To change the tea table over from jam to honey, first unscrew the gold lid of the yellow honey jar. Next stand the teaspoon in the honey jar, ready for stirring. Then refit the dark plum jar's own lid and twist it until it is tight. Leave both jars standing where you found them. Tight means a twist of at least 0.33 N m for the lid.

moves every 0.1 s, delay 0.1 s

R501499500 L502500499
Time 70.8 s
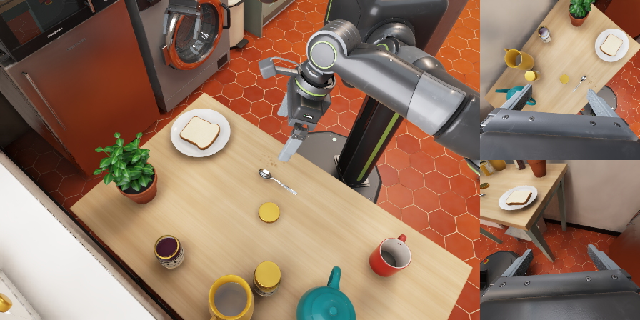C559 R442727521480565426405505529110e525701558 L519650354473596491506511599110e594608317

L502500500
L502501504502502500500
L501503510505505500500
L498505516508508501500
L496506522511510501500e498503498
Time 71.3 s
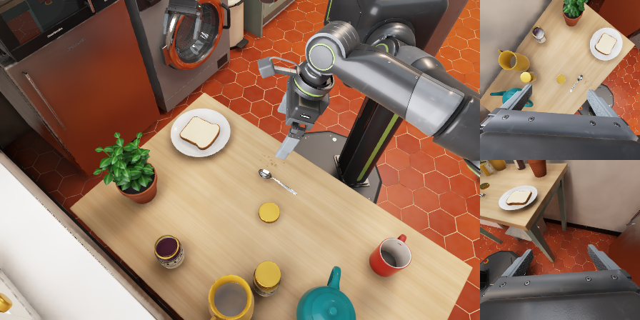C559 R442727521481565426405505529110e525701558 L519651357472596497511506599110e594608317

L496505529515513501500e497503499
L495503534518514503500e495506497
L493500538521515505500e495509496
L491496541523514508500e494510496
L488490541526513510500e494511495
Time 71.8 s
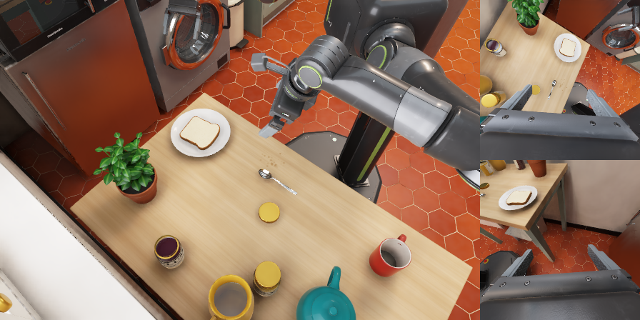C559 R442727521480565426405505530110e525702558 L515653375471589535537476590110e592611316

L485483539528511513500e494513494
L481477534529506515500e494515494
L477472525529501517500e495515494
L471469514528496519500e495517495
L466469501526490519500e497519494
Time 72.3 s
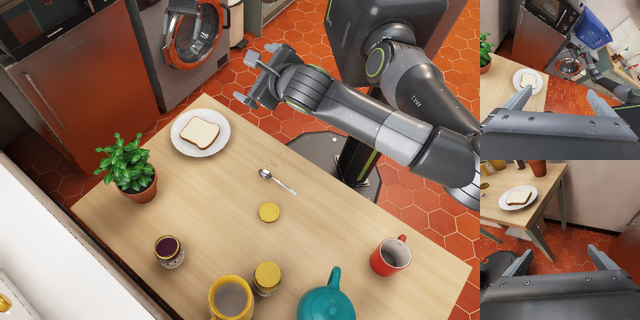C559 R442727521480565426405505530110e525701558 L503642393458549576557449564110e589618313

L463473487523484517500e497519495
L460481473520478515500e498520495
L460492460516473511500e499520496
L462504449511469507500
L468517441506467502500e502518497
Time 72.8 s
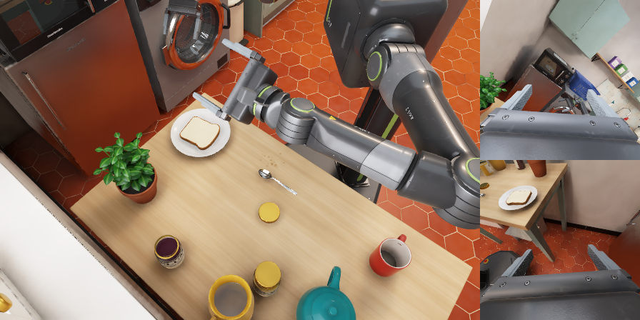C559 R442727521481565426405505530110e525702558 L481633380423506563548441565110e588627311

L476530437502468496500e503516498
L485542436499469490500e504516498
L496550439496471486500
L506555444495474483500
L514558450494477480500
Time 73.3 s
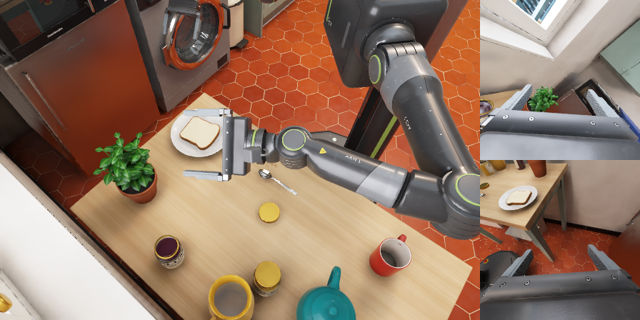C559 R442727521481565426405505529110e525701558 L470654347403519511497439579110e590636309

L521557458494481478500
L526553466494485478500
L528547473495489479500
L528540480497492481500
L526531486497494484500
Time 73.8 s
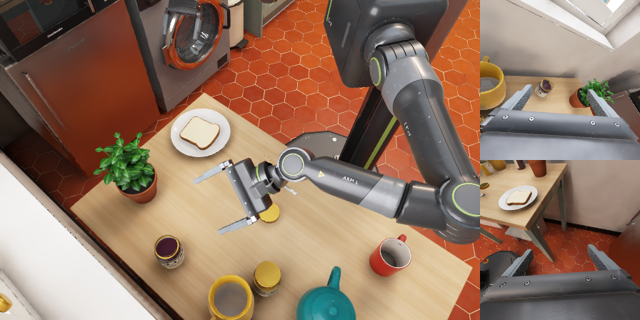C559 R442727521481565426405505530110e525701558 L481683327418554481454457578110e593642309

L522523491498495488500
L516515494499497491500
L509507497499499495500
L505502499
L503499500
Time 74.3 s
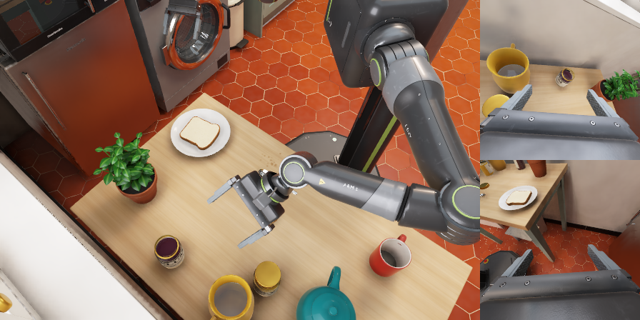C559 R442727521481565426405505530110e525701558 L489694324430567475443469576110e594644309

hold
hold
hold
hold
L503497500
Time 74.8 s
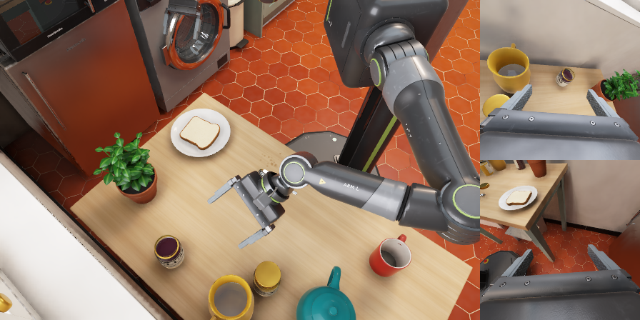C559 R442727521481565426405505529110e525701558 L489694324430567475443469576110e594644309

hold
L503498501
hold
hold
L504500498501500498480
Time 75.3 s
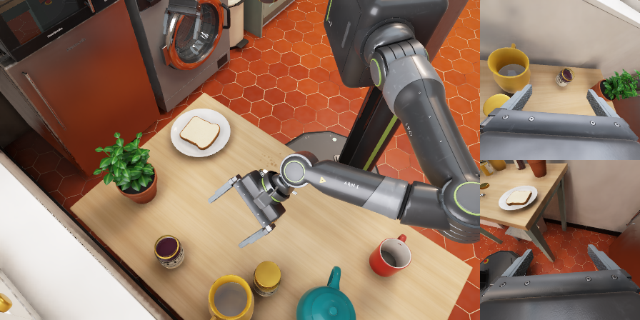C559 R442727521481565426405505529110e525701558 L489693324430567475443469576110e594642309

L506502497502500496500
L509506494502500494500
L512509492503500492500
L515512488504499489500
L518515486505499486500
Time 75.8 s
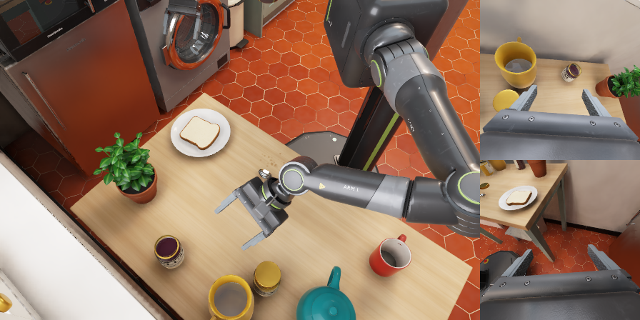C559 R442727521481565426405505529110e525701558 L493697321438575478439472574090e593635310

L519516485506500485500
L520516485506500484500
L520516485506499484500
L520516486506499484500
L520516486506500484500
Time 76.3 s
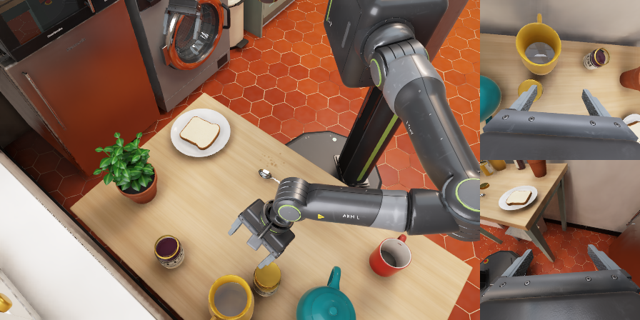C559 R442727521481565426405505529110e525701558 L502707312463592486432483571090e594639309

L520516486506500485500
L519515486505500485500
L518514487505500485500
L516512490504500487500
L513509492503499490500
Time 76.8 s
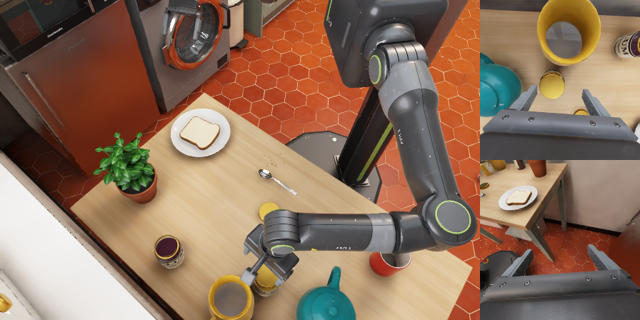C559 R442727521480565426405505530110e525701558 L512716304491600498429495570090e591658310

L509506494502499493500
L506503497501500496500
L504501499
hold
hold
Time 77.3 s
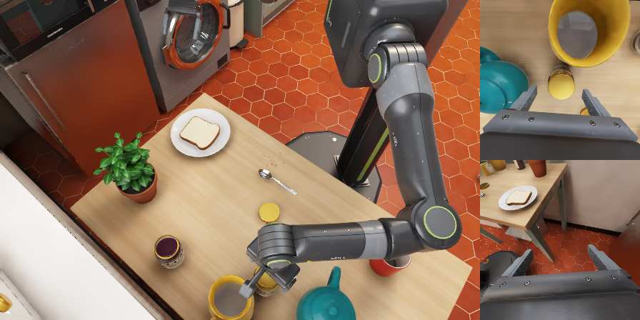C559 R442727521480565426405505530110e525701558 L515719302500600501428500570090e588664311

hold
hold
hold
L500499501
hold
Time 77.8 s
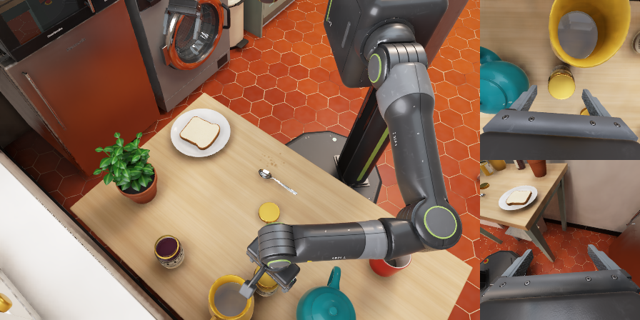C559 R442727521481565426405505530110e525701558 L515719302500600500428500570090e588664311

hold
hold
L502501501
L502504501
L501508502
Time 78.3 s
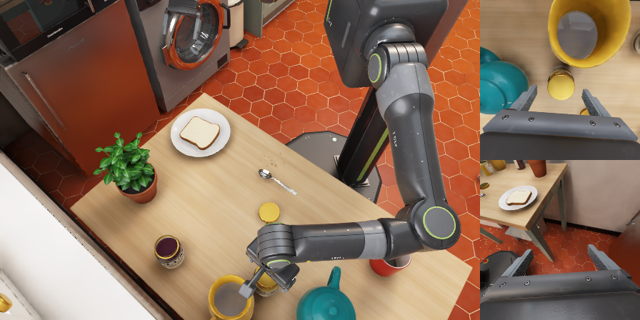C559 R442727521481565426405505529110e525701558 L515719302500600500428500570090e588665311

L501510502
L501512503
L502512502
L502509502
L501505501
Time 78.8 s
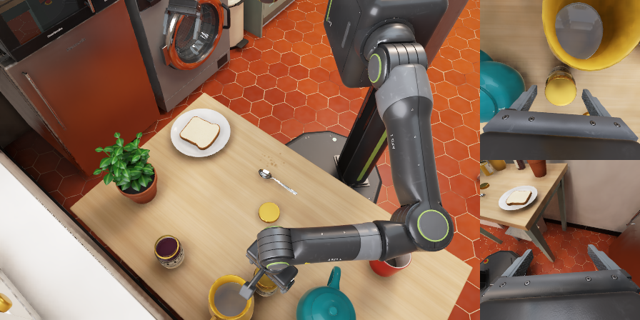C559 R442727521481565426405505530110e525701558 L515726303500600501428500569090e588670312

L501502501
hold
hold
hold
L501498501500500500460
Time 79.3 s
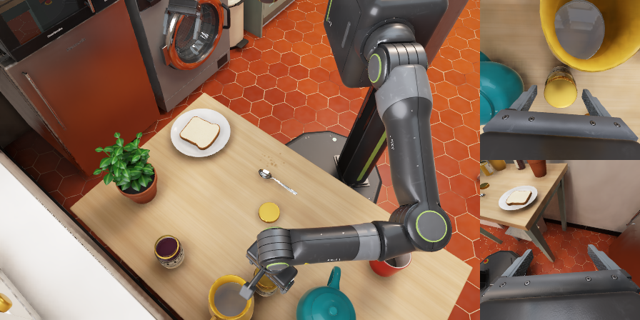C559 R442727521481565426405505530110e525701558 L515727303500600500428500570090e588672313

L501498501500500500460
L501499501500500500460
L501499501499500500460
L501499501499500500460
L502499500500500500460
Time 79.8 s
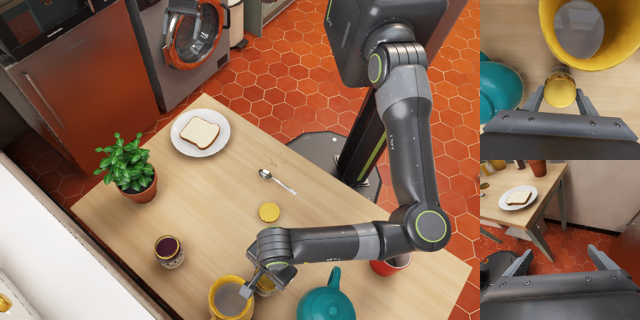C559 R442727521481565426405505530110e525701558 L515727303500600500428500570061e587672313

L502499500500500500490
L501499501500500500490
L501499501500500500490
hold
hold
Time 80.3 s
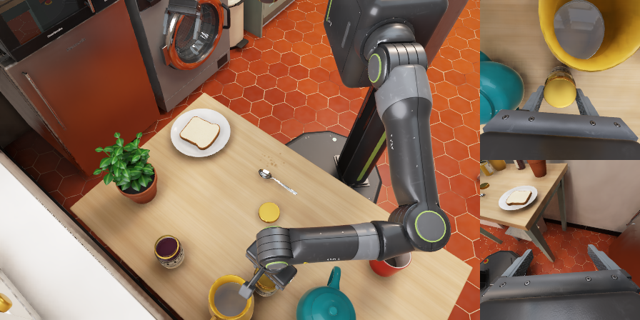C559 R442727521481565426405505529110e525701558 L515727303500600500428500570061e587672313

hold
hold
hold
R501497501 L502496500
R501491501e498491499 L502490500e498494501
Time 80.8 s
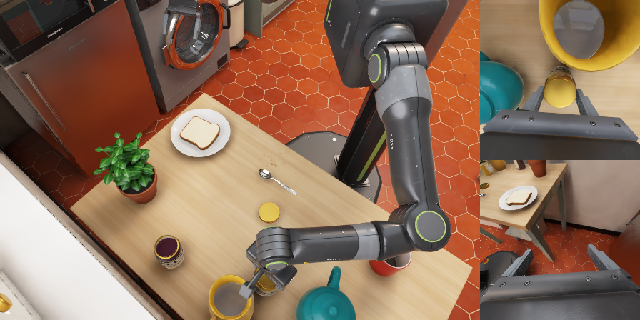C559 R442727521481565426405505530110e525701558 L515727303500600500428500570061e587672313

R501482501e498482498 L501481501e497486501
R502476501e498478499 L501474502e497480501
R502475502e498478499 L501470502e497477499
R501477502e497478499 L501472501e497478499
R500481501e497480497 L501478501e497483501
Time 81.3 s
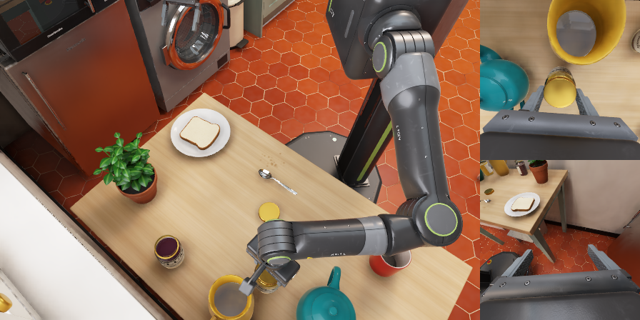C559 R442716521480565426405505530110e525693559 L515716303500600500428500570061e588662313

R501489500e498485496 L501487501e497491503
hold
hold
hold
hold
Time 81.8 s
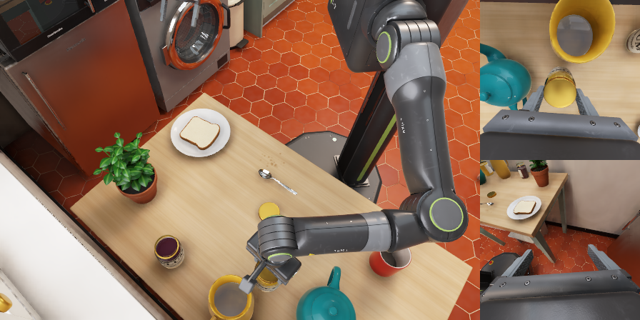C559 R442712521481565426405505530110e525687558 L515712303500600500428500570061e588657313

hold
hold
R501500498 L500497504499501501500
R501500494499500501500 L498497509499503501500
R500501488498500501500 L495497516498506502500
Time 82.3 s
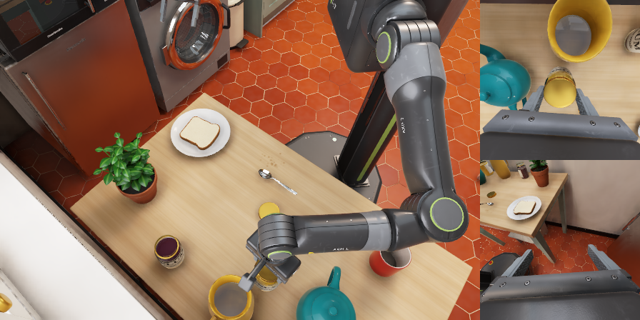C559 R442712520480565426405505529110e525687558 L514712304500600499429500570061e588657313

R500502483497501501500 L492496522496509503500
R500502476496501502500 L487496529495511504500
R500502472496501502500 L482496535496512505500
R499503469495500502500 L477496539496511506500
R499503468495501502500 L473497540496508507500
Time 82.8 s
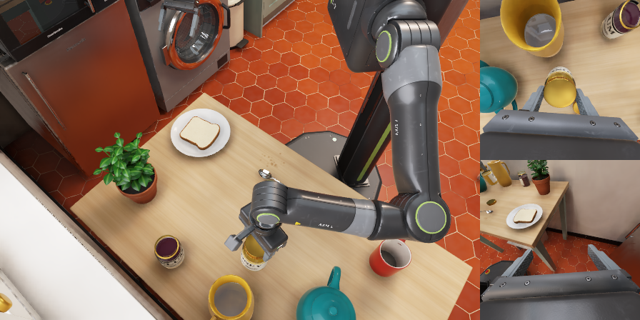C559 R441713507478559423405504530110e526691552 L507711318492599493444502583061e585665316

R499503468495501502500 L470498541496504507500
R500502468495501502500 L468499541498501508500
R500502468496501502500 L466500540500497508500
R499502467495501503500 L466501539501493507500
R499502467495500503500 L465502538503491506500
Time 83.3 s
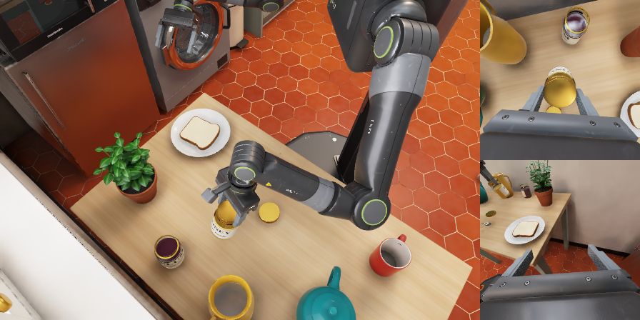C559 R440715488474551418405503532110e527698541 L489712340479597488445498583061e568687332

R500503468495500502500 L464502538504490506500
R499502468495501502500 L465502539505490505500
R500502468496501502500 L466501540505491504500
R500502468496501502500 L467500540505493502500
R500502468495501502500 L468499541505495500500
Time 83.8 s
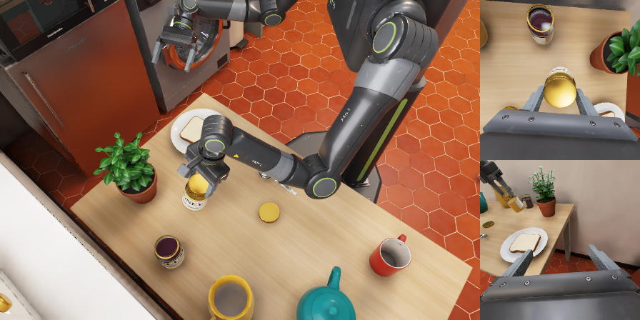C559 R439717470471543414405502533110e527702528 L469715361473596492431487571061e548699357

R500502468495501502500 L470498542504497499500
R499502468495501503500 L471497543503499498500
R499502467495501503500 L473496543503500496500
R500502468496501502500 L474495543503502495500
R500502468496501502500 L474494543502502494500
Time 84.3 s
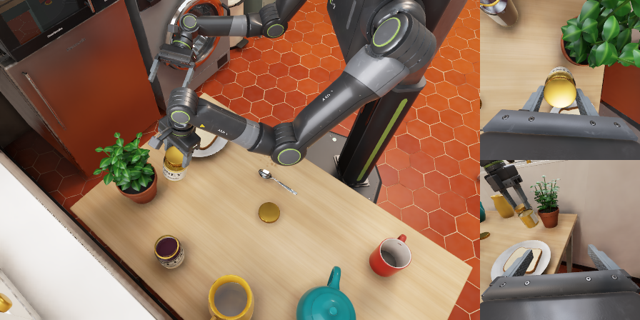C559 R438719451468533411406501534110e528704514 L452715384480598497428487568061e530696380

R500502468495501502500 L474493543502502493500
R500502468495501502500 L475492542501502493500
R500502468496500502500 L476492539501501493500
R499502468496500502500 L479492532501500493500
R498502469497501502500 L483493525500499495500
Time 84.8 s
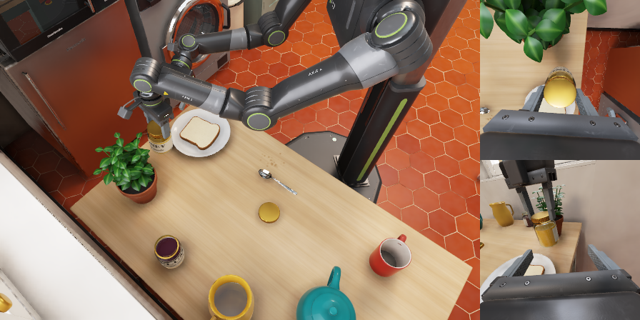C559 R437721433466525409406500535110e527703502 L437713406495600500429496570061e512680396

R496503469498501501500 L489494517500499497500
R494503470498500501500 L494494509500500498500
R493503472 L498495504
R493504475
R494503479
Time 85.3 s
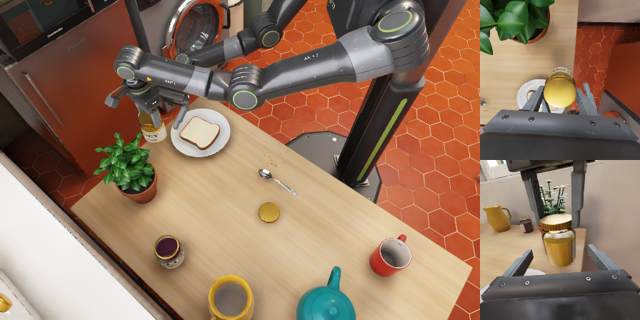C559 R433724416465520408406500535110e521696492 L431712413500600500428500570061e504666402

R495502483
R498501489
R500499494
R502498498500501500500
hold
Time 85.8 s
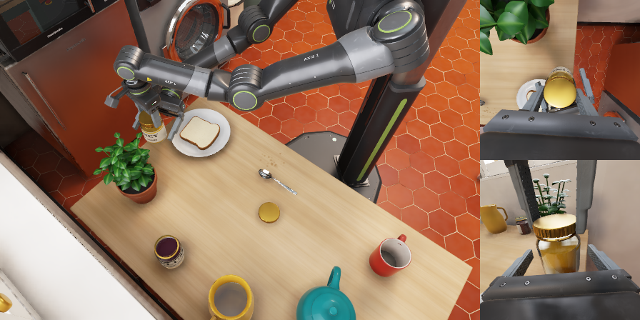C559 R429726409465520409407500536110e512686486 L431712413500600500428500570061e504667402

hold
hold
R503497502
hold
L503497500
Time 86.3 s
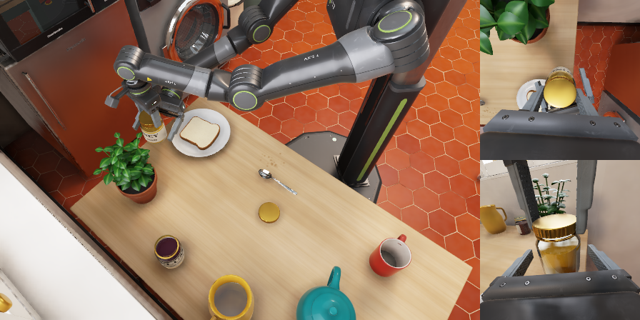C559 R429726409465521409407500536110e512686486 L431712413500600500428500570061e504667402

hold
hold
hold
R504497501500500500460
R504497501500500500460
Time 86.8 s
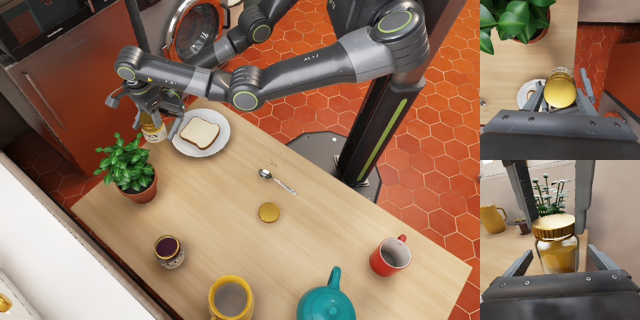C559 R429726409465521409407500536110e512686486 L432712413500600500428500570061e504667402

R504497501500500500460
hold
R504497502500500500460
R504497502500500500460
R503497502500500500460
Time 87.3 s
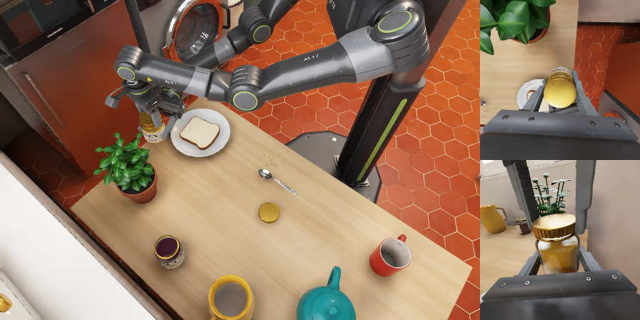C559 R430726409465521409407500536070e512686486 L432712413500600500428500570061e504667402

R503497501500500500460
R503497502500500500490
R503497502500500500490
R503497502500500500490 L503497500500497500500
L503497500500492500500
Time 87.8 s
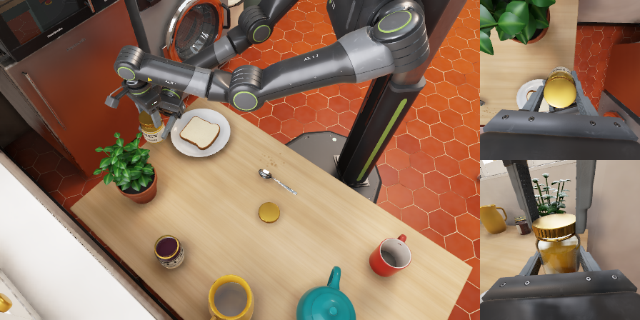C559 R430726409465521409407500536067e512686486 L432712413499600500428499569061e504667402

L503497500500483500500
L502498500499471500500
L501498500499461500500
L501498499499454501500
R501498500 L502498499499450501500
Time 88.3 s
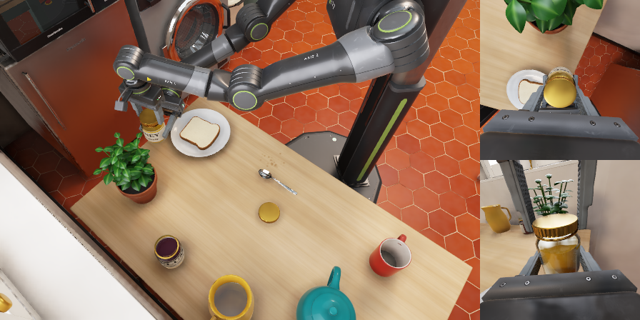C559 R430726409468520408406500533067e510684486 L432711413501600501406500533061e504666402

L503498499499452500500
L503498500499457500500
L502498500498462500500
L502498500498470500500
L502497500498480500500
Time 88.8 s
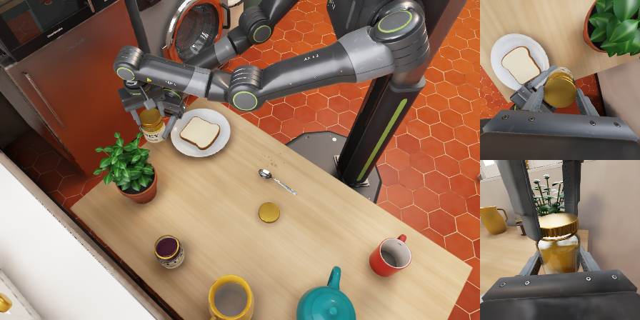C559 R430726409465519408407500536067e512686486 L432711413500600501411501454061e504667402

L503498500498488501500
hold
hold
hold
R501497502502500499533
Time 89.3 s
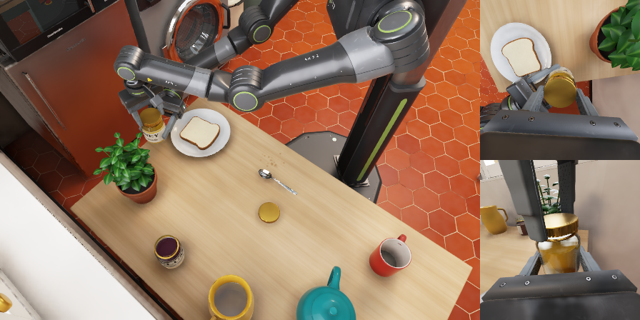C559 R430726409465519408407500536067e512686486 L432711413500600501419501441061e504667402

hold
hold
hold
R503498501
hold
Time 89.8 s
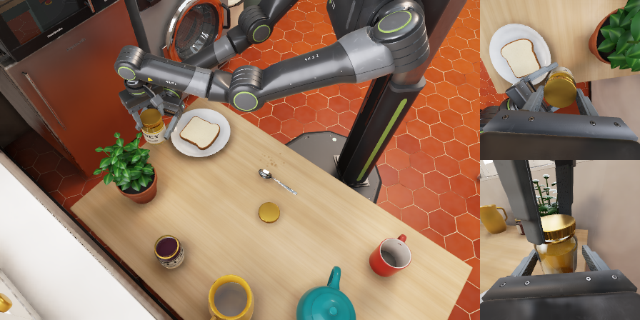C559 R429726409465521409407500536095e512686486 L432712413500600500419500441061e505667402

R504498501500500500500
hold
R504497503
R506496507
R509494515 L503497499500501500500
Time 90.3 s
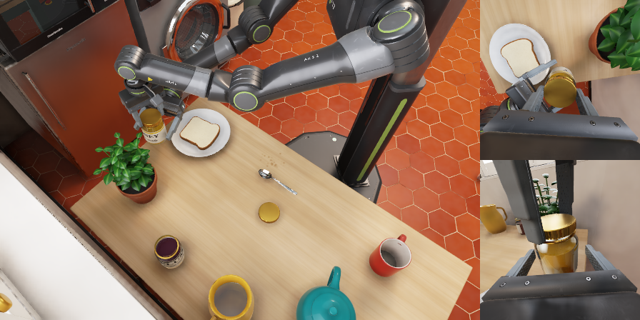C559 R430726409465521409407500536100e512686486 L432712413500600500419500441061e505667402

R512492524 L506497498500502501500
R514491529 L511498495500505503500
R514492529 L517500492500508505500
R512493524 L522502487499510507500
R509495516 L527503481499512508500
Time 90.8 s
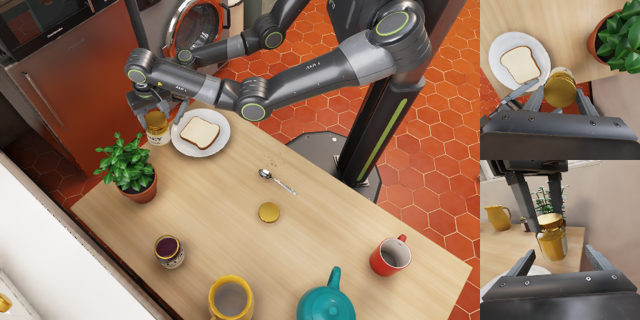C559 R435722423465521409407500536100e524699494 L437712410494600500414494449061e509675400

R505497509 L530504476498513509500
L532504472497512510500
R502498501 L532504468497509511500
L532504463497506511500
L531503459496502510500
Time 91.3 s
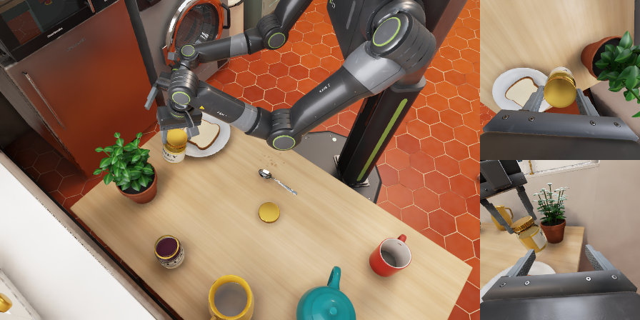C559 R437722426465521409407500536100e527701496 L453715395475597499408476468061e528697392

L529502457497497509500
L528500455498493507500
L527499453499489506500
L526498453499487505500
L527497453500486503500
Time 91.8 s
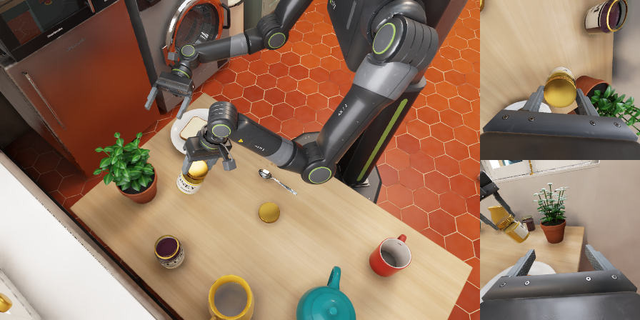C559 R437722426465521409407500536100e526701496 L469717369462592491417462459061e549706371

L528496453500486501500
L529496453500486499500
L530496455500488497500
L532496456501491495500
L534497457501494493500
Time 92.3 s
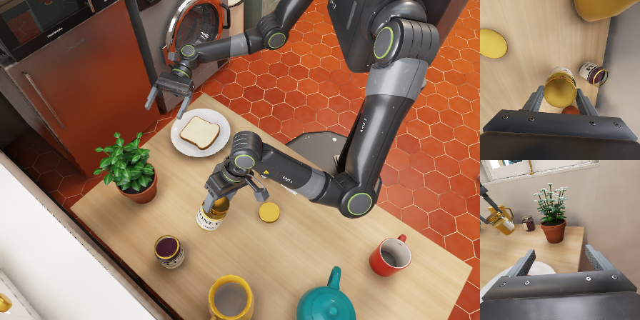C559 R437722426465521409407500536100e526701496 L484716343467593484428464440061e566698344

L535499457501497492500
L535500458502500490500
L535501459503502489500
L534502460504504489500
L532504461505506489500
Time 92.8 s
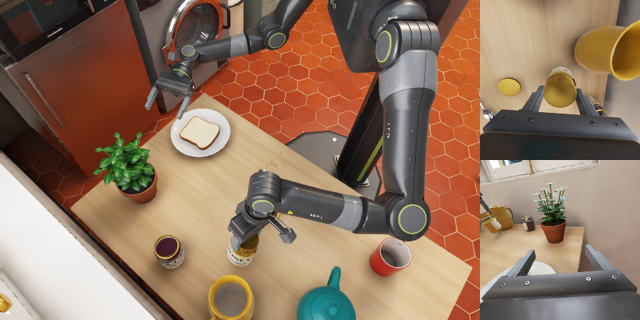C559 R437722426465521409407500536100e526701497 L503717319485598489424481437061e582676322

L527506466505506491500
L522508473505506493500
L516509481504505495500
L510510488502503497500
L505510495501501498500
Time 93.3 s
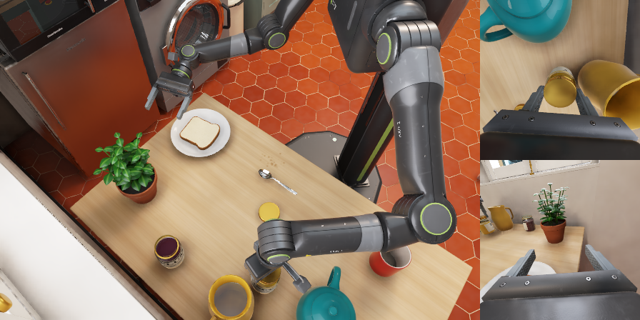C559 R437722426465521409407500536100e526701497 L514723304499600499417499445061e588666316

L503509499
L501506501
L501503501
L501504501
hold
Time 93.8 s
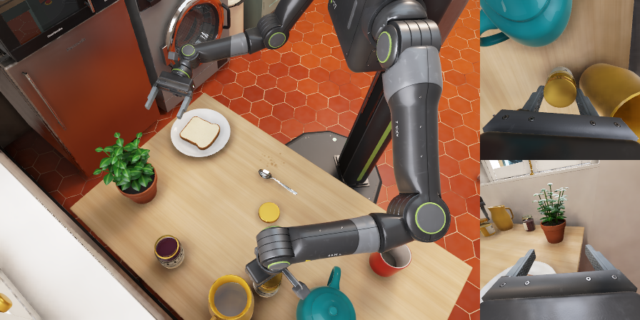C559 R437721426465521409407500536100e526701497 L515726303500600500416500445061e587669318

hold
hold
hold
R501498501
hold
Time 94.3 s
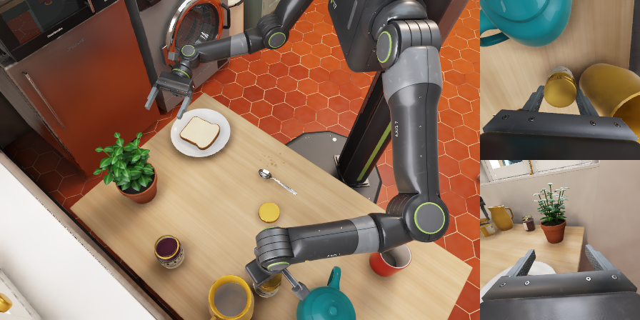C559 R437721426465521409407500536100e526701497 L515726303501600500416501445061e586669318

hold
hold
L502504501499492501500
L502504501499482501500
L501504502500469501500
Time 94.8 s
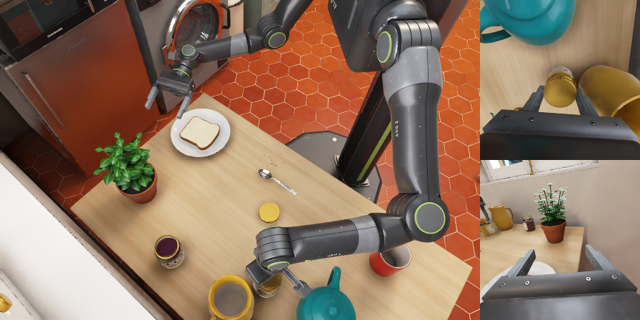C559 R437721426465521409407500536100e526701497 L515726303501600500421500439061e586669318

L501504502500457501500
L501504502500449501500
L502504501500446501500
L502504501500446501500
L502504502500446500500
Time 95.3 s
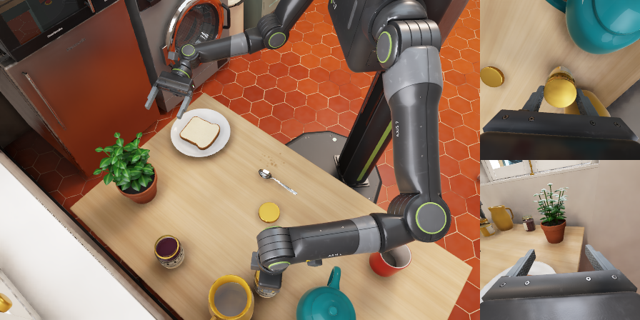C559 R437721426465521409407500536100e526701497 L515726302500600500495500400061e587668318

R501499500 L501504502500445500500
L501504502500445500500
L501504502500445501500
L501504502500446501500
L500504502500446501500
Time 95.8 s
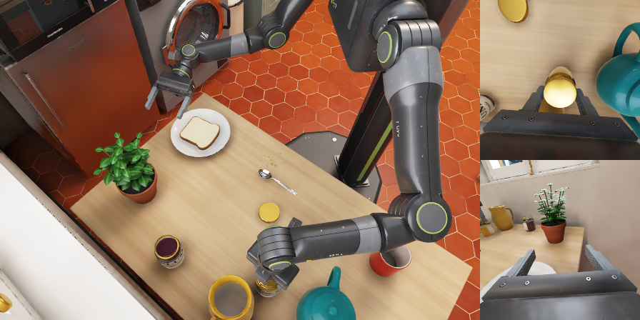C559 R437721426465521409407500536100e526701497 L515726302500600500582500443061e587668317

L500504502500445500500
L500504502500445500500
L500504501500446501500
L500504500500446501500
L500504500499445501500
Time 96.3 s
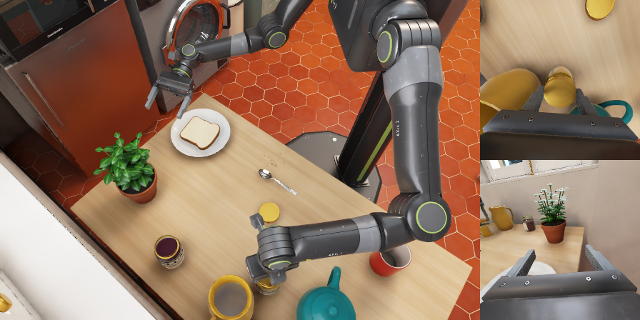C559 R437721426465521409407500536100e526701497 L515726303500600500592500540061e587668318

L501504499499447500500
L503504500500452499500
R501499501 L503504500500463499500
R501499501 L503503500500475499500
L503501499500487499500
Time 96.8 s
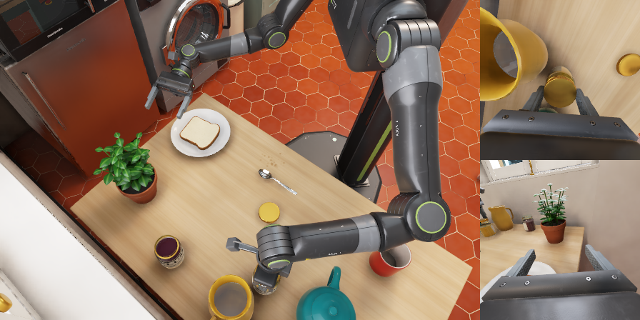C559 R437721426465521409407500536100e526701496 L514726303499600500533501594061e587668318

L503497500
L504490500
L502482502
L501482503
R502499502 L501487502
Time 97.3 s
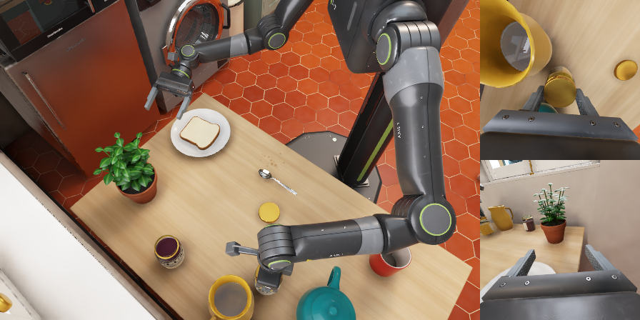C559 R437721426465521409407500536100e526701497 L515722302500600500526500597061e588665316

L501493501
hold
L501497501
R501498501
hold
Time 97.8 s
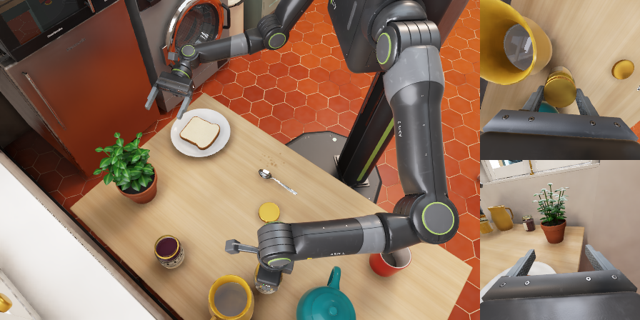C559 R437721426465521409407500536100e526701497 L515720303500600500526500597061e588663315

R501499502
hold
hold
L501497502
hold
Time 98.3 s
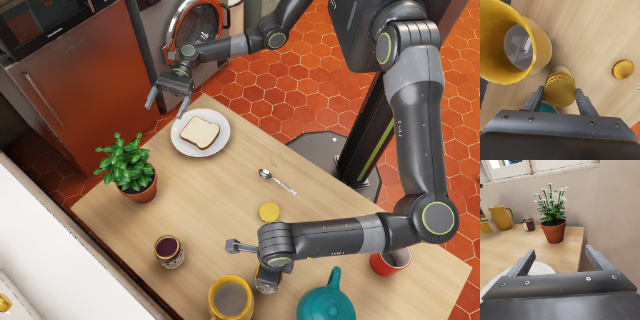C559 R437721426465521409407500536100e526701497 L515720303500600500526500597061e588663315

hold
hold
L501498501500507500500
L501498501500516500500
L501497501500528500500
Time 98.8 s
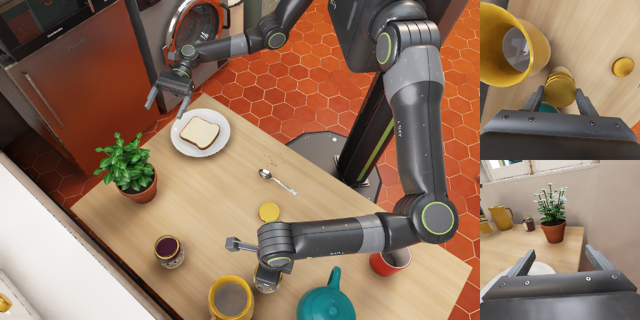C559 R437721426465521409407500536100e526701497 L515720303500600500537500593061e587664315

L501497501500539500500
L501497501500544500500
L501497501500542500500
L501497501500532500500
L501497502500521500500
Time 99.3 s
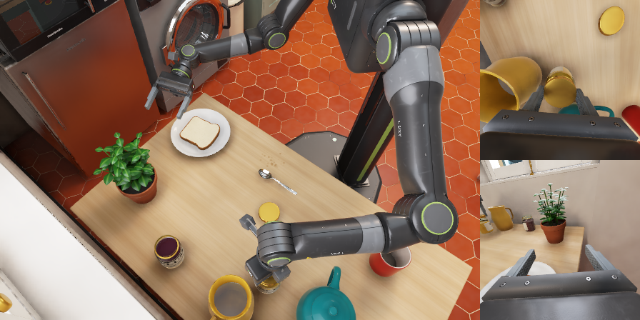C559 R437721426465521409407500536100e526701497 L515720303500600500587500549061e587664315

L501499502500510500500
L501502501500503501500
L502506501
L502510502500500500500
L501511502
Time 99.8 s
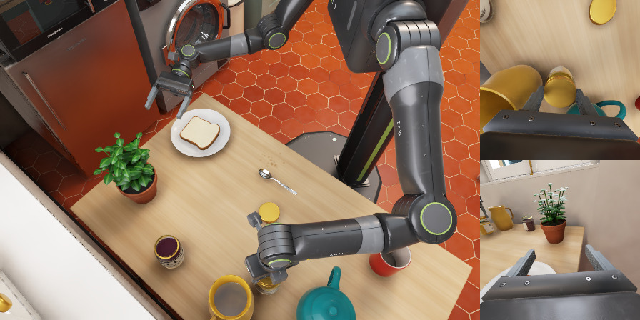C559 R437721426465521409407500536100e526701497 L515724303500600500593500536061e587666317

L501510501
L501507501
L501507500500499500500
L501507500500494500500
L501507500501488500500
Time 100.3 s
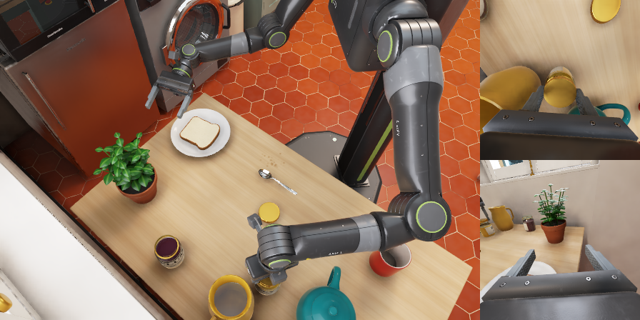C559 R437721427465521409407500536100e526701497 L515726303500600499593501537061e587669318

L501507500501478500500
L501507500500469500500
L501507500500464500500
L501507500500462500500
L502507500501462500500
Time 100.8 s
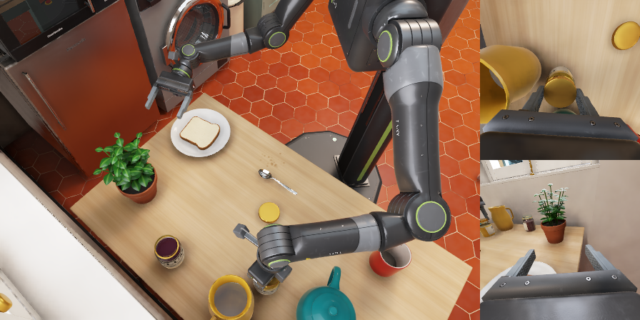C559 R437721426465521409407500536100e526701496 L515726303499600499564501577061e587669318

L502507500501465500500
L503508500500473499500
L504507500501482499500
L504504500501491499500
R501499500 L504499500
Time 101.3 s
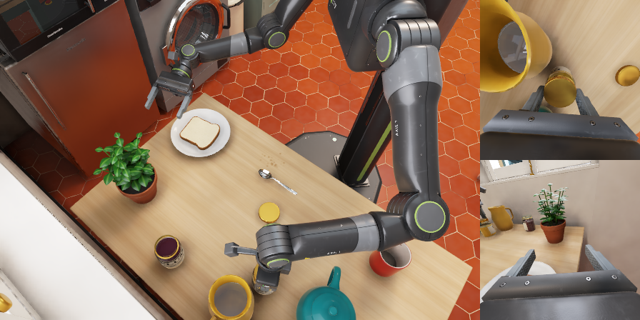C559 R437721426465521409407500536100e526701496 L514726303499600499520501598061e587669318

L504491500
L503484500
L502483502500499500500
L502487502
R501499501 L501495502
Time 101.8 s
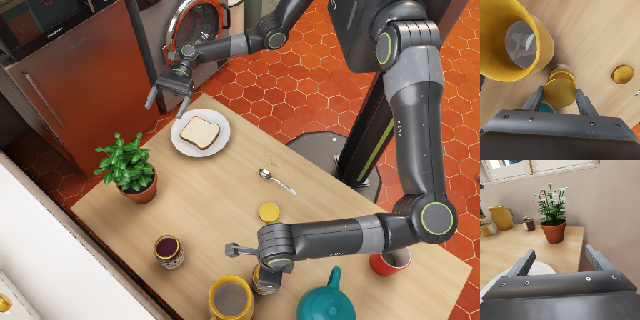C559 R437721426465521409407500536100e526701497 L515721303500600500519500598061e587664316

R501499500
hold
hold
L503495503500502500500
L505491506500504500500
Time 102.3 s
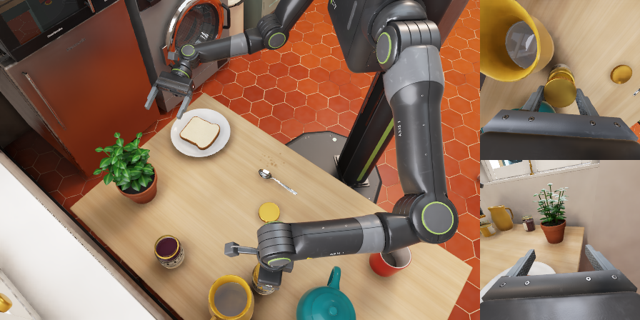C559 R437721426465521409407500536100e526701497 L515720303500600500519500598061e587664315

L508489509500506500500
L511488513500508500500
L513488516500512500500
L516492520500515500500
L518500523500516500500
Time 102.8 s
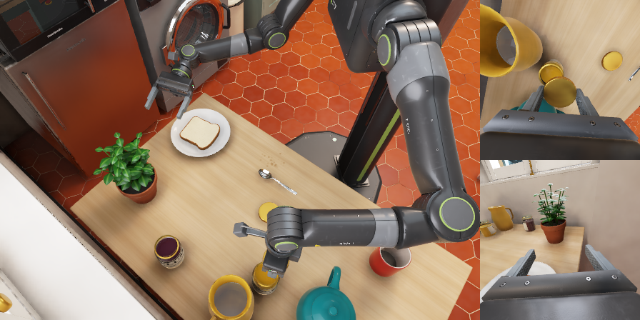C559 R437721426465521409407500536100e526701497 L520715309500600500536500593061e592656313

L519509524500517500500
L518518523501516500500
L518526522501516500500
L516533520500515500500
L515537519500513500500
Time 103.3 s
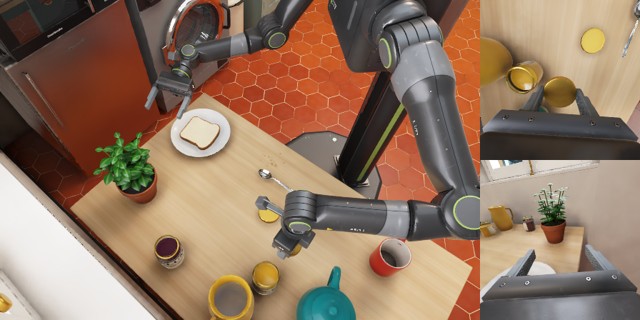C559 R437721426465521409407500536100e526701497 L529724321500600500563500578061e601656314

L512537516500511500500
L509534512500509500500
L507530508500505500500
L505525505500503500500
L503518503
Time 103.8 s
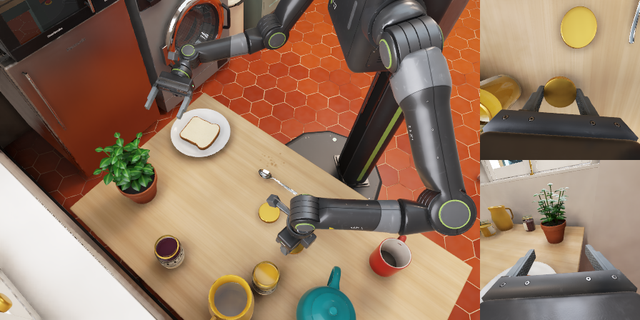C559 R437721426465521409407500536100e526701497 L534744328500600501575499567061e607677325

L501511502
L500507501
L500504500
hold
hold
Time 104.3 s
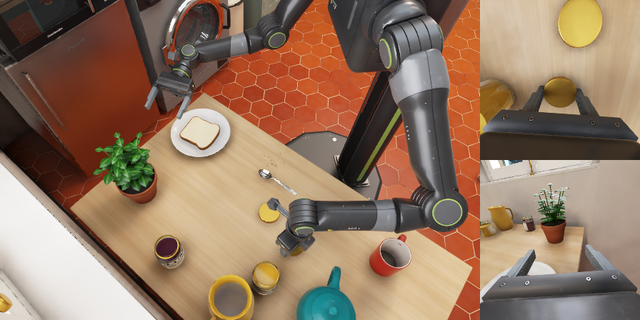C559 R437721426465521409407500536100e526701497 L534749328500600500575500566061e607683329

L501500501500500500500
R501499501
L501500501500500500519
hold
hold
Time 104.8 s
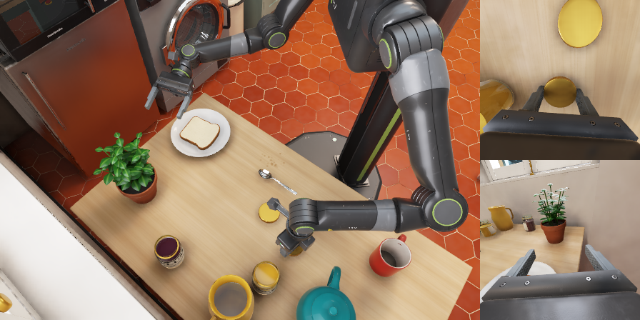C559 R437721426465521409407500536100e526701497 L534749328500600500575500566061e607683329

hold
hold
L501500500
hold
L501496500
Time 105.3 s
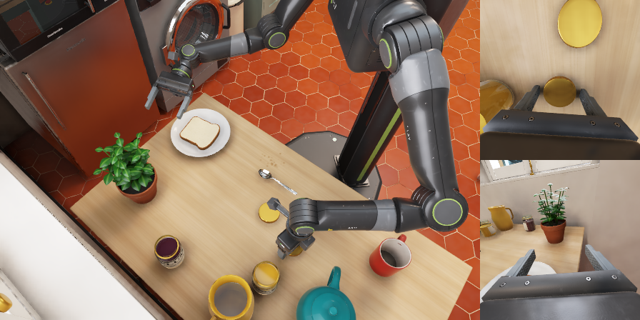C559 R437721426465521409407500536100e526701497 L534749328500600500575500566080e607683329

L501493501
L501489504501500502500
L502486507502499503500
L503485511503498505500
L502486516505497508500
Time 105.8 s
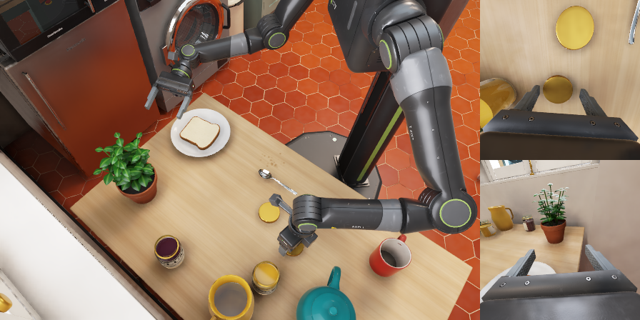C559 R437721426465521409407500536100e526701497 L535744330497600502575501567080e608679327

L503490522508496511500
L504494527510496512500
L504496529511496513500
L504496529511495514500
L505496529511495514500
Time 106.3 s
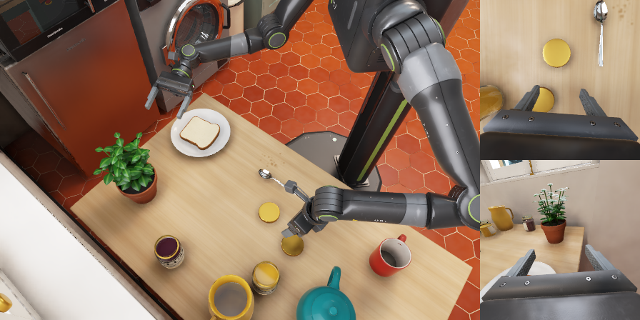C559 R437721426465521409407500536100e526701497 L536740343475595517569505573080e619668324

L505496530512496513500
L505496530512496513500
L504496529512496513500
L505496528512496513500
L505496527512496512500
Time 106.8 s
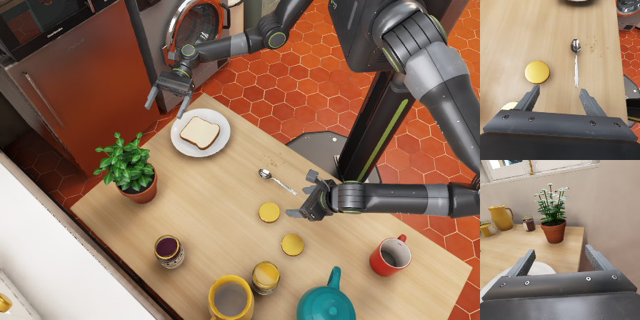C559 R437721426465521409407500536100e526701497 L538738359450580534561504579080e632667330

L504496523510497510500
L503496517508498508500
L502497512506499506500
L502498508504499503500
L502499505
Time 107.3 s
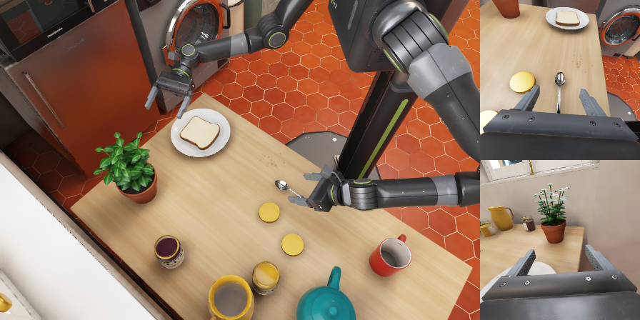C559 R437721426465521409407500536100e526701497 L540737368437565543557501582080e641671340

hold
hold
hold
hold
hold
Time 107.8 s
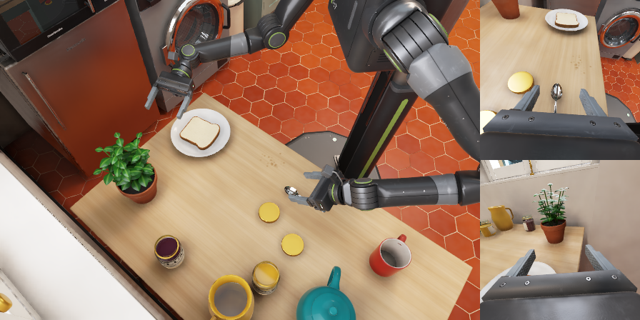C559 R437721426465521409407500536100e526701497 L540737369437564543556500583080e642672341

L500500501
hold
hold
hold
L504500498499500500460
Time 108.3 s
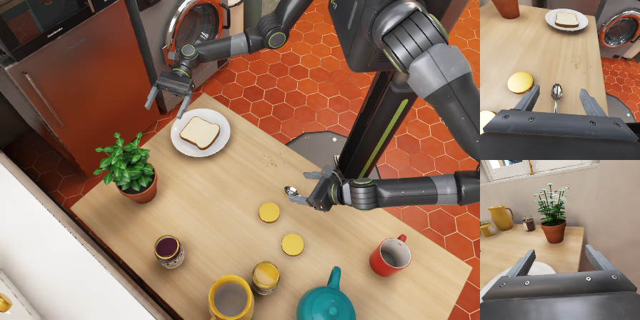C559 R437721426465521409407500536100e526701497 L540737369437565543556500583080e642672341

L508501495498500499460
L514503491498500497460
L520505486497500495500
L523507483496500494469
L524508482495500493500
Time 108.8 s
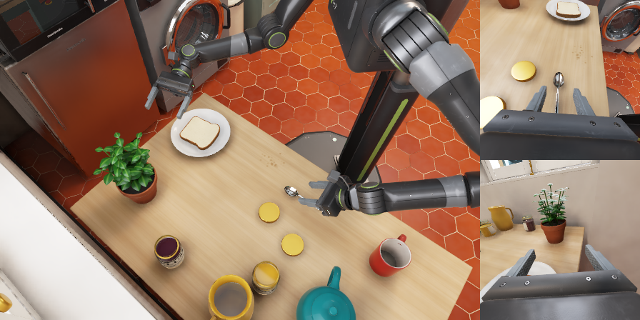C559 R437721426465521409407500536100e526701497 L547739364441570540556500583045e643666338

L521509485496500494500
L515509490497500496500
L508509495
L503509499
L501509501
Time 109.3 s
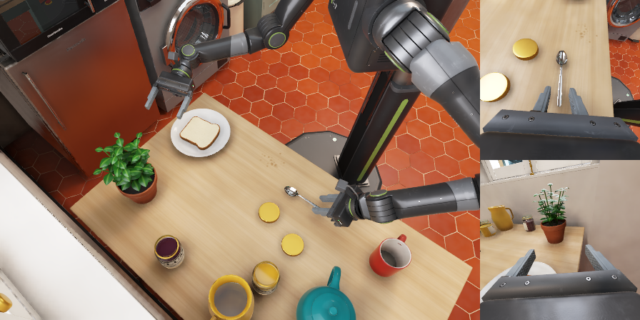C559 R437721426465521409407500536100e526701497 L555745357446576537556500583036e644661337

L500508502
L500505501
L500502501499500500500
hold
hold
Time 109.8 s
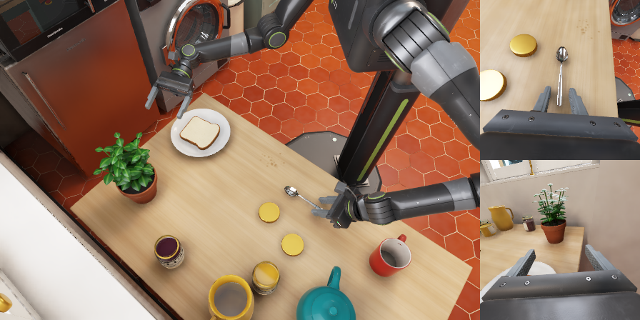C559 R437721426465521409407500536100e526701497 L555747357446576536556500583036e644664338

L500502501500500500464
hold
hold
hold
hold
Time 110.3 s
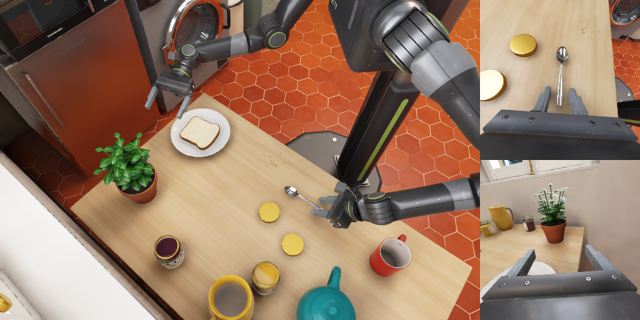C559 R437721426465521409407500536100e526701497 L555747357447576537556500583033e644664338

L499502501
hold
hold
hold
hold
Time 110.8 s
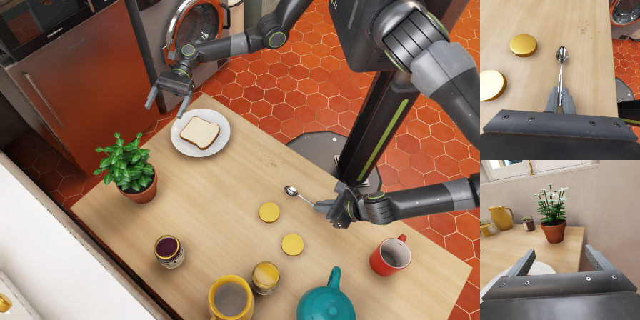C559 R437721426465521409407500536100e526701497 L555747358446576536556500583007e644664338

L500499501
L500495501
L500488501
L501482502
L501481502
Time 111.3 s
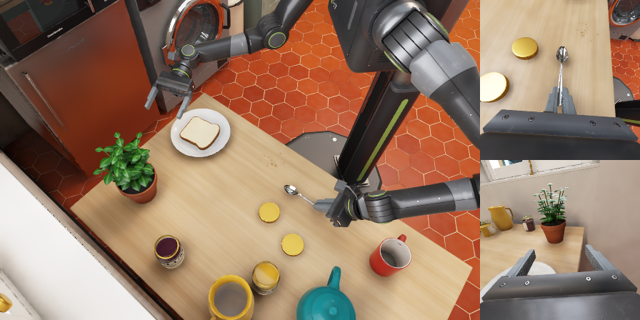C559 R437721426465521409407500536100e526701497 L554744357447576536556500583007e644661337

L501482501
L501486501
L500490501499501501500
L500495501496506503500
L501498501492512506500
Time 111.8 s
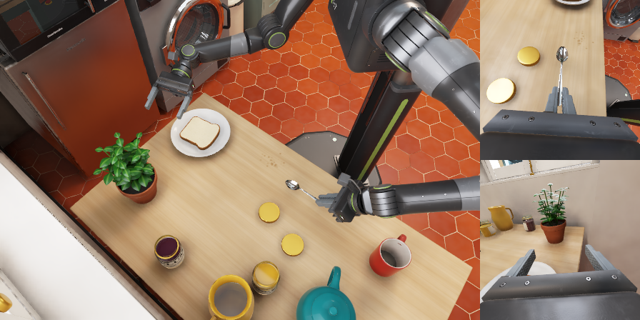C559 R437721426465521409407500536100e526701497 L554737358447576536558502581007e641651330

L501499501484522511500
L501499501478531515500
L500499501475536517500
L500499501474538518500
L501499501474537518500
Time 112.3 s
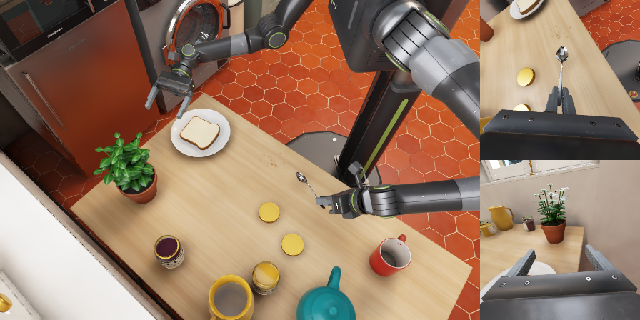C559 R437721426465521409407500536100e526701497 L554737358447576536584542534007e641650329

L501499501476534516500
L501499501481526512500
L500499501488517508500
L496497502493508504500
L491495503495502502500
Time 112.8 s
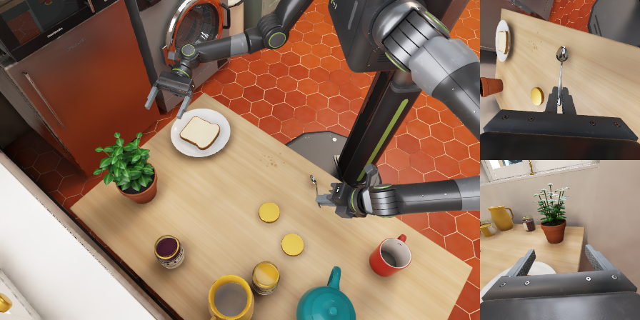C559 R437721426465521409407500536100e526701497 L554736358447577536574563475007e641650329

L484490504494500502500
L476485504492499502500
L468481503489498503500
L463477501486498504500
L461474497484498504500
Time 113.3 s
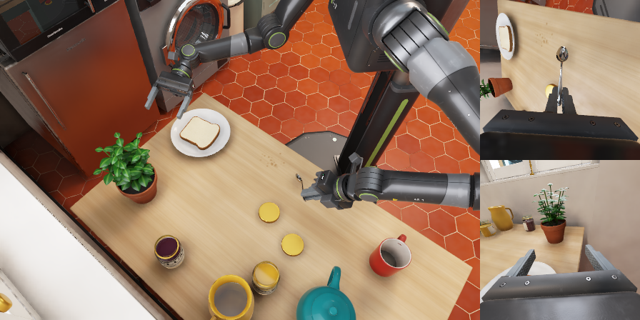C559 R437721426465521409407500536100e526701497 L541729359443579523571561466007e637654327

L463473492482497504500
L466473488482497504500
L470474486482497503500
L474475483481498502500
L477475480481498502500
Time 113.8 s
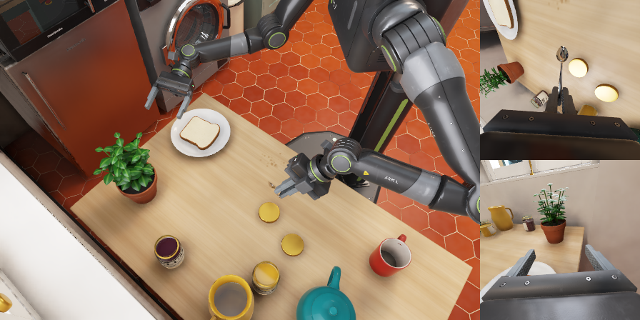C559 R437721426465521409407500536100e526701497 L522715353438578493570551450007e623667326

L481476476481497501500
L485478473481497500500
L489478470481497500500
L493479467481497499500
L497480464481496499500
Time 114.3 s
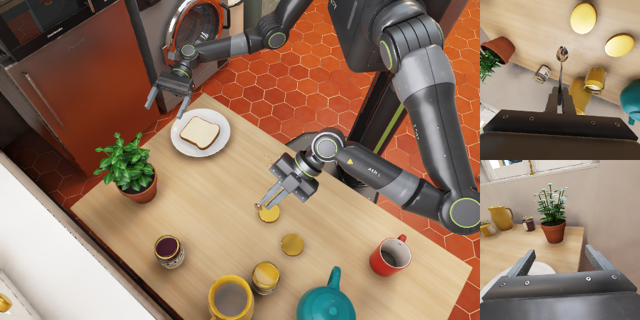C559 R437721426465521409407500536100e526701497 L512703338439570463572531438007e611673324

L500480461482496499500
L505482460483496498500
L509485459484496497500
L510487464486497498500
L510490471489498498500
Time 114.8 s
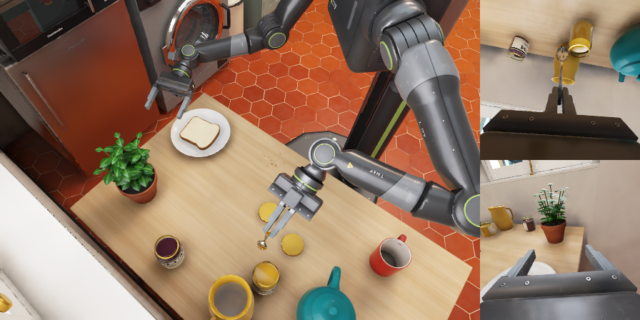C559 R437721426465521409407500536100e526701497 L514694315445557439578508437007e608658316

L509493480493498499500
L506495488496499499500
L504497495
L502499499
hold
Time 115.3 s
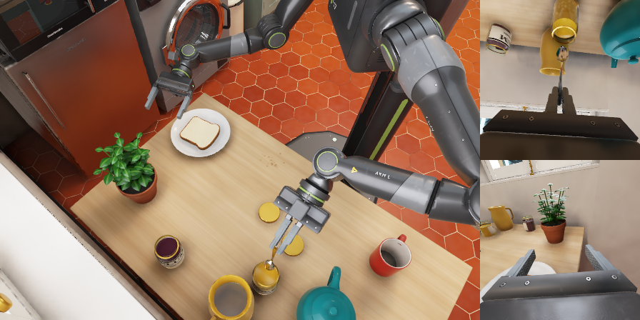C559 R437721426465521409407500536100e526701497 L517692307447552433579500438007e608643312

hold
hold
hold
L502498501
hold
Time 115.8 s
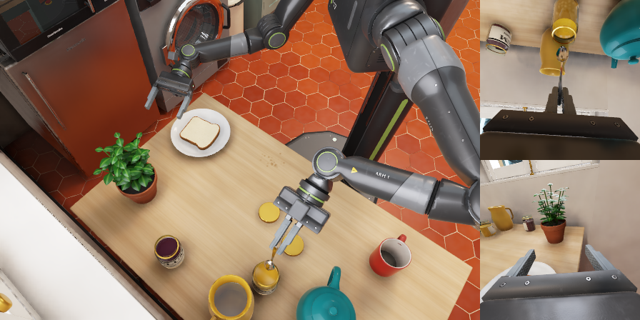C559 R437721426465521409407500536100e526701497 L516692307447552433579500438007e608643312

L502498500
hold
hold
hold
L502502501
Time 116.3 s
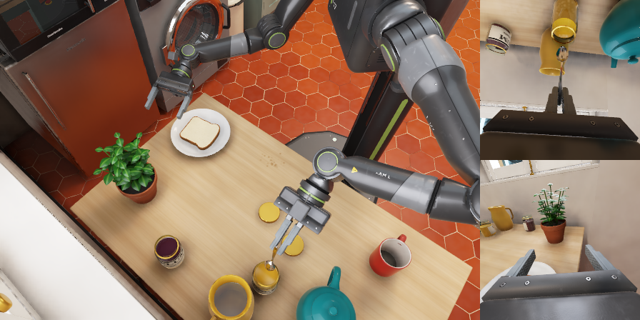C559 R437721426465521409407500536100e526701497 L517692307447552433579500438007e608642312

L501507501
L501512501
L501518500
L500523500
L500527500
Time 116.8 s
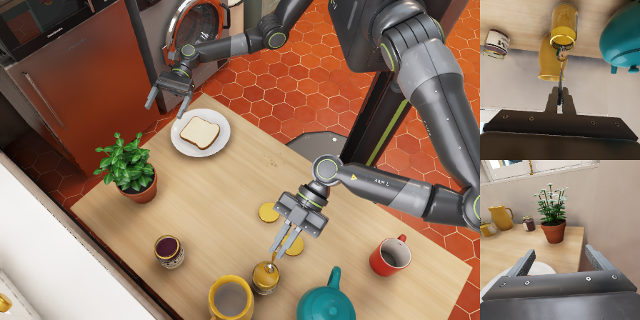C559 R437721426465521409407500536100e526701497 L517699307447552433579500438007e612655316

L500528500
L499528500
L499526500
L500523500
L501518500
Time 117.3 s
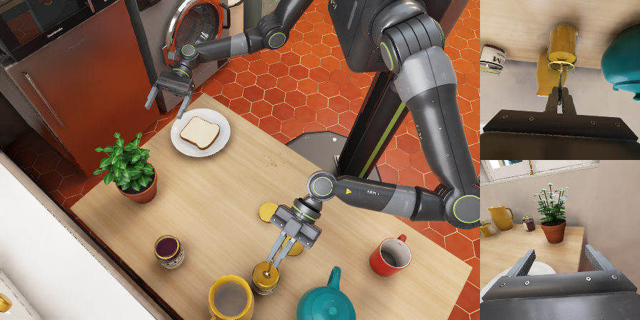C559 R437721426465521409407500536100e526701497 L516715306447552433579500438007e616678329

L501513500
L501508500
L501504501
hold
L501500501
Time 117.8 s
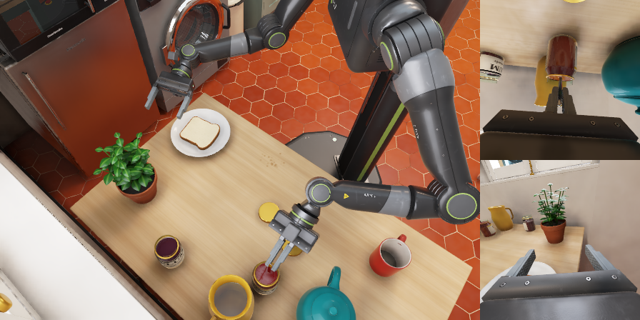C559 R437721426465521409407500536100e526701497 L516720306447551432579500438007e617684334

hold
hold
hold
L501500501500499500540
L501500501500499500540
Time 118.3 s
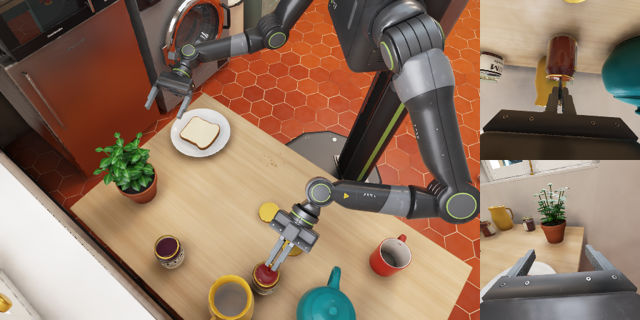C559 R437721426465521409407500536100e526701497 L516720306447551432579500438007e617684334

L501500500500500500540
L501500500501500500540
L501498501500500500540
L501498502500500500540
L501499502500500500536
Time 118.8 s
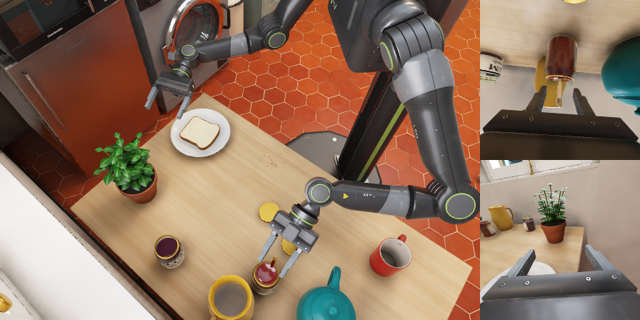C559 R437721426465521409407500536100e526701497 L516721306448551432579500439059e617685335

hold
hold
hold
L501497502
L503495504
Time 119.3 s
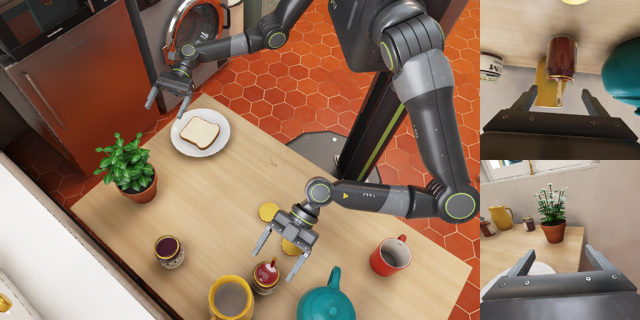C559 R437721426465521409407500536100e526701497 L516721306448551432579500439088e617685335

L507493508
L510489512
L512485516
L514483519501500501500
L514486520503499501500
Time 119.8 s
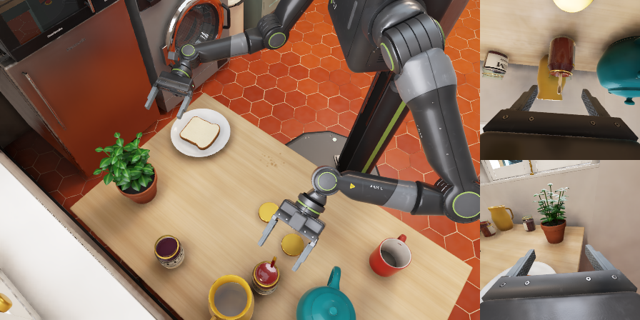C559 R437721426465521409407500536100e526701497 L520715312447552432579500439088e620683334

L512490520506497501500
L508496519509495501500
L503502517511494501500
L500506516513493501500
L499509515515491501500
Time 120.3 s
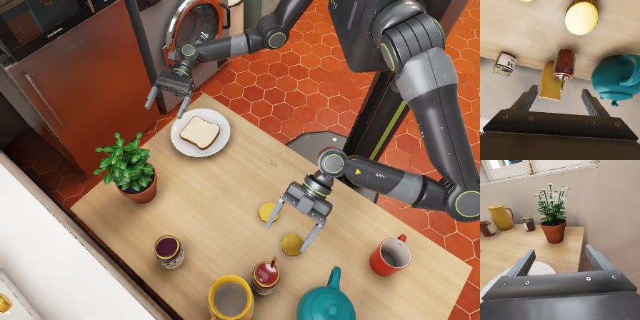C559 R437721426465521409407500536100e526701497 L524713322452561437584511446088e621682335

L498511515516491501500
L498512514516490501500
L498511514515490500500
L498511515515490500500
L498511515515489499500
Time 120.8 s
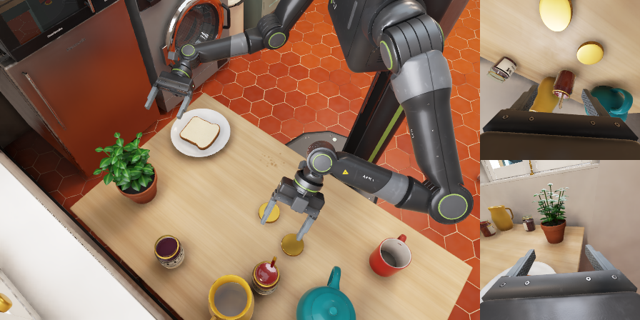C559 R437721426465521409407500536100e526701497 L523719329461577450591525468088e614687335

L499511515514488499500
L498511515514488499500
L498511515514488498500
L498510515514488498500
L499510515513487497500
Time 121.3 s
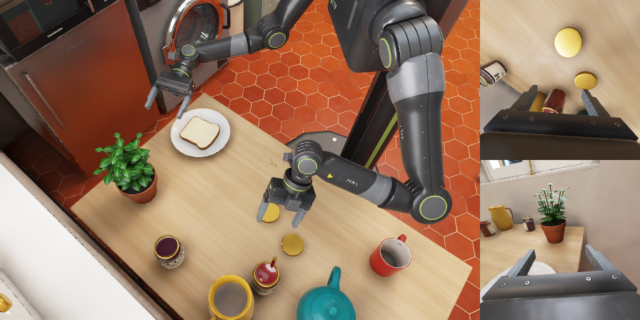C559 R437721426465521409407500536100e526701497 L521726337473590465596528497088e606692338

L499510515512487497500
L498510515512487497500
L499510515512487496500
L499510515512487495500
L499509515511486495500
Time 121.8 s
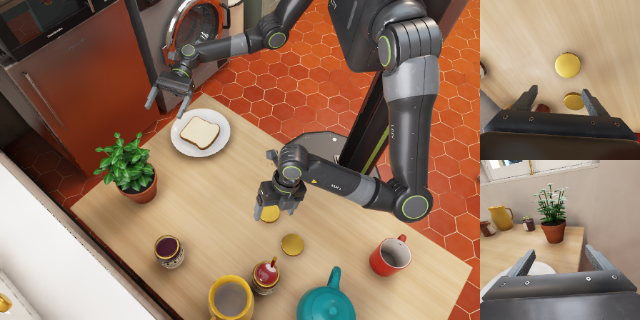C559 R437721426465521409407500536100e526701497 L520732345487597482594518527088e598697340

L498508515510487495500
L498508514509488495500
L499507511507490496500
L500504508505493497500
L501502506504495498500
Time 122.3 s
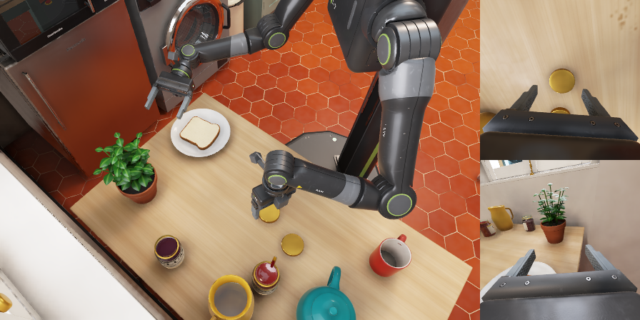C559 R437721426465521409407500536100e526701497 L519737352498600497587503550088e591700344

L501501504502497499500
hold
hold
hold
hold
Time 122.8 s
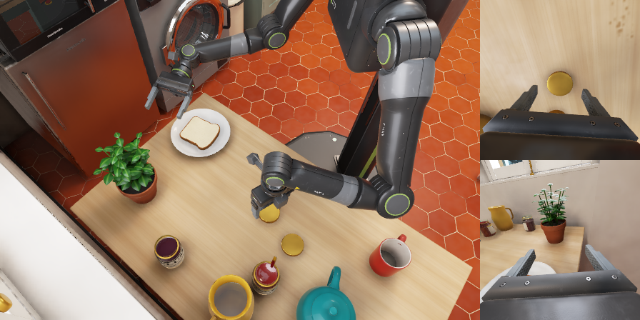C559 R437721426465521409407500536100e526701497 L519738353499600500585501553088e590701345

L500499500
hold
L500499501
hold
hold
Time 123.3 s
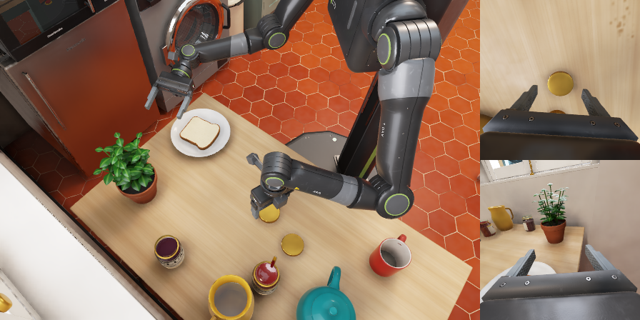C559 R437721426465521409407500536100e526701497 L519738353499600500585501553088e590701345

hold
L501502501
L501505501
L501510501
L501515500500500499500
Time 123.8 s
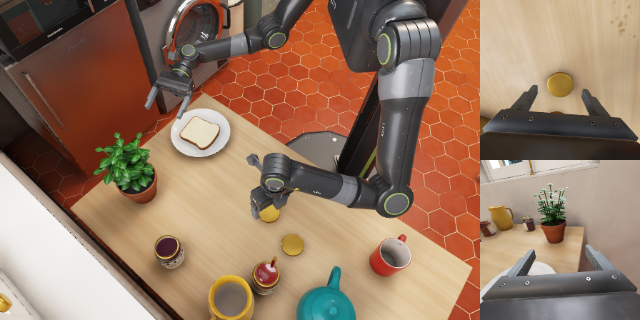C559 R437721426465521409407500536100e526701497 L519740353499600500585501553088e590701345

L501516500
L501515501
L501512501
L501507501
hold
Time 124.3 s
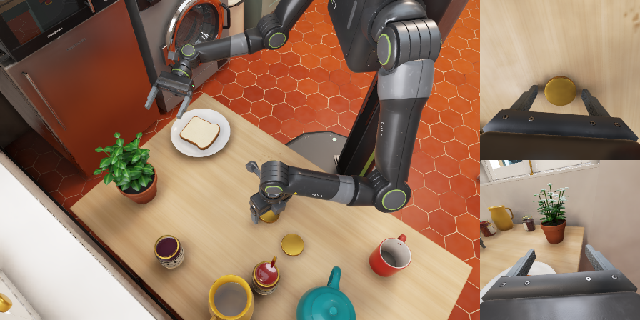C559 R437721426465521409407500536100e526701497 L519748353500600500585500553088e591704350

L501500500
hold
hold
L501499501500500500460
L501499501500500500460
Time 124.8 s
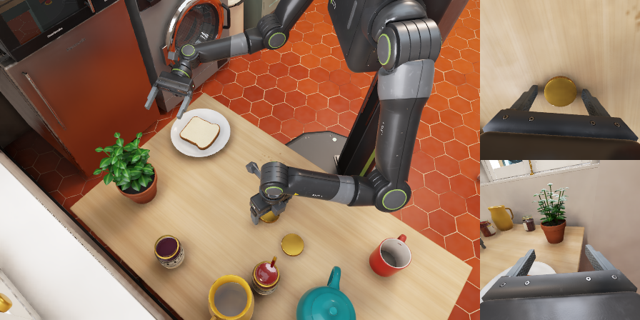C559 R437721426465521409407500536100e526701497 L519748353500600500585500553088e591705350

L501499501500500500460
hold
L500499501500500500460
L500499501500500501460
L501499501500500501490
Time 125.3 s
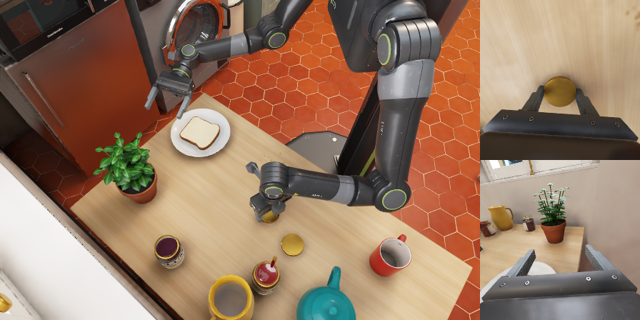C559 R437721426465521409407500536100e526701497 L519749353500600500585500553061e591705350

L501499501500500500490
L501498501500500500490
L501495501
L500491500
L498486499500498500500
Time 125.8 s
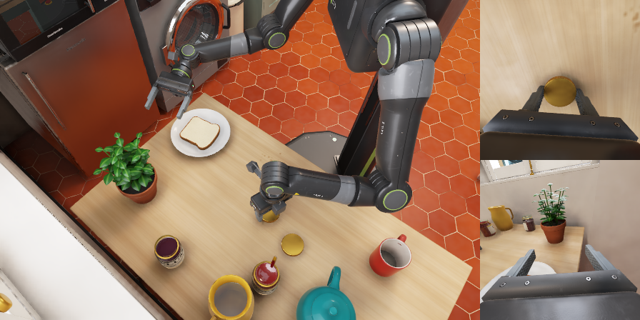C559 R437721426465521409407500536100e526701497 L519747353500600500585500553061e591704350

L496482499500496500500
L490480496500493500500
L484479493500490500500
L476479489500487499500
L469481486500486500500
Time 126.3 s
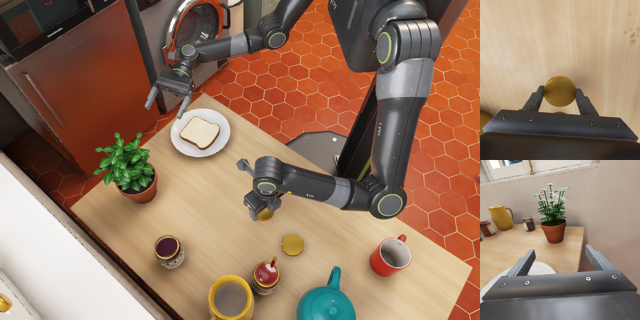C559 R437721426465521409407500536100e526701497 L513737350500600501577500564061e585701344

L464482483499486500500
L461482482499486500500
L458482481499487501500
L457483480499488501500
L457484480500489501500
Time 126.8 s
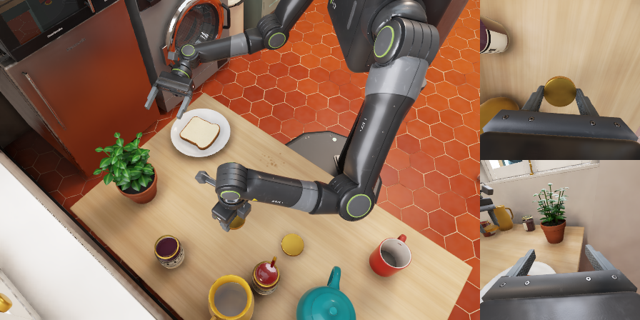C559 R437721426465521409407500536100e526701497 L491728339500600500558500582061e564694341

L457485480500490501500
L457486480499491500500
L457487481499491500500
L457488481499492501500
L459489481499492501500
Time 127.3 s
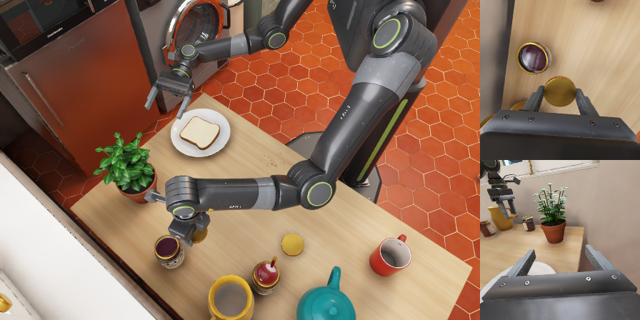C559 R437721426465521409407500536100e527701497 L467721328501600501541499591061e539682343

L465491484499493501500
L473493488499495501500
L482495492498497501500
L489497495
hold
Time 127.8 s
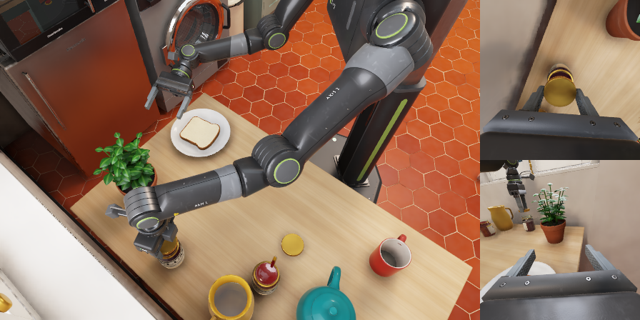C559 R437721426465521409407500536100e527702497 L450718320500600500532500595061e519665349

L501498501500500500500
hold
hold
hold
hold
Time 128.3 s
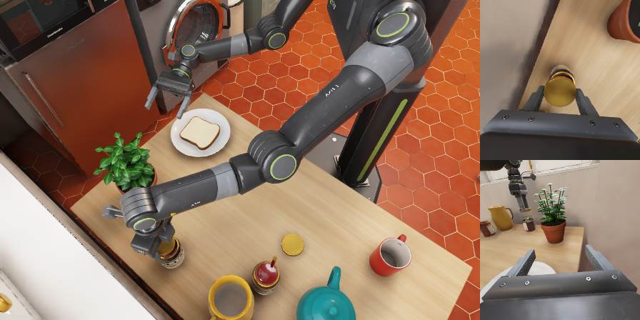C559 R437721426465521409407500536100e527702497 L449718320500600500532500595061e517662350

hold
L504498503
hold
hold
hold
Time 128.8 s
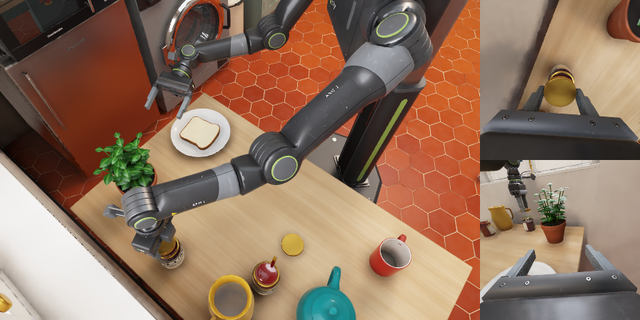C559 R437721426465521409407500536100e527702497 L450718320500600500532500595061e518663349

hold
L502501502
L502505503
L503509504
L503512504
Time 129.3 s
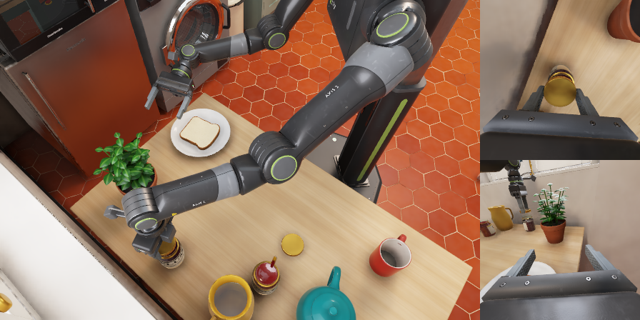C559 R437721426465521409407500536100e527702497 L450719320500600500532500595061e518663350

L502511503
L502509503
L502506502
L502505502
hold
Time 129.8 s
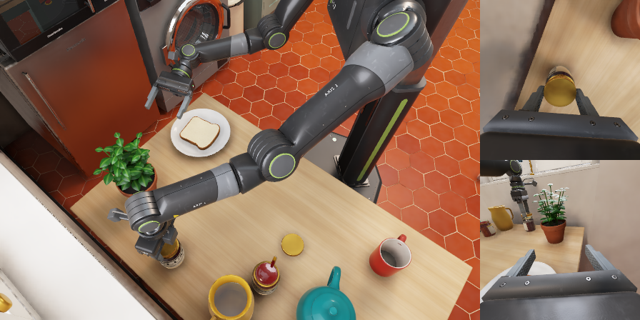C559 R437721426465521409407500536100e527701497 L450724321501600500532499595061e517664351

hold
L502504502
L503502502
L503499502
L503497502
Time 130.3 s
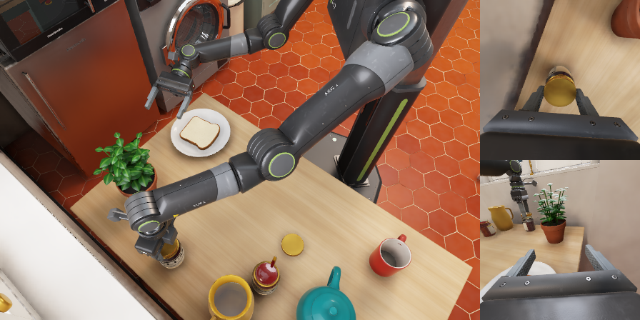C559 R437721426465521409407500536100e526701496 L450724321501600500532499595061e517664351

L503496502
L504495502
L504497502
L503500502
L502503502
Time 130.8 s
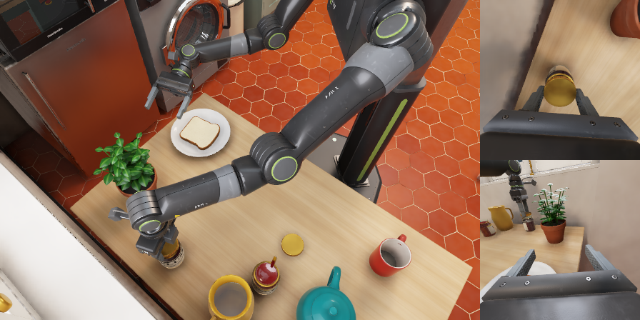C559 R437721426465521409407500536100e527702497 L451724321500600500532500595061e518665350

L501504502
L502504502
L502503502
hold
hold
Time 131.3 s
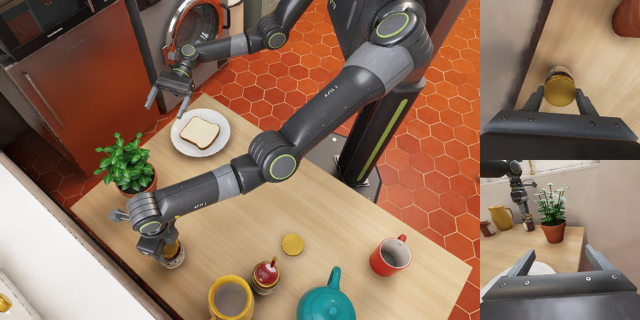C559 R437721426465521409407500536100e527701497 L450725321501600500532499595061e517665351

L502503501
L502506501500501500500
L502507501500507500500
L502507501500517500500
L502507501500531500500
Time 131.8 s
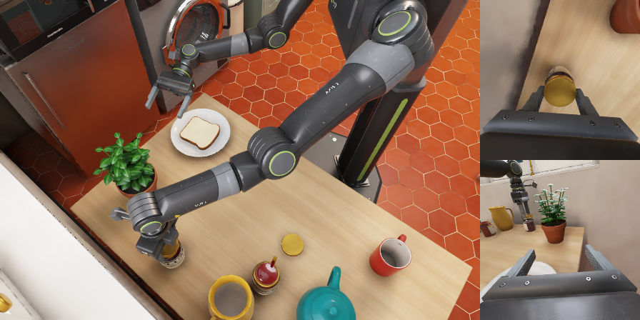C559 R437721426465521409407500536100e526701496 L450725321500600500539499592061e516663352

L503507501500543500500
L503507502500550501500
L503507502500553500500
L503507502500554500500
L503507502500554501500
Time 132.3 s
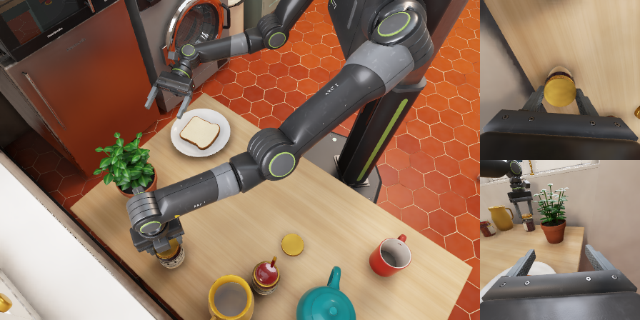C559 R437721426465521409407500536100e526701496 L450726321501600500595499530061e516664352

L503507502500554500500
L503507502501554500500
L503507502501554500500
L503507502500554500500
L504507502501554500500
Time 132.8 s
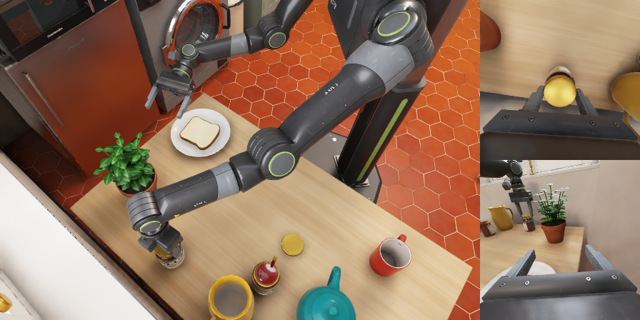C559 R437721426465521409407500536100e526701496 L450726321500600500576499435061e516663352

L504507502501554500500
L504507502501554500500
L504507502501554500500
L504507501501554500500
L504507501501554500500
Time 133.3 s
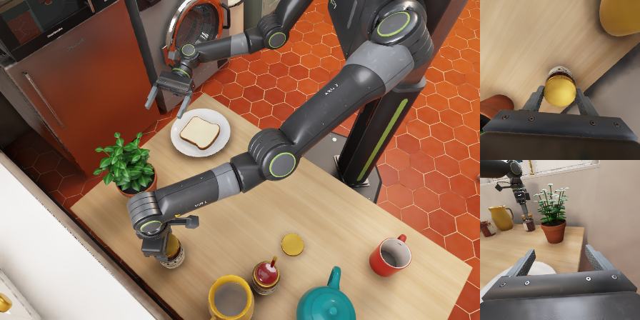C559 R437721426465521409407500536100e526701496 L450726321500600500484500401061e517664352

L504507501500552499500
L504507501500547499500
L504507501500536500500
L504507501500524500500
L504507500500512499500
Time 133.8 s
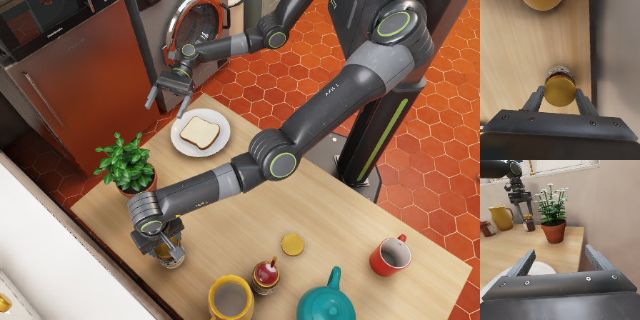C559 R437721426465521409407500536100e526701496 L450726321499600500417499444061e517664352

L504507500500504499500
hold
hold
L504502501
L504497501
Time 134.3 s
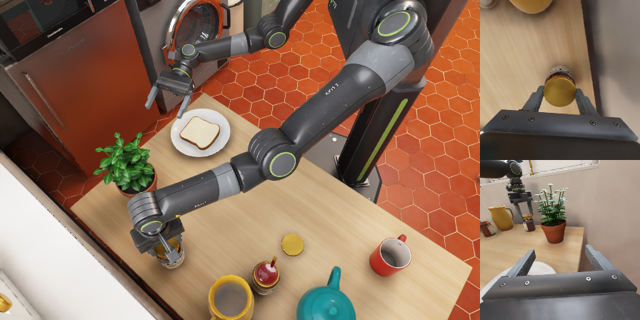C559 R437721426465521409407500536100e526701496 L450726321500600500413500450061e517664352

L504487501
L504478501
L503476502
L503482502
L502489502
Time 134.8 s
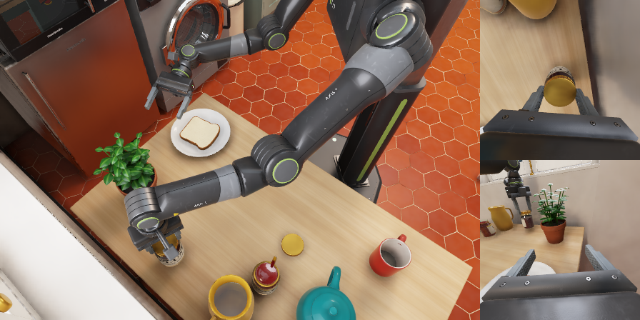C559 R437721426465521409407500536100e527702496 L451719321500600500413500450061e519666350

hold
hold
hold
hold
L506497504500501501500
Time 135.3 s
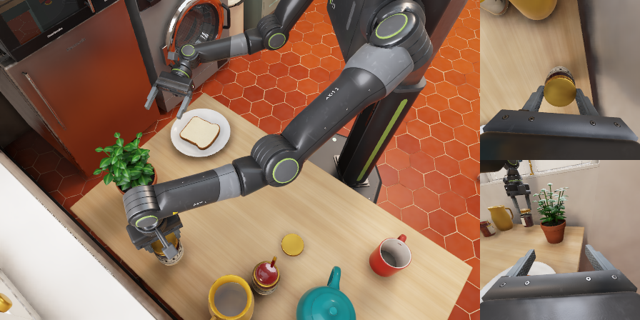C559 R437721426465521409407500536100e527702497 L450718321500600500413500450061e519665349

L510498508499503502500
L516498513498506503500
L520498520497508505500
L525499527496509507500
L528499534496509508500
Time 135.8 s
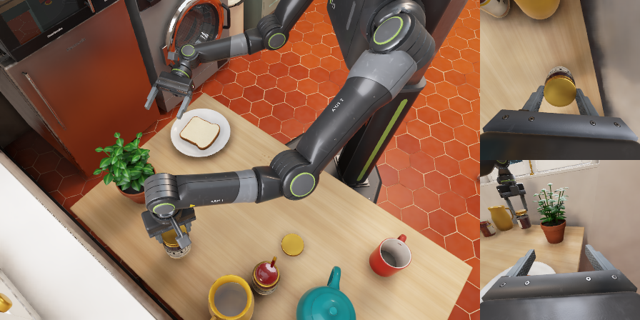C559 R437721426465521409407500536100e527702497 L459718330492600495408491461061e534681346

L527500538496506509500
L523501540497502510500
L518501540499498510500
L512500539500494510500
L506500536502490510500
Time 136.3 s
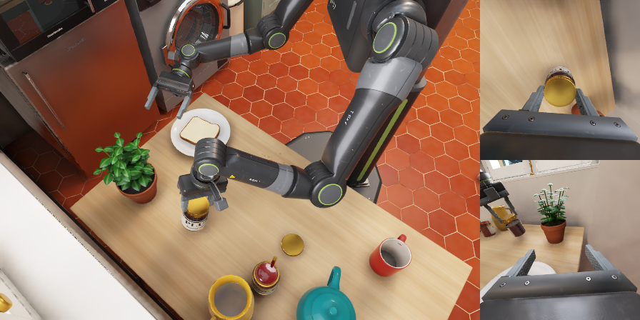C559 R437721426465521409407500536100e527701497 L470719348475596491410474464061e549695350

L502500534504487509500
L498499534505486507500
L493497536506487506500
L488495538506491505500
L485493540505496503500
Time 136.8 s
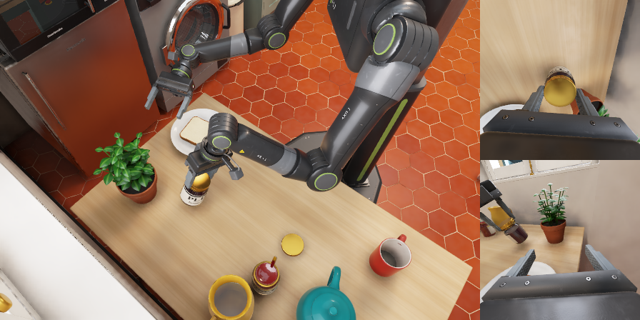C559 R437721426465521409407500536100e526701497 L467719369464593492427466441061e550705369

L483492540503502501500
L482490539501507499500
L482490536500511497500
L481489533499513495500
L480490532498513493500
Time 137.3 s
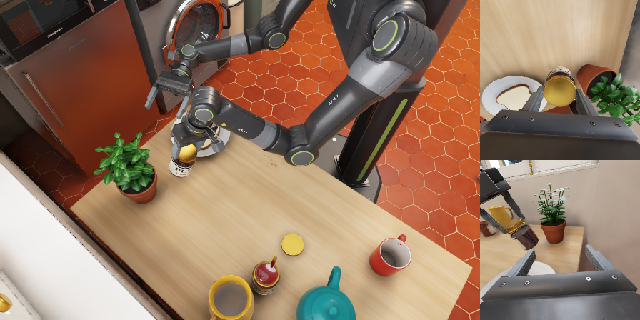C559 R437721426465521409407500536100e527701496 L458716387467594498419471449061e540704384

L478490532498512492500
L476491531499508491500
L473492530500504490500
R501499500500502500500 L470493528501499489500
R500499498500503500500 L469494525501494490500
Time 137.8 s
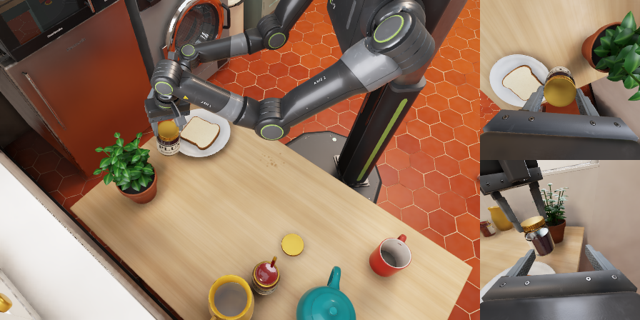C559 R437721426465521409407500536100e527701496 L443713404486599500408487462061e521690396

R499500495499504500500 L472495520500492492500
R496501491500505501500 L478496514500493494500
R494502486500505500500 L485496509501494496500
R492502481500504500500 L492497504501495498500
R490504478500503500500 L497497501
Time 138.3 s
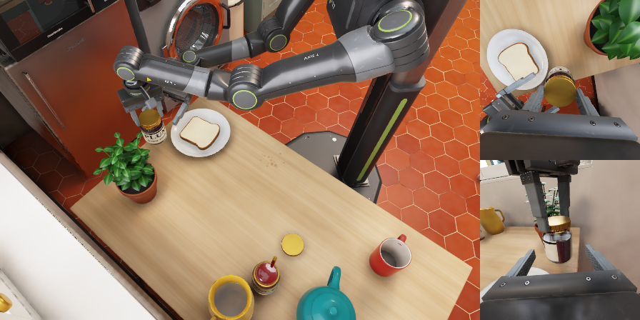C559 R434723421457520412410500544100e527701493 L430712413500600500413500452061e504666402

R490504477
R491503480
R493502485 L503498500
R497501490
R499499495 L503497500500500499500
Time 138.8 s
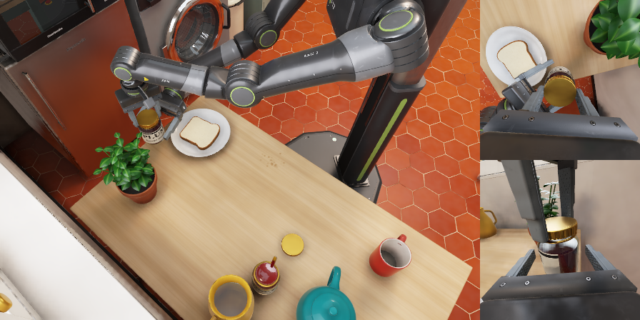C559 R428726410456520413411500545100e518691486 L429712413499600501413500450061e503663402

R501498499
hold
L503498501
hold
hold
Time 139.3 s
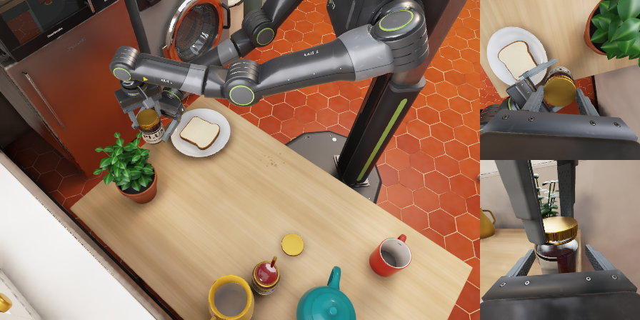C559 R427726409456521413411500545100e515688485 L429712413501600501413501450061e502663402

hold
R504496501 L503497500
R506495501 L503497499
hold
hold
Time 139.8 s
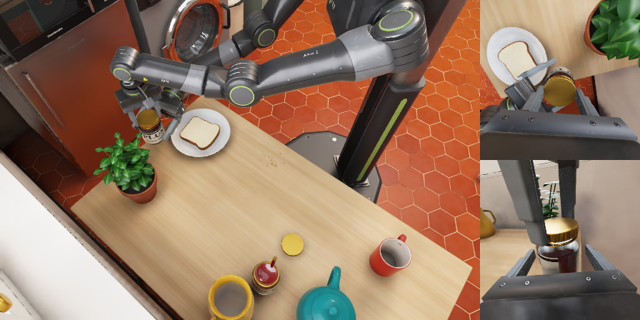C559 R428725409455521413411500546100e516689485 L429712413500600501413501450061e502663402

hold
R503497502500500500460
R503497502500500500460
R503497501500500501460
R503497501500500501460
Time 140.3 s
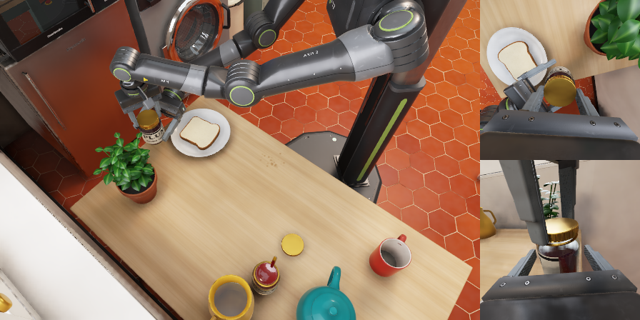C559 R428725409455521413411500546089e517690485 L429712413501600501413501450061e502663402

R503498501500500500460
R503498501500500500460
R503498502500500500490
R503497502500500500490
R503497502500500500490
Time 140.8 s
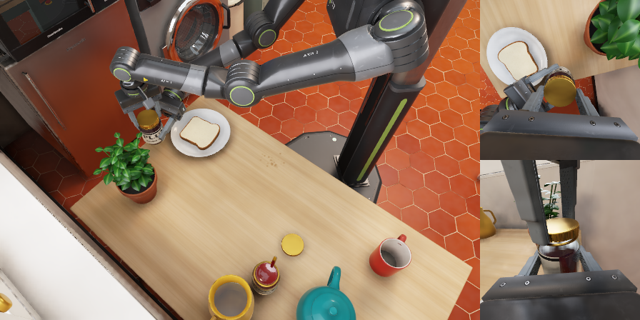C559 R428725409455520413411500545069e517690485 L429712413500600501413501450061e502663402

hold
R502498501 L503497500499500500500
hold
hold
hold
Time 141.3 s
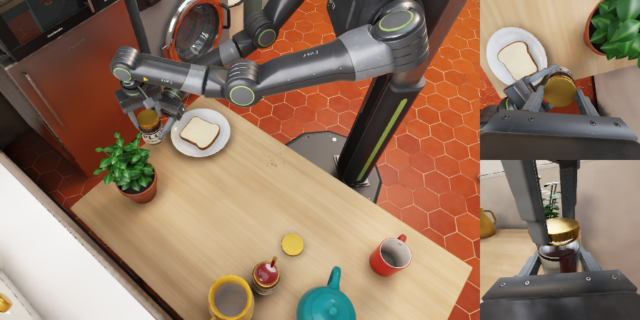C559 R428725409455520413411500545069e516690485 L429712413500600500413500450061e502663402

L503497500500503500500
L503497500500508500500
L503497500500514500500
L503497500499520500500
L503497500499526500500
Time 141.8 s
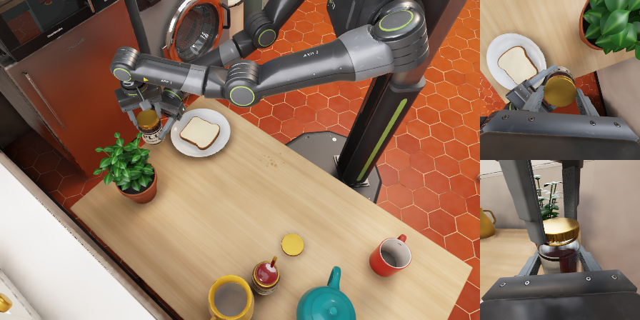C559 R428725409455520413411500546069e516690485 L429712413500600501407500464061e502663402

L503497500500529500500
L503497500500530500500
L503497500499530500500
L503497500499527500500
L503497500499524500500
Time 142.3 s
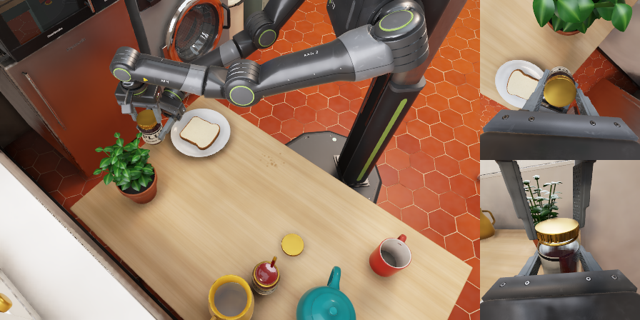C559 R427725409454520413412500547069e517690485 L429712413500600501401500517061e502663402

L503497500499518500500
L504497500499512500500
L504497500499507500500
L504497500
hold
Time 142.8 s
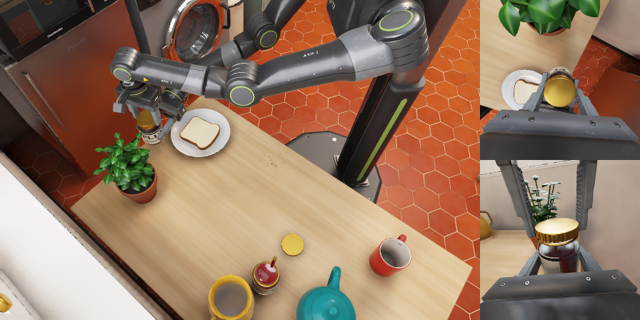C559 R427725409452520414412500548069e518690484 L429712413500600501407500536061e502663402

hold
R505497502501496499531
hold
hold
R504498501
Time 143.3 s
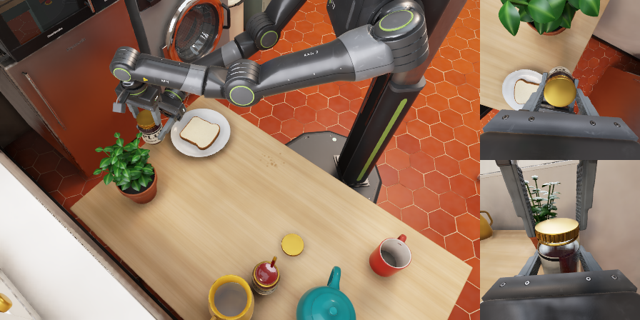C559 R427725409453520414412500548069e518691484 L429712413500600501407500536061e502663402

hold
hold
hold
hold
R505496503
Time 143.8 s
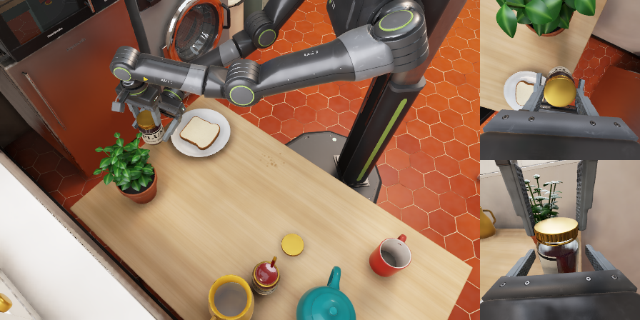C559 R428725409455521413411500546100e516690485 L429712412501600500408501540061e502663402

R507496507
R510495514 L504497500500500501500
R514493522 L508497497500501502500
R516491527 L514499492500501504500
R516491528 L519499485501501506500
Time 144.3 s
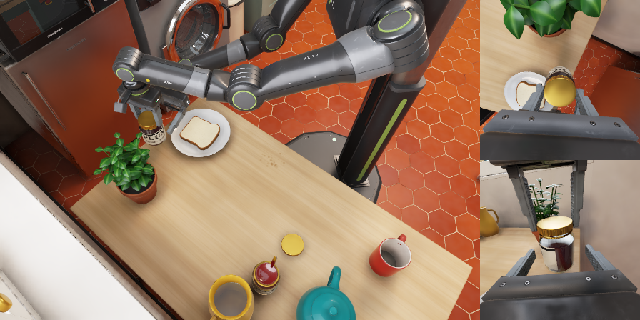C559 R432724416456521413411500545100e523697488 L431712411498600500408498540061e504666402

R514493523 L524501478500501508500
R510495515 L528502472499501510500
R506497508 L531503467499501511500
R503498504 L531504464499500510500
L530504461499498509500
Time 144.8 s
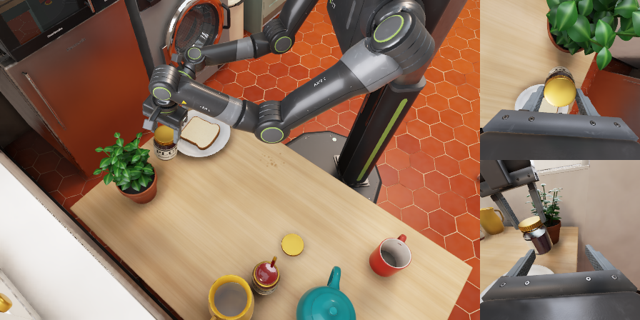C559 R437721425456521413411500545100e532704494 L445714397480598500411482542061e520690393

L528504460498497508500
L526504458498497506500
L523502456498496504500
L518500454497495502500
L513498453498496500500
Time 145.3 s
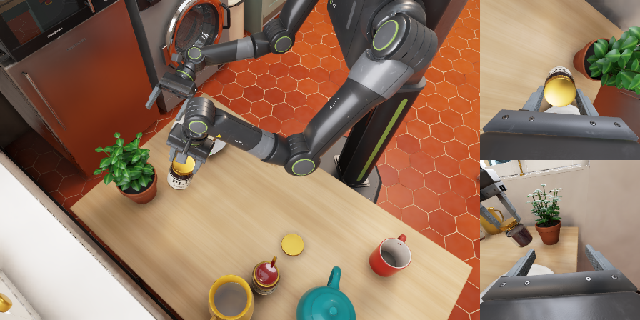C559 R437721425456521413411500545100e532704494 L459717373469595495411473537061e538701374

L507497453499497497500
L502497452499497494500
L497497452499498493500
L493498453500499492500
L490500455502499491500
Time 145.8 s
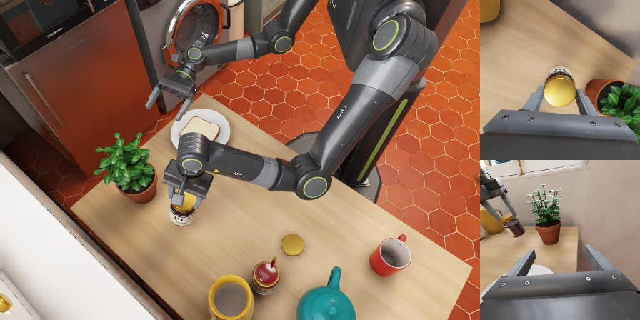C559 R436721425456521413411500545100e532704494 L460717346480598493407483533061e540692354

L487502457503499490500
L486504461503499491500
L487505468502500493500
L490507477501500494500
L493508485501500496500
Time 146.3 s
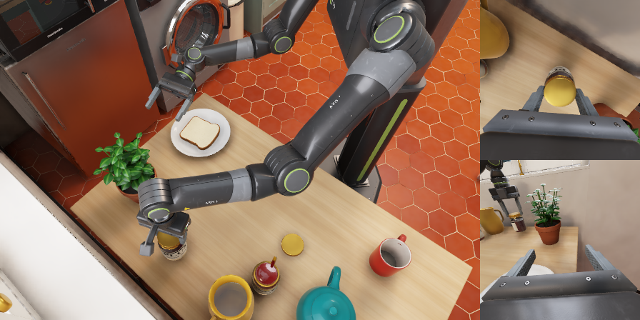C559 R436721425456521413411500545100e532704494 L453721324497600499405497531061e526674348

L496508493501501498500
L500507499
L502505502
L503503503
L502500503
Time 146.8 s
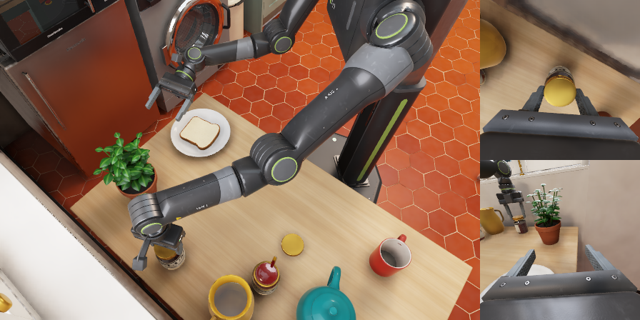C559 R437721425456521413411500545100e532704494 L451726320500600500405500531061e518666350

hold
hold
hold
hold
R500499501 L502499502
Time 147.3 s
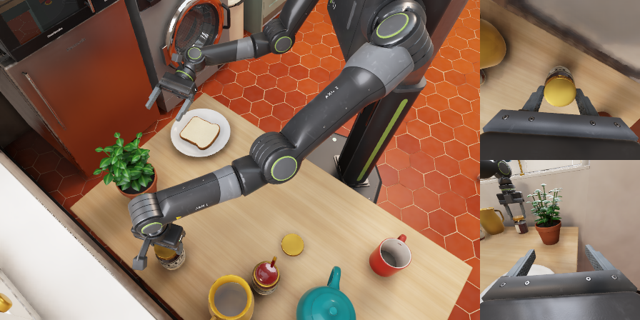C559 R437721425456521413411500545100e532704494 L451726321500600500405500531061e518665351

R499500501
R499500501
hold
hold
R501499501 L502500502500500500535
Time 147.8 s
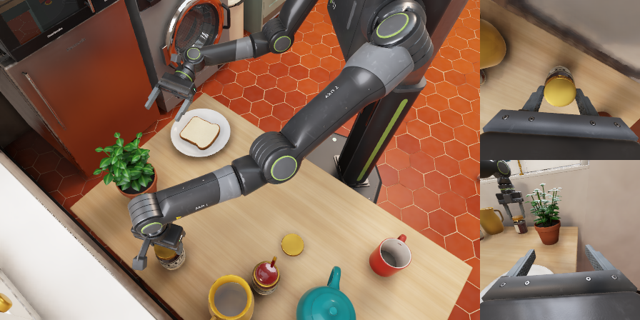C559 R436722425456521413411500545100e531703494 L451726321500600500405500531061e518665351

hold
hold
hold
L502500502
hold
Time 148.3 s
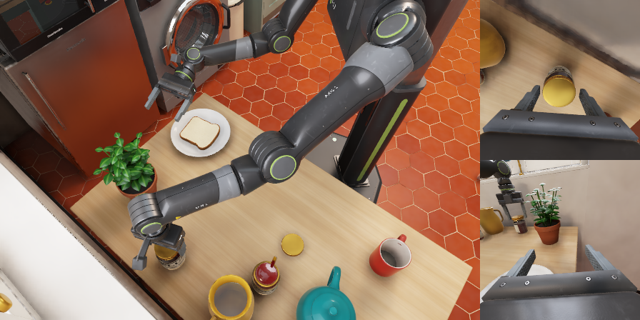C559 R436722425456521413411500545100e531703494 L450727321500600500405500532085e517665351

hold
hold
hold
R501499501 L502496502
L502492502
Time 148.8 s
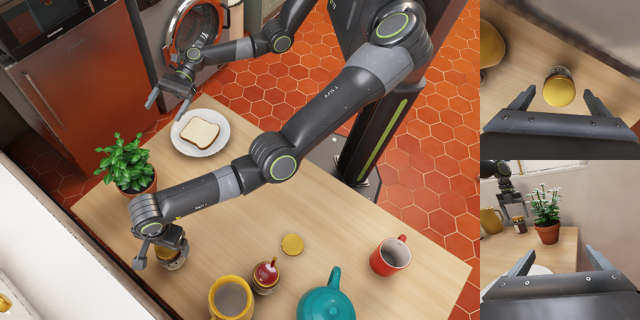C559 R436722425456521413411500545100e531703494 L450727321500600500405500531096e518665351

L503487502500500501500
L504484502499500502500
L504480502498500504500
L503477502497500506500
L504477502495499509500
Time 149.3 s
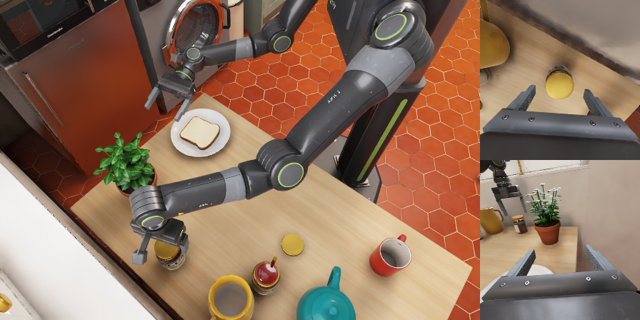C559 R436722425456521413411500545100e531703494 L451719321496600498405497532096e522669348

L505478503494499511500
L506479504494500512500
L505479503494500512500
L504482503494500510500
L503485503495500508500
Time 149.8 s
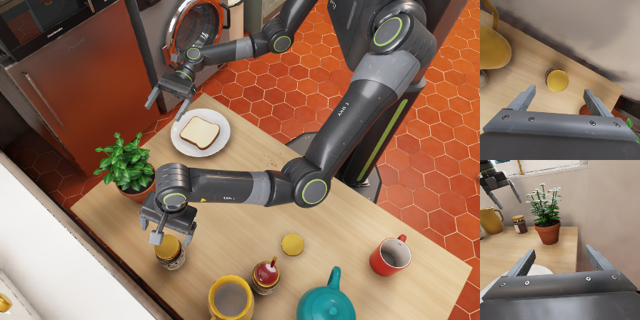C559 R436722425456521413411500545100e531703494 L453707322475596486407480532096e535677342

L503490502497500506500
L503493502498500504500
hold
L501498501
hold
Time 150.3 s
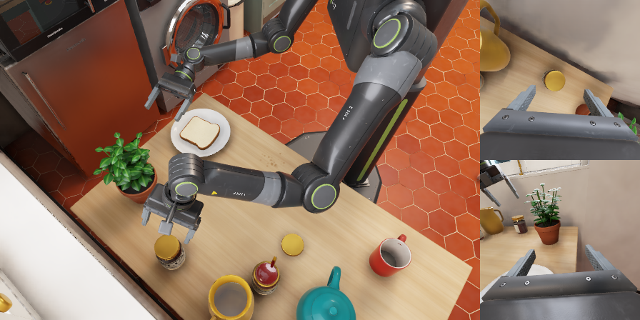C559 R436722425456521413411500545100e531703494 L454703323467593482409475533096e540680340

hold
hold
hold
L500498501
hold
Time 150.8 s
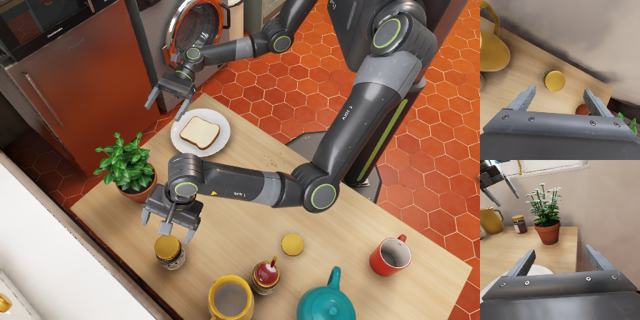C559 R436722425456521413411500545100e531703494 L454703323467593482409475533096e540680340

L500499502
hold
L501499501
hold
hold
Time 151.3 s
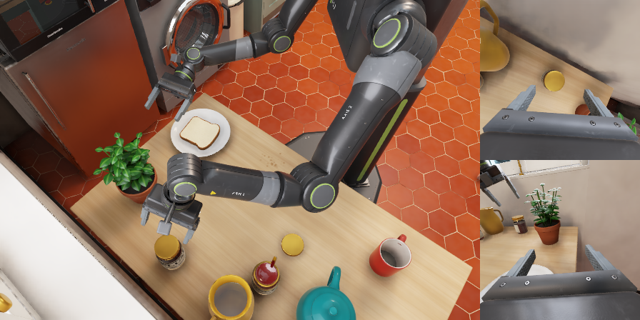C559 R436722425456521413411500545100e531703494 L453703323467593482409475533096e539680340

hold
hold
hold
hold
hold
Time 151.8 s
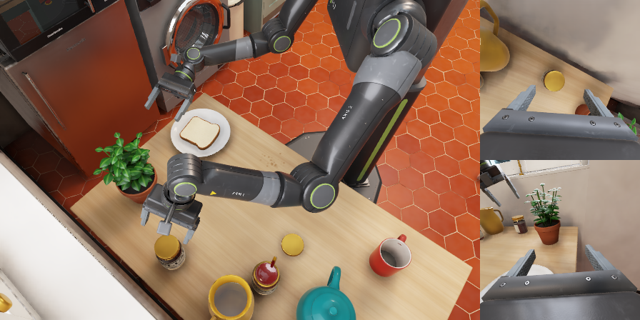C559 R436722425456521413411500545100e531703494 L453704323467593482409475533096e539680340

hold
hold
hold
hold
hold
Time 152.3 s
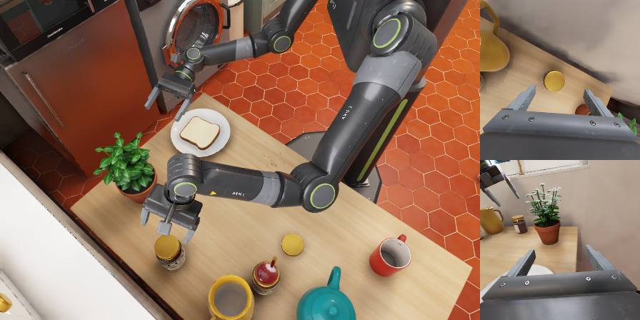C559 R436722425456521413411500545100e531703494 L453704323467593482409475533096e539680340

hold
hold
hold
hold
hold
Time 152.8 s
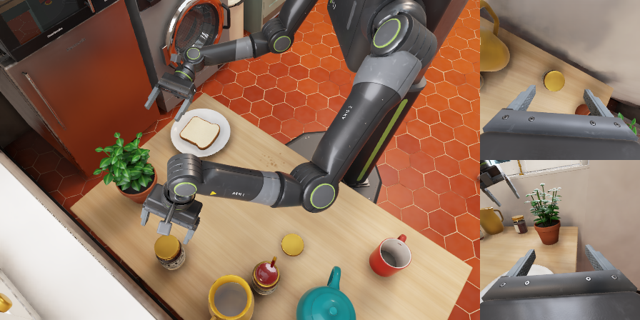C559 R436722425456521413411500545100e531703494 L453704323467593482409475533096e539680340

done
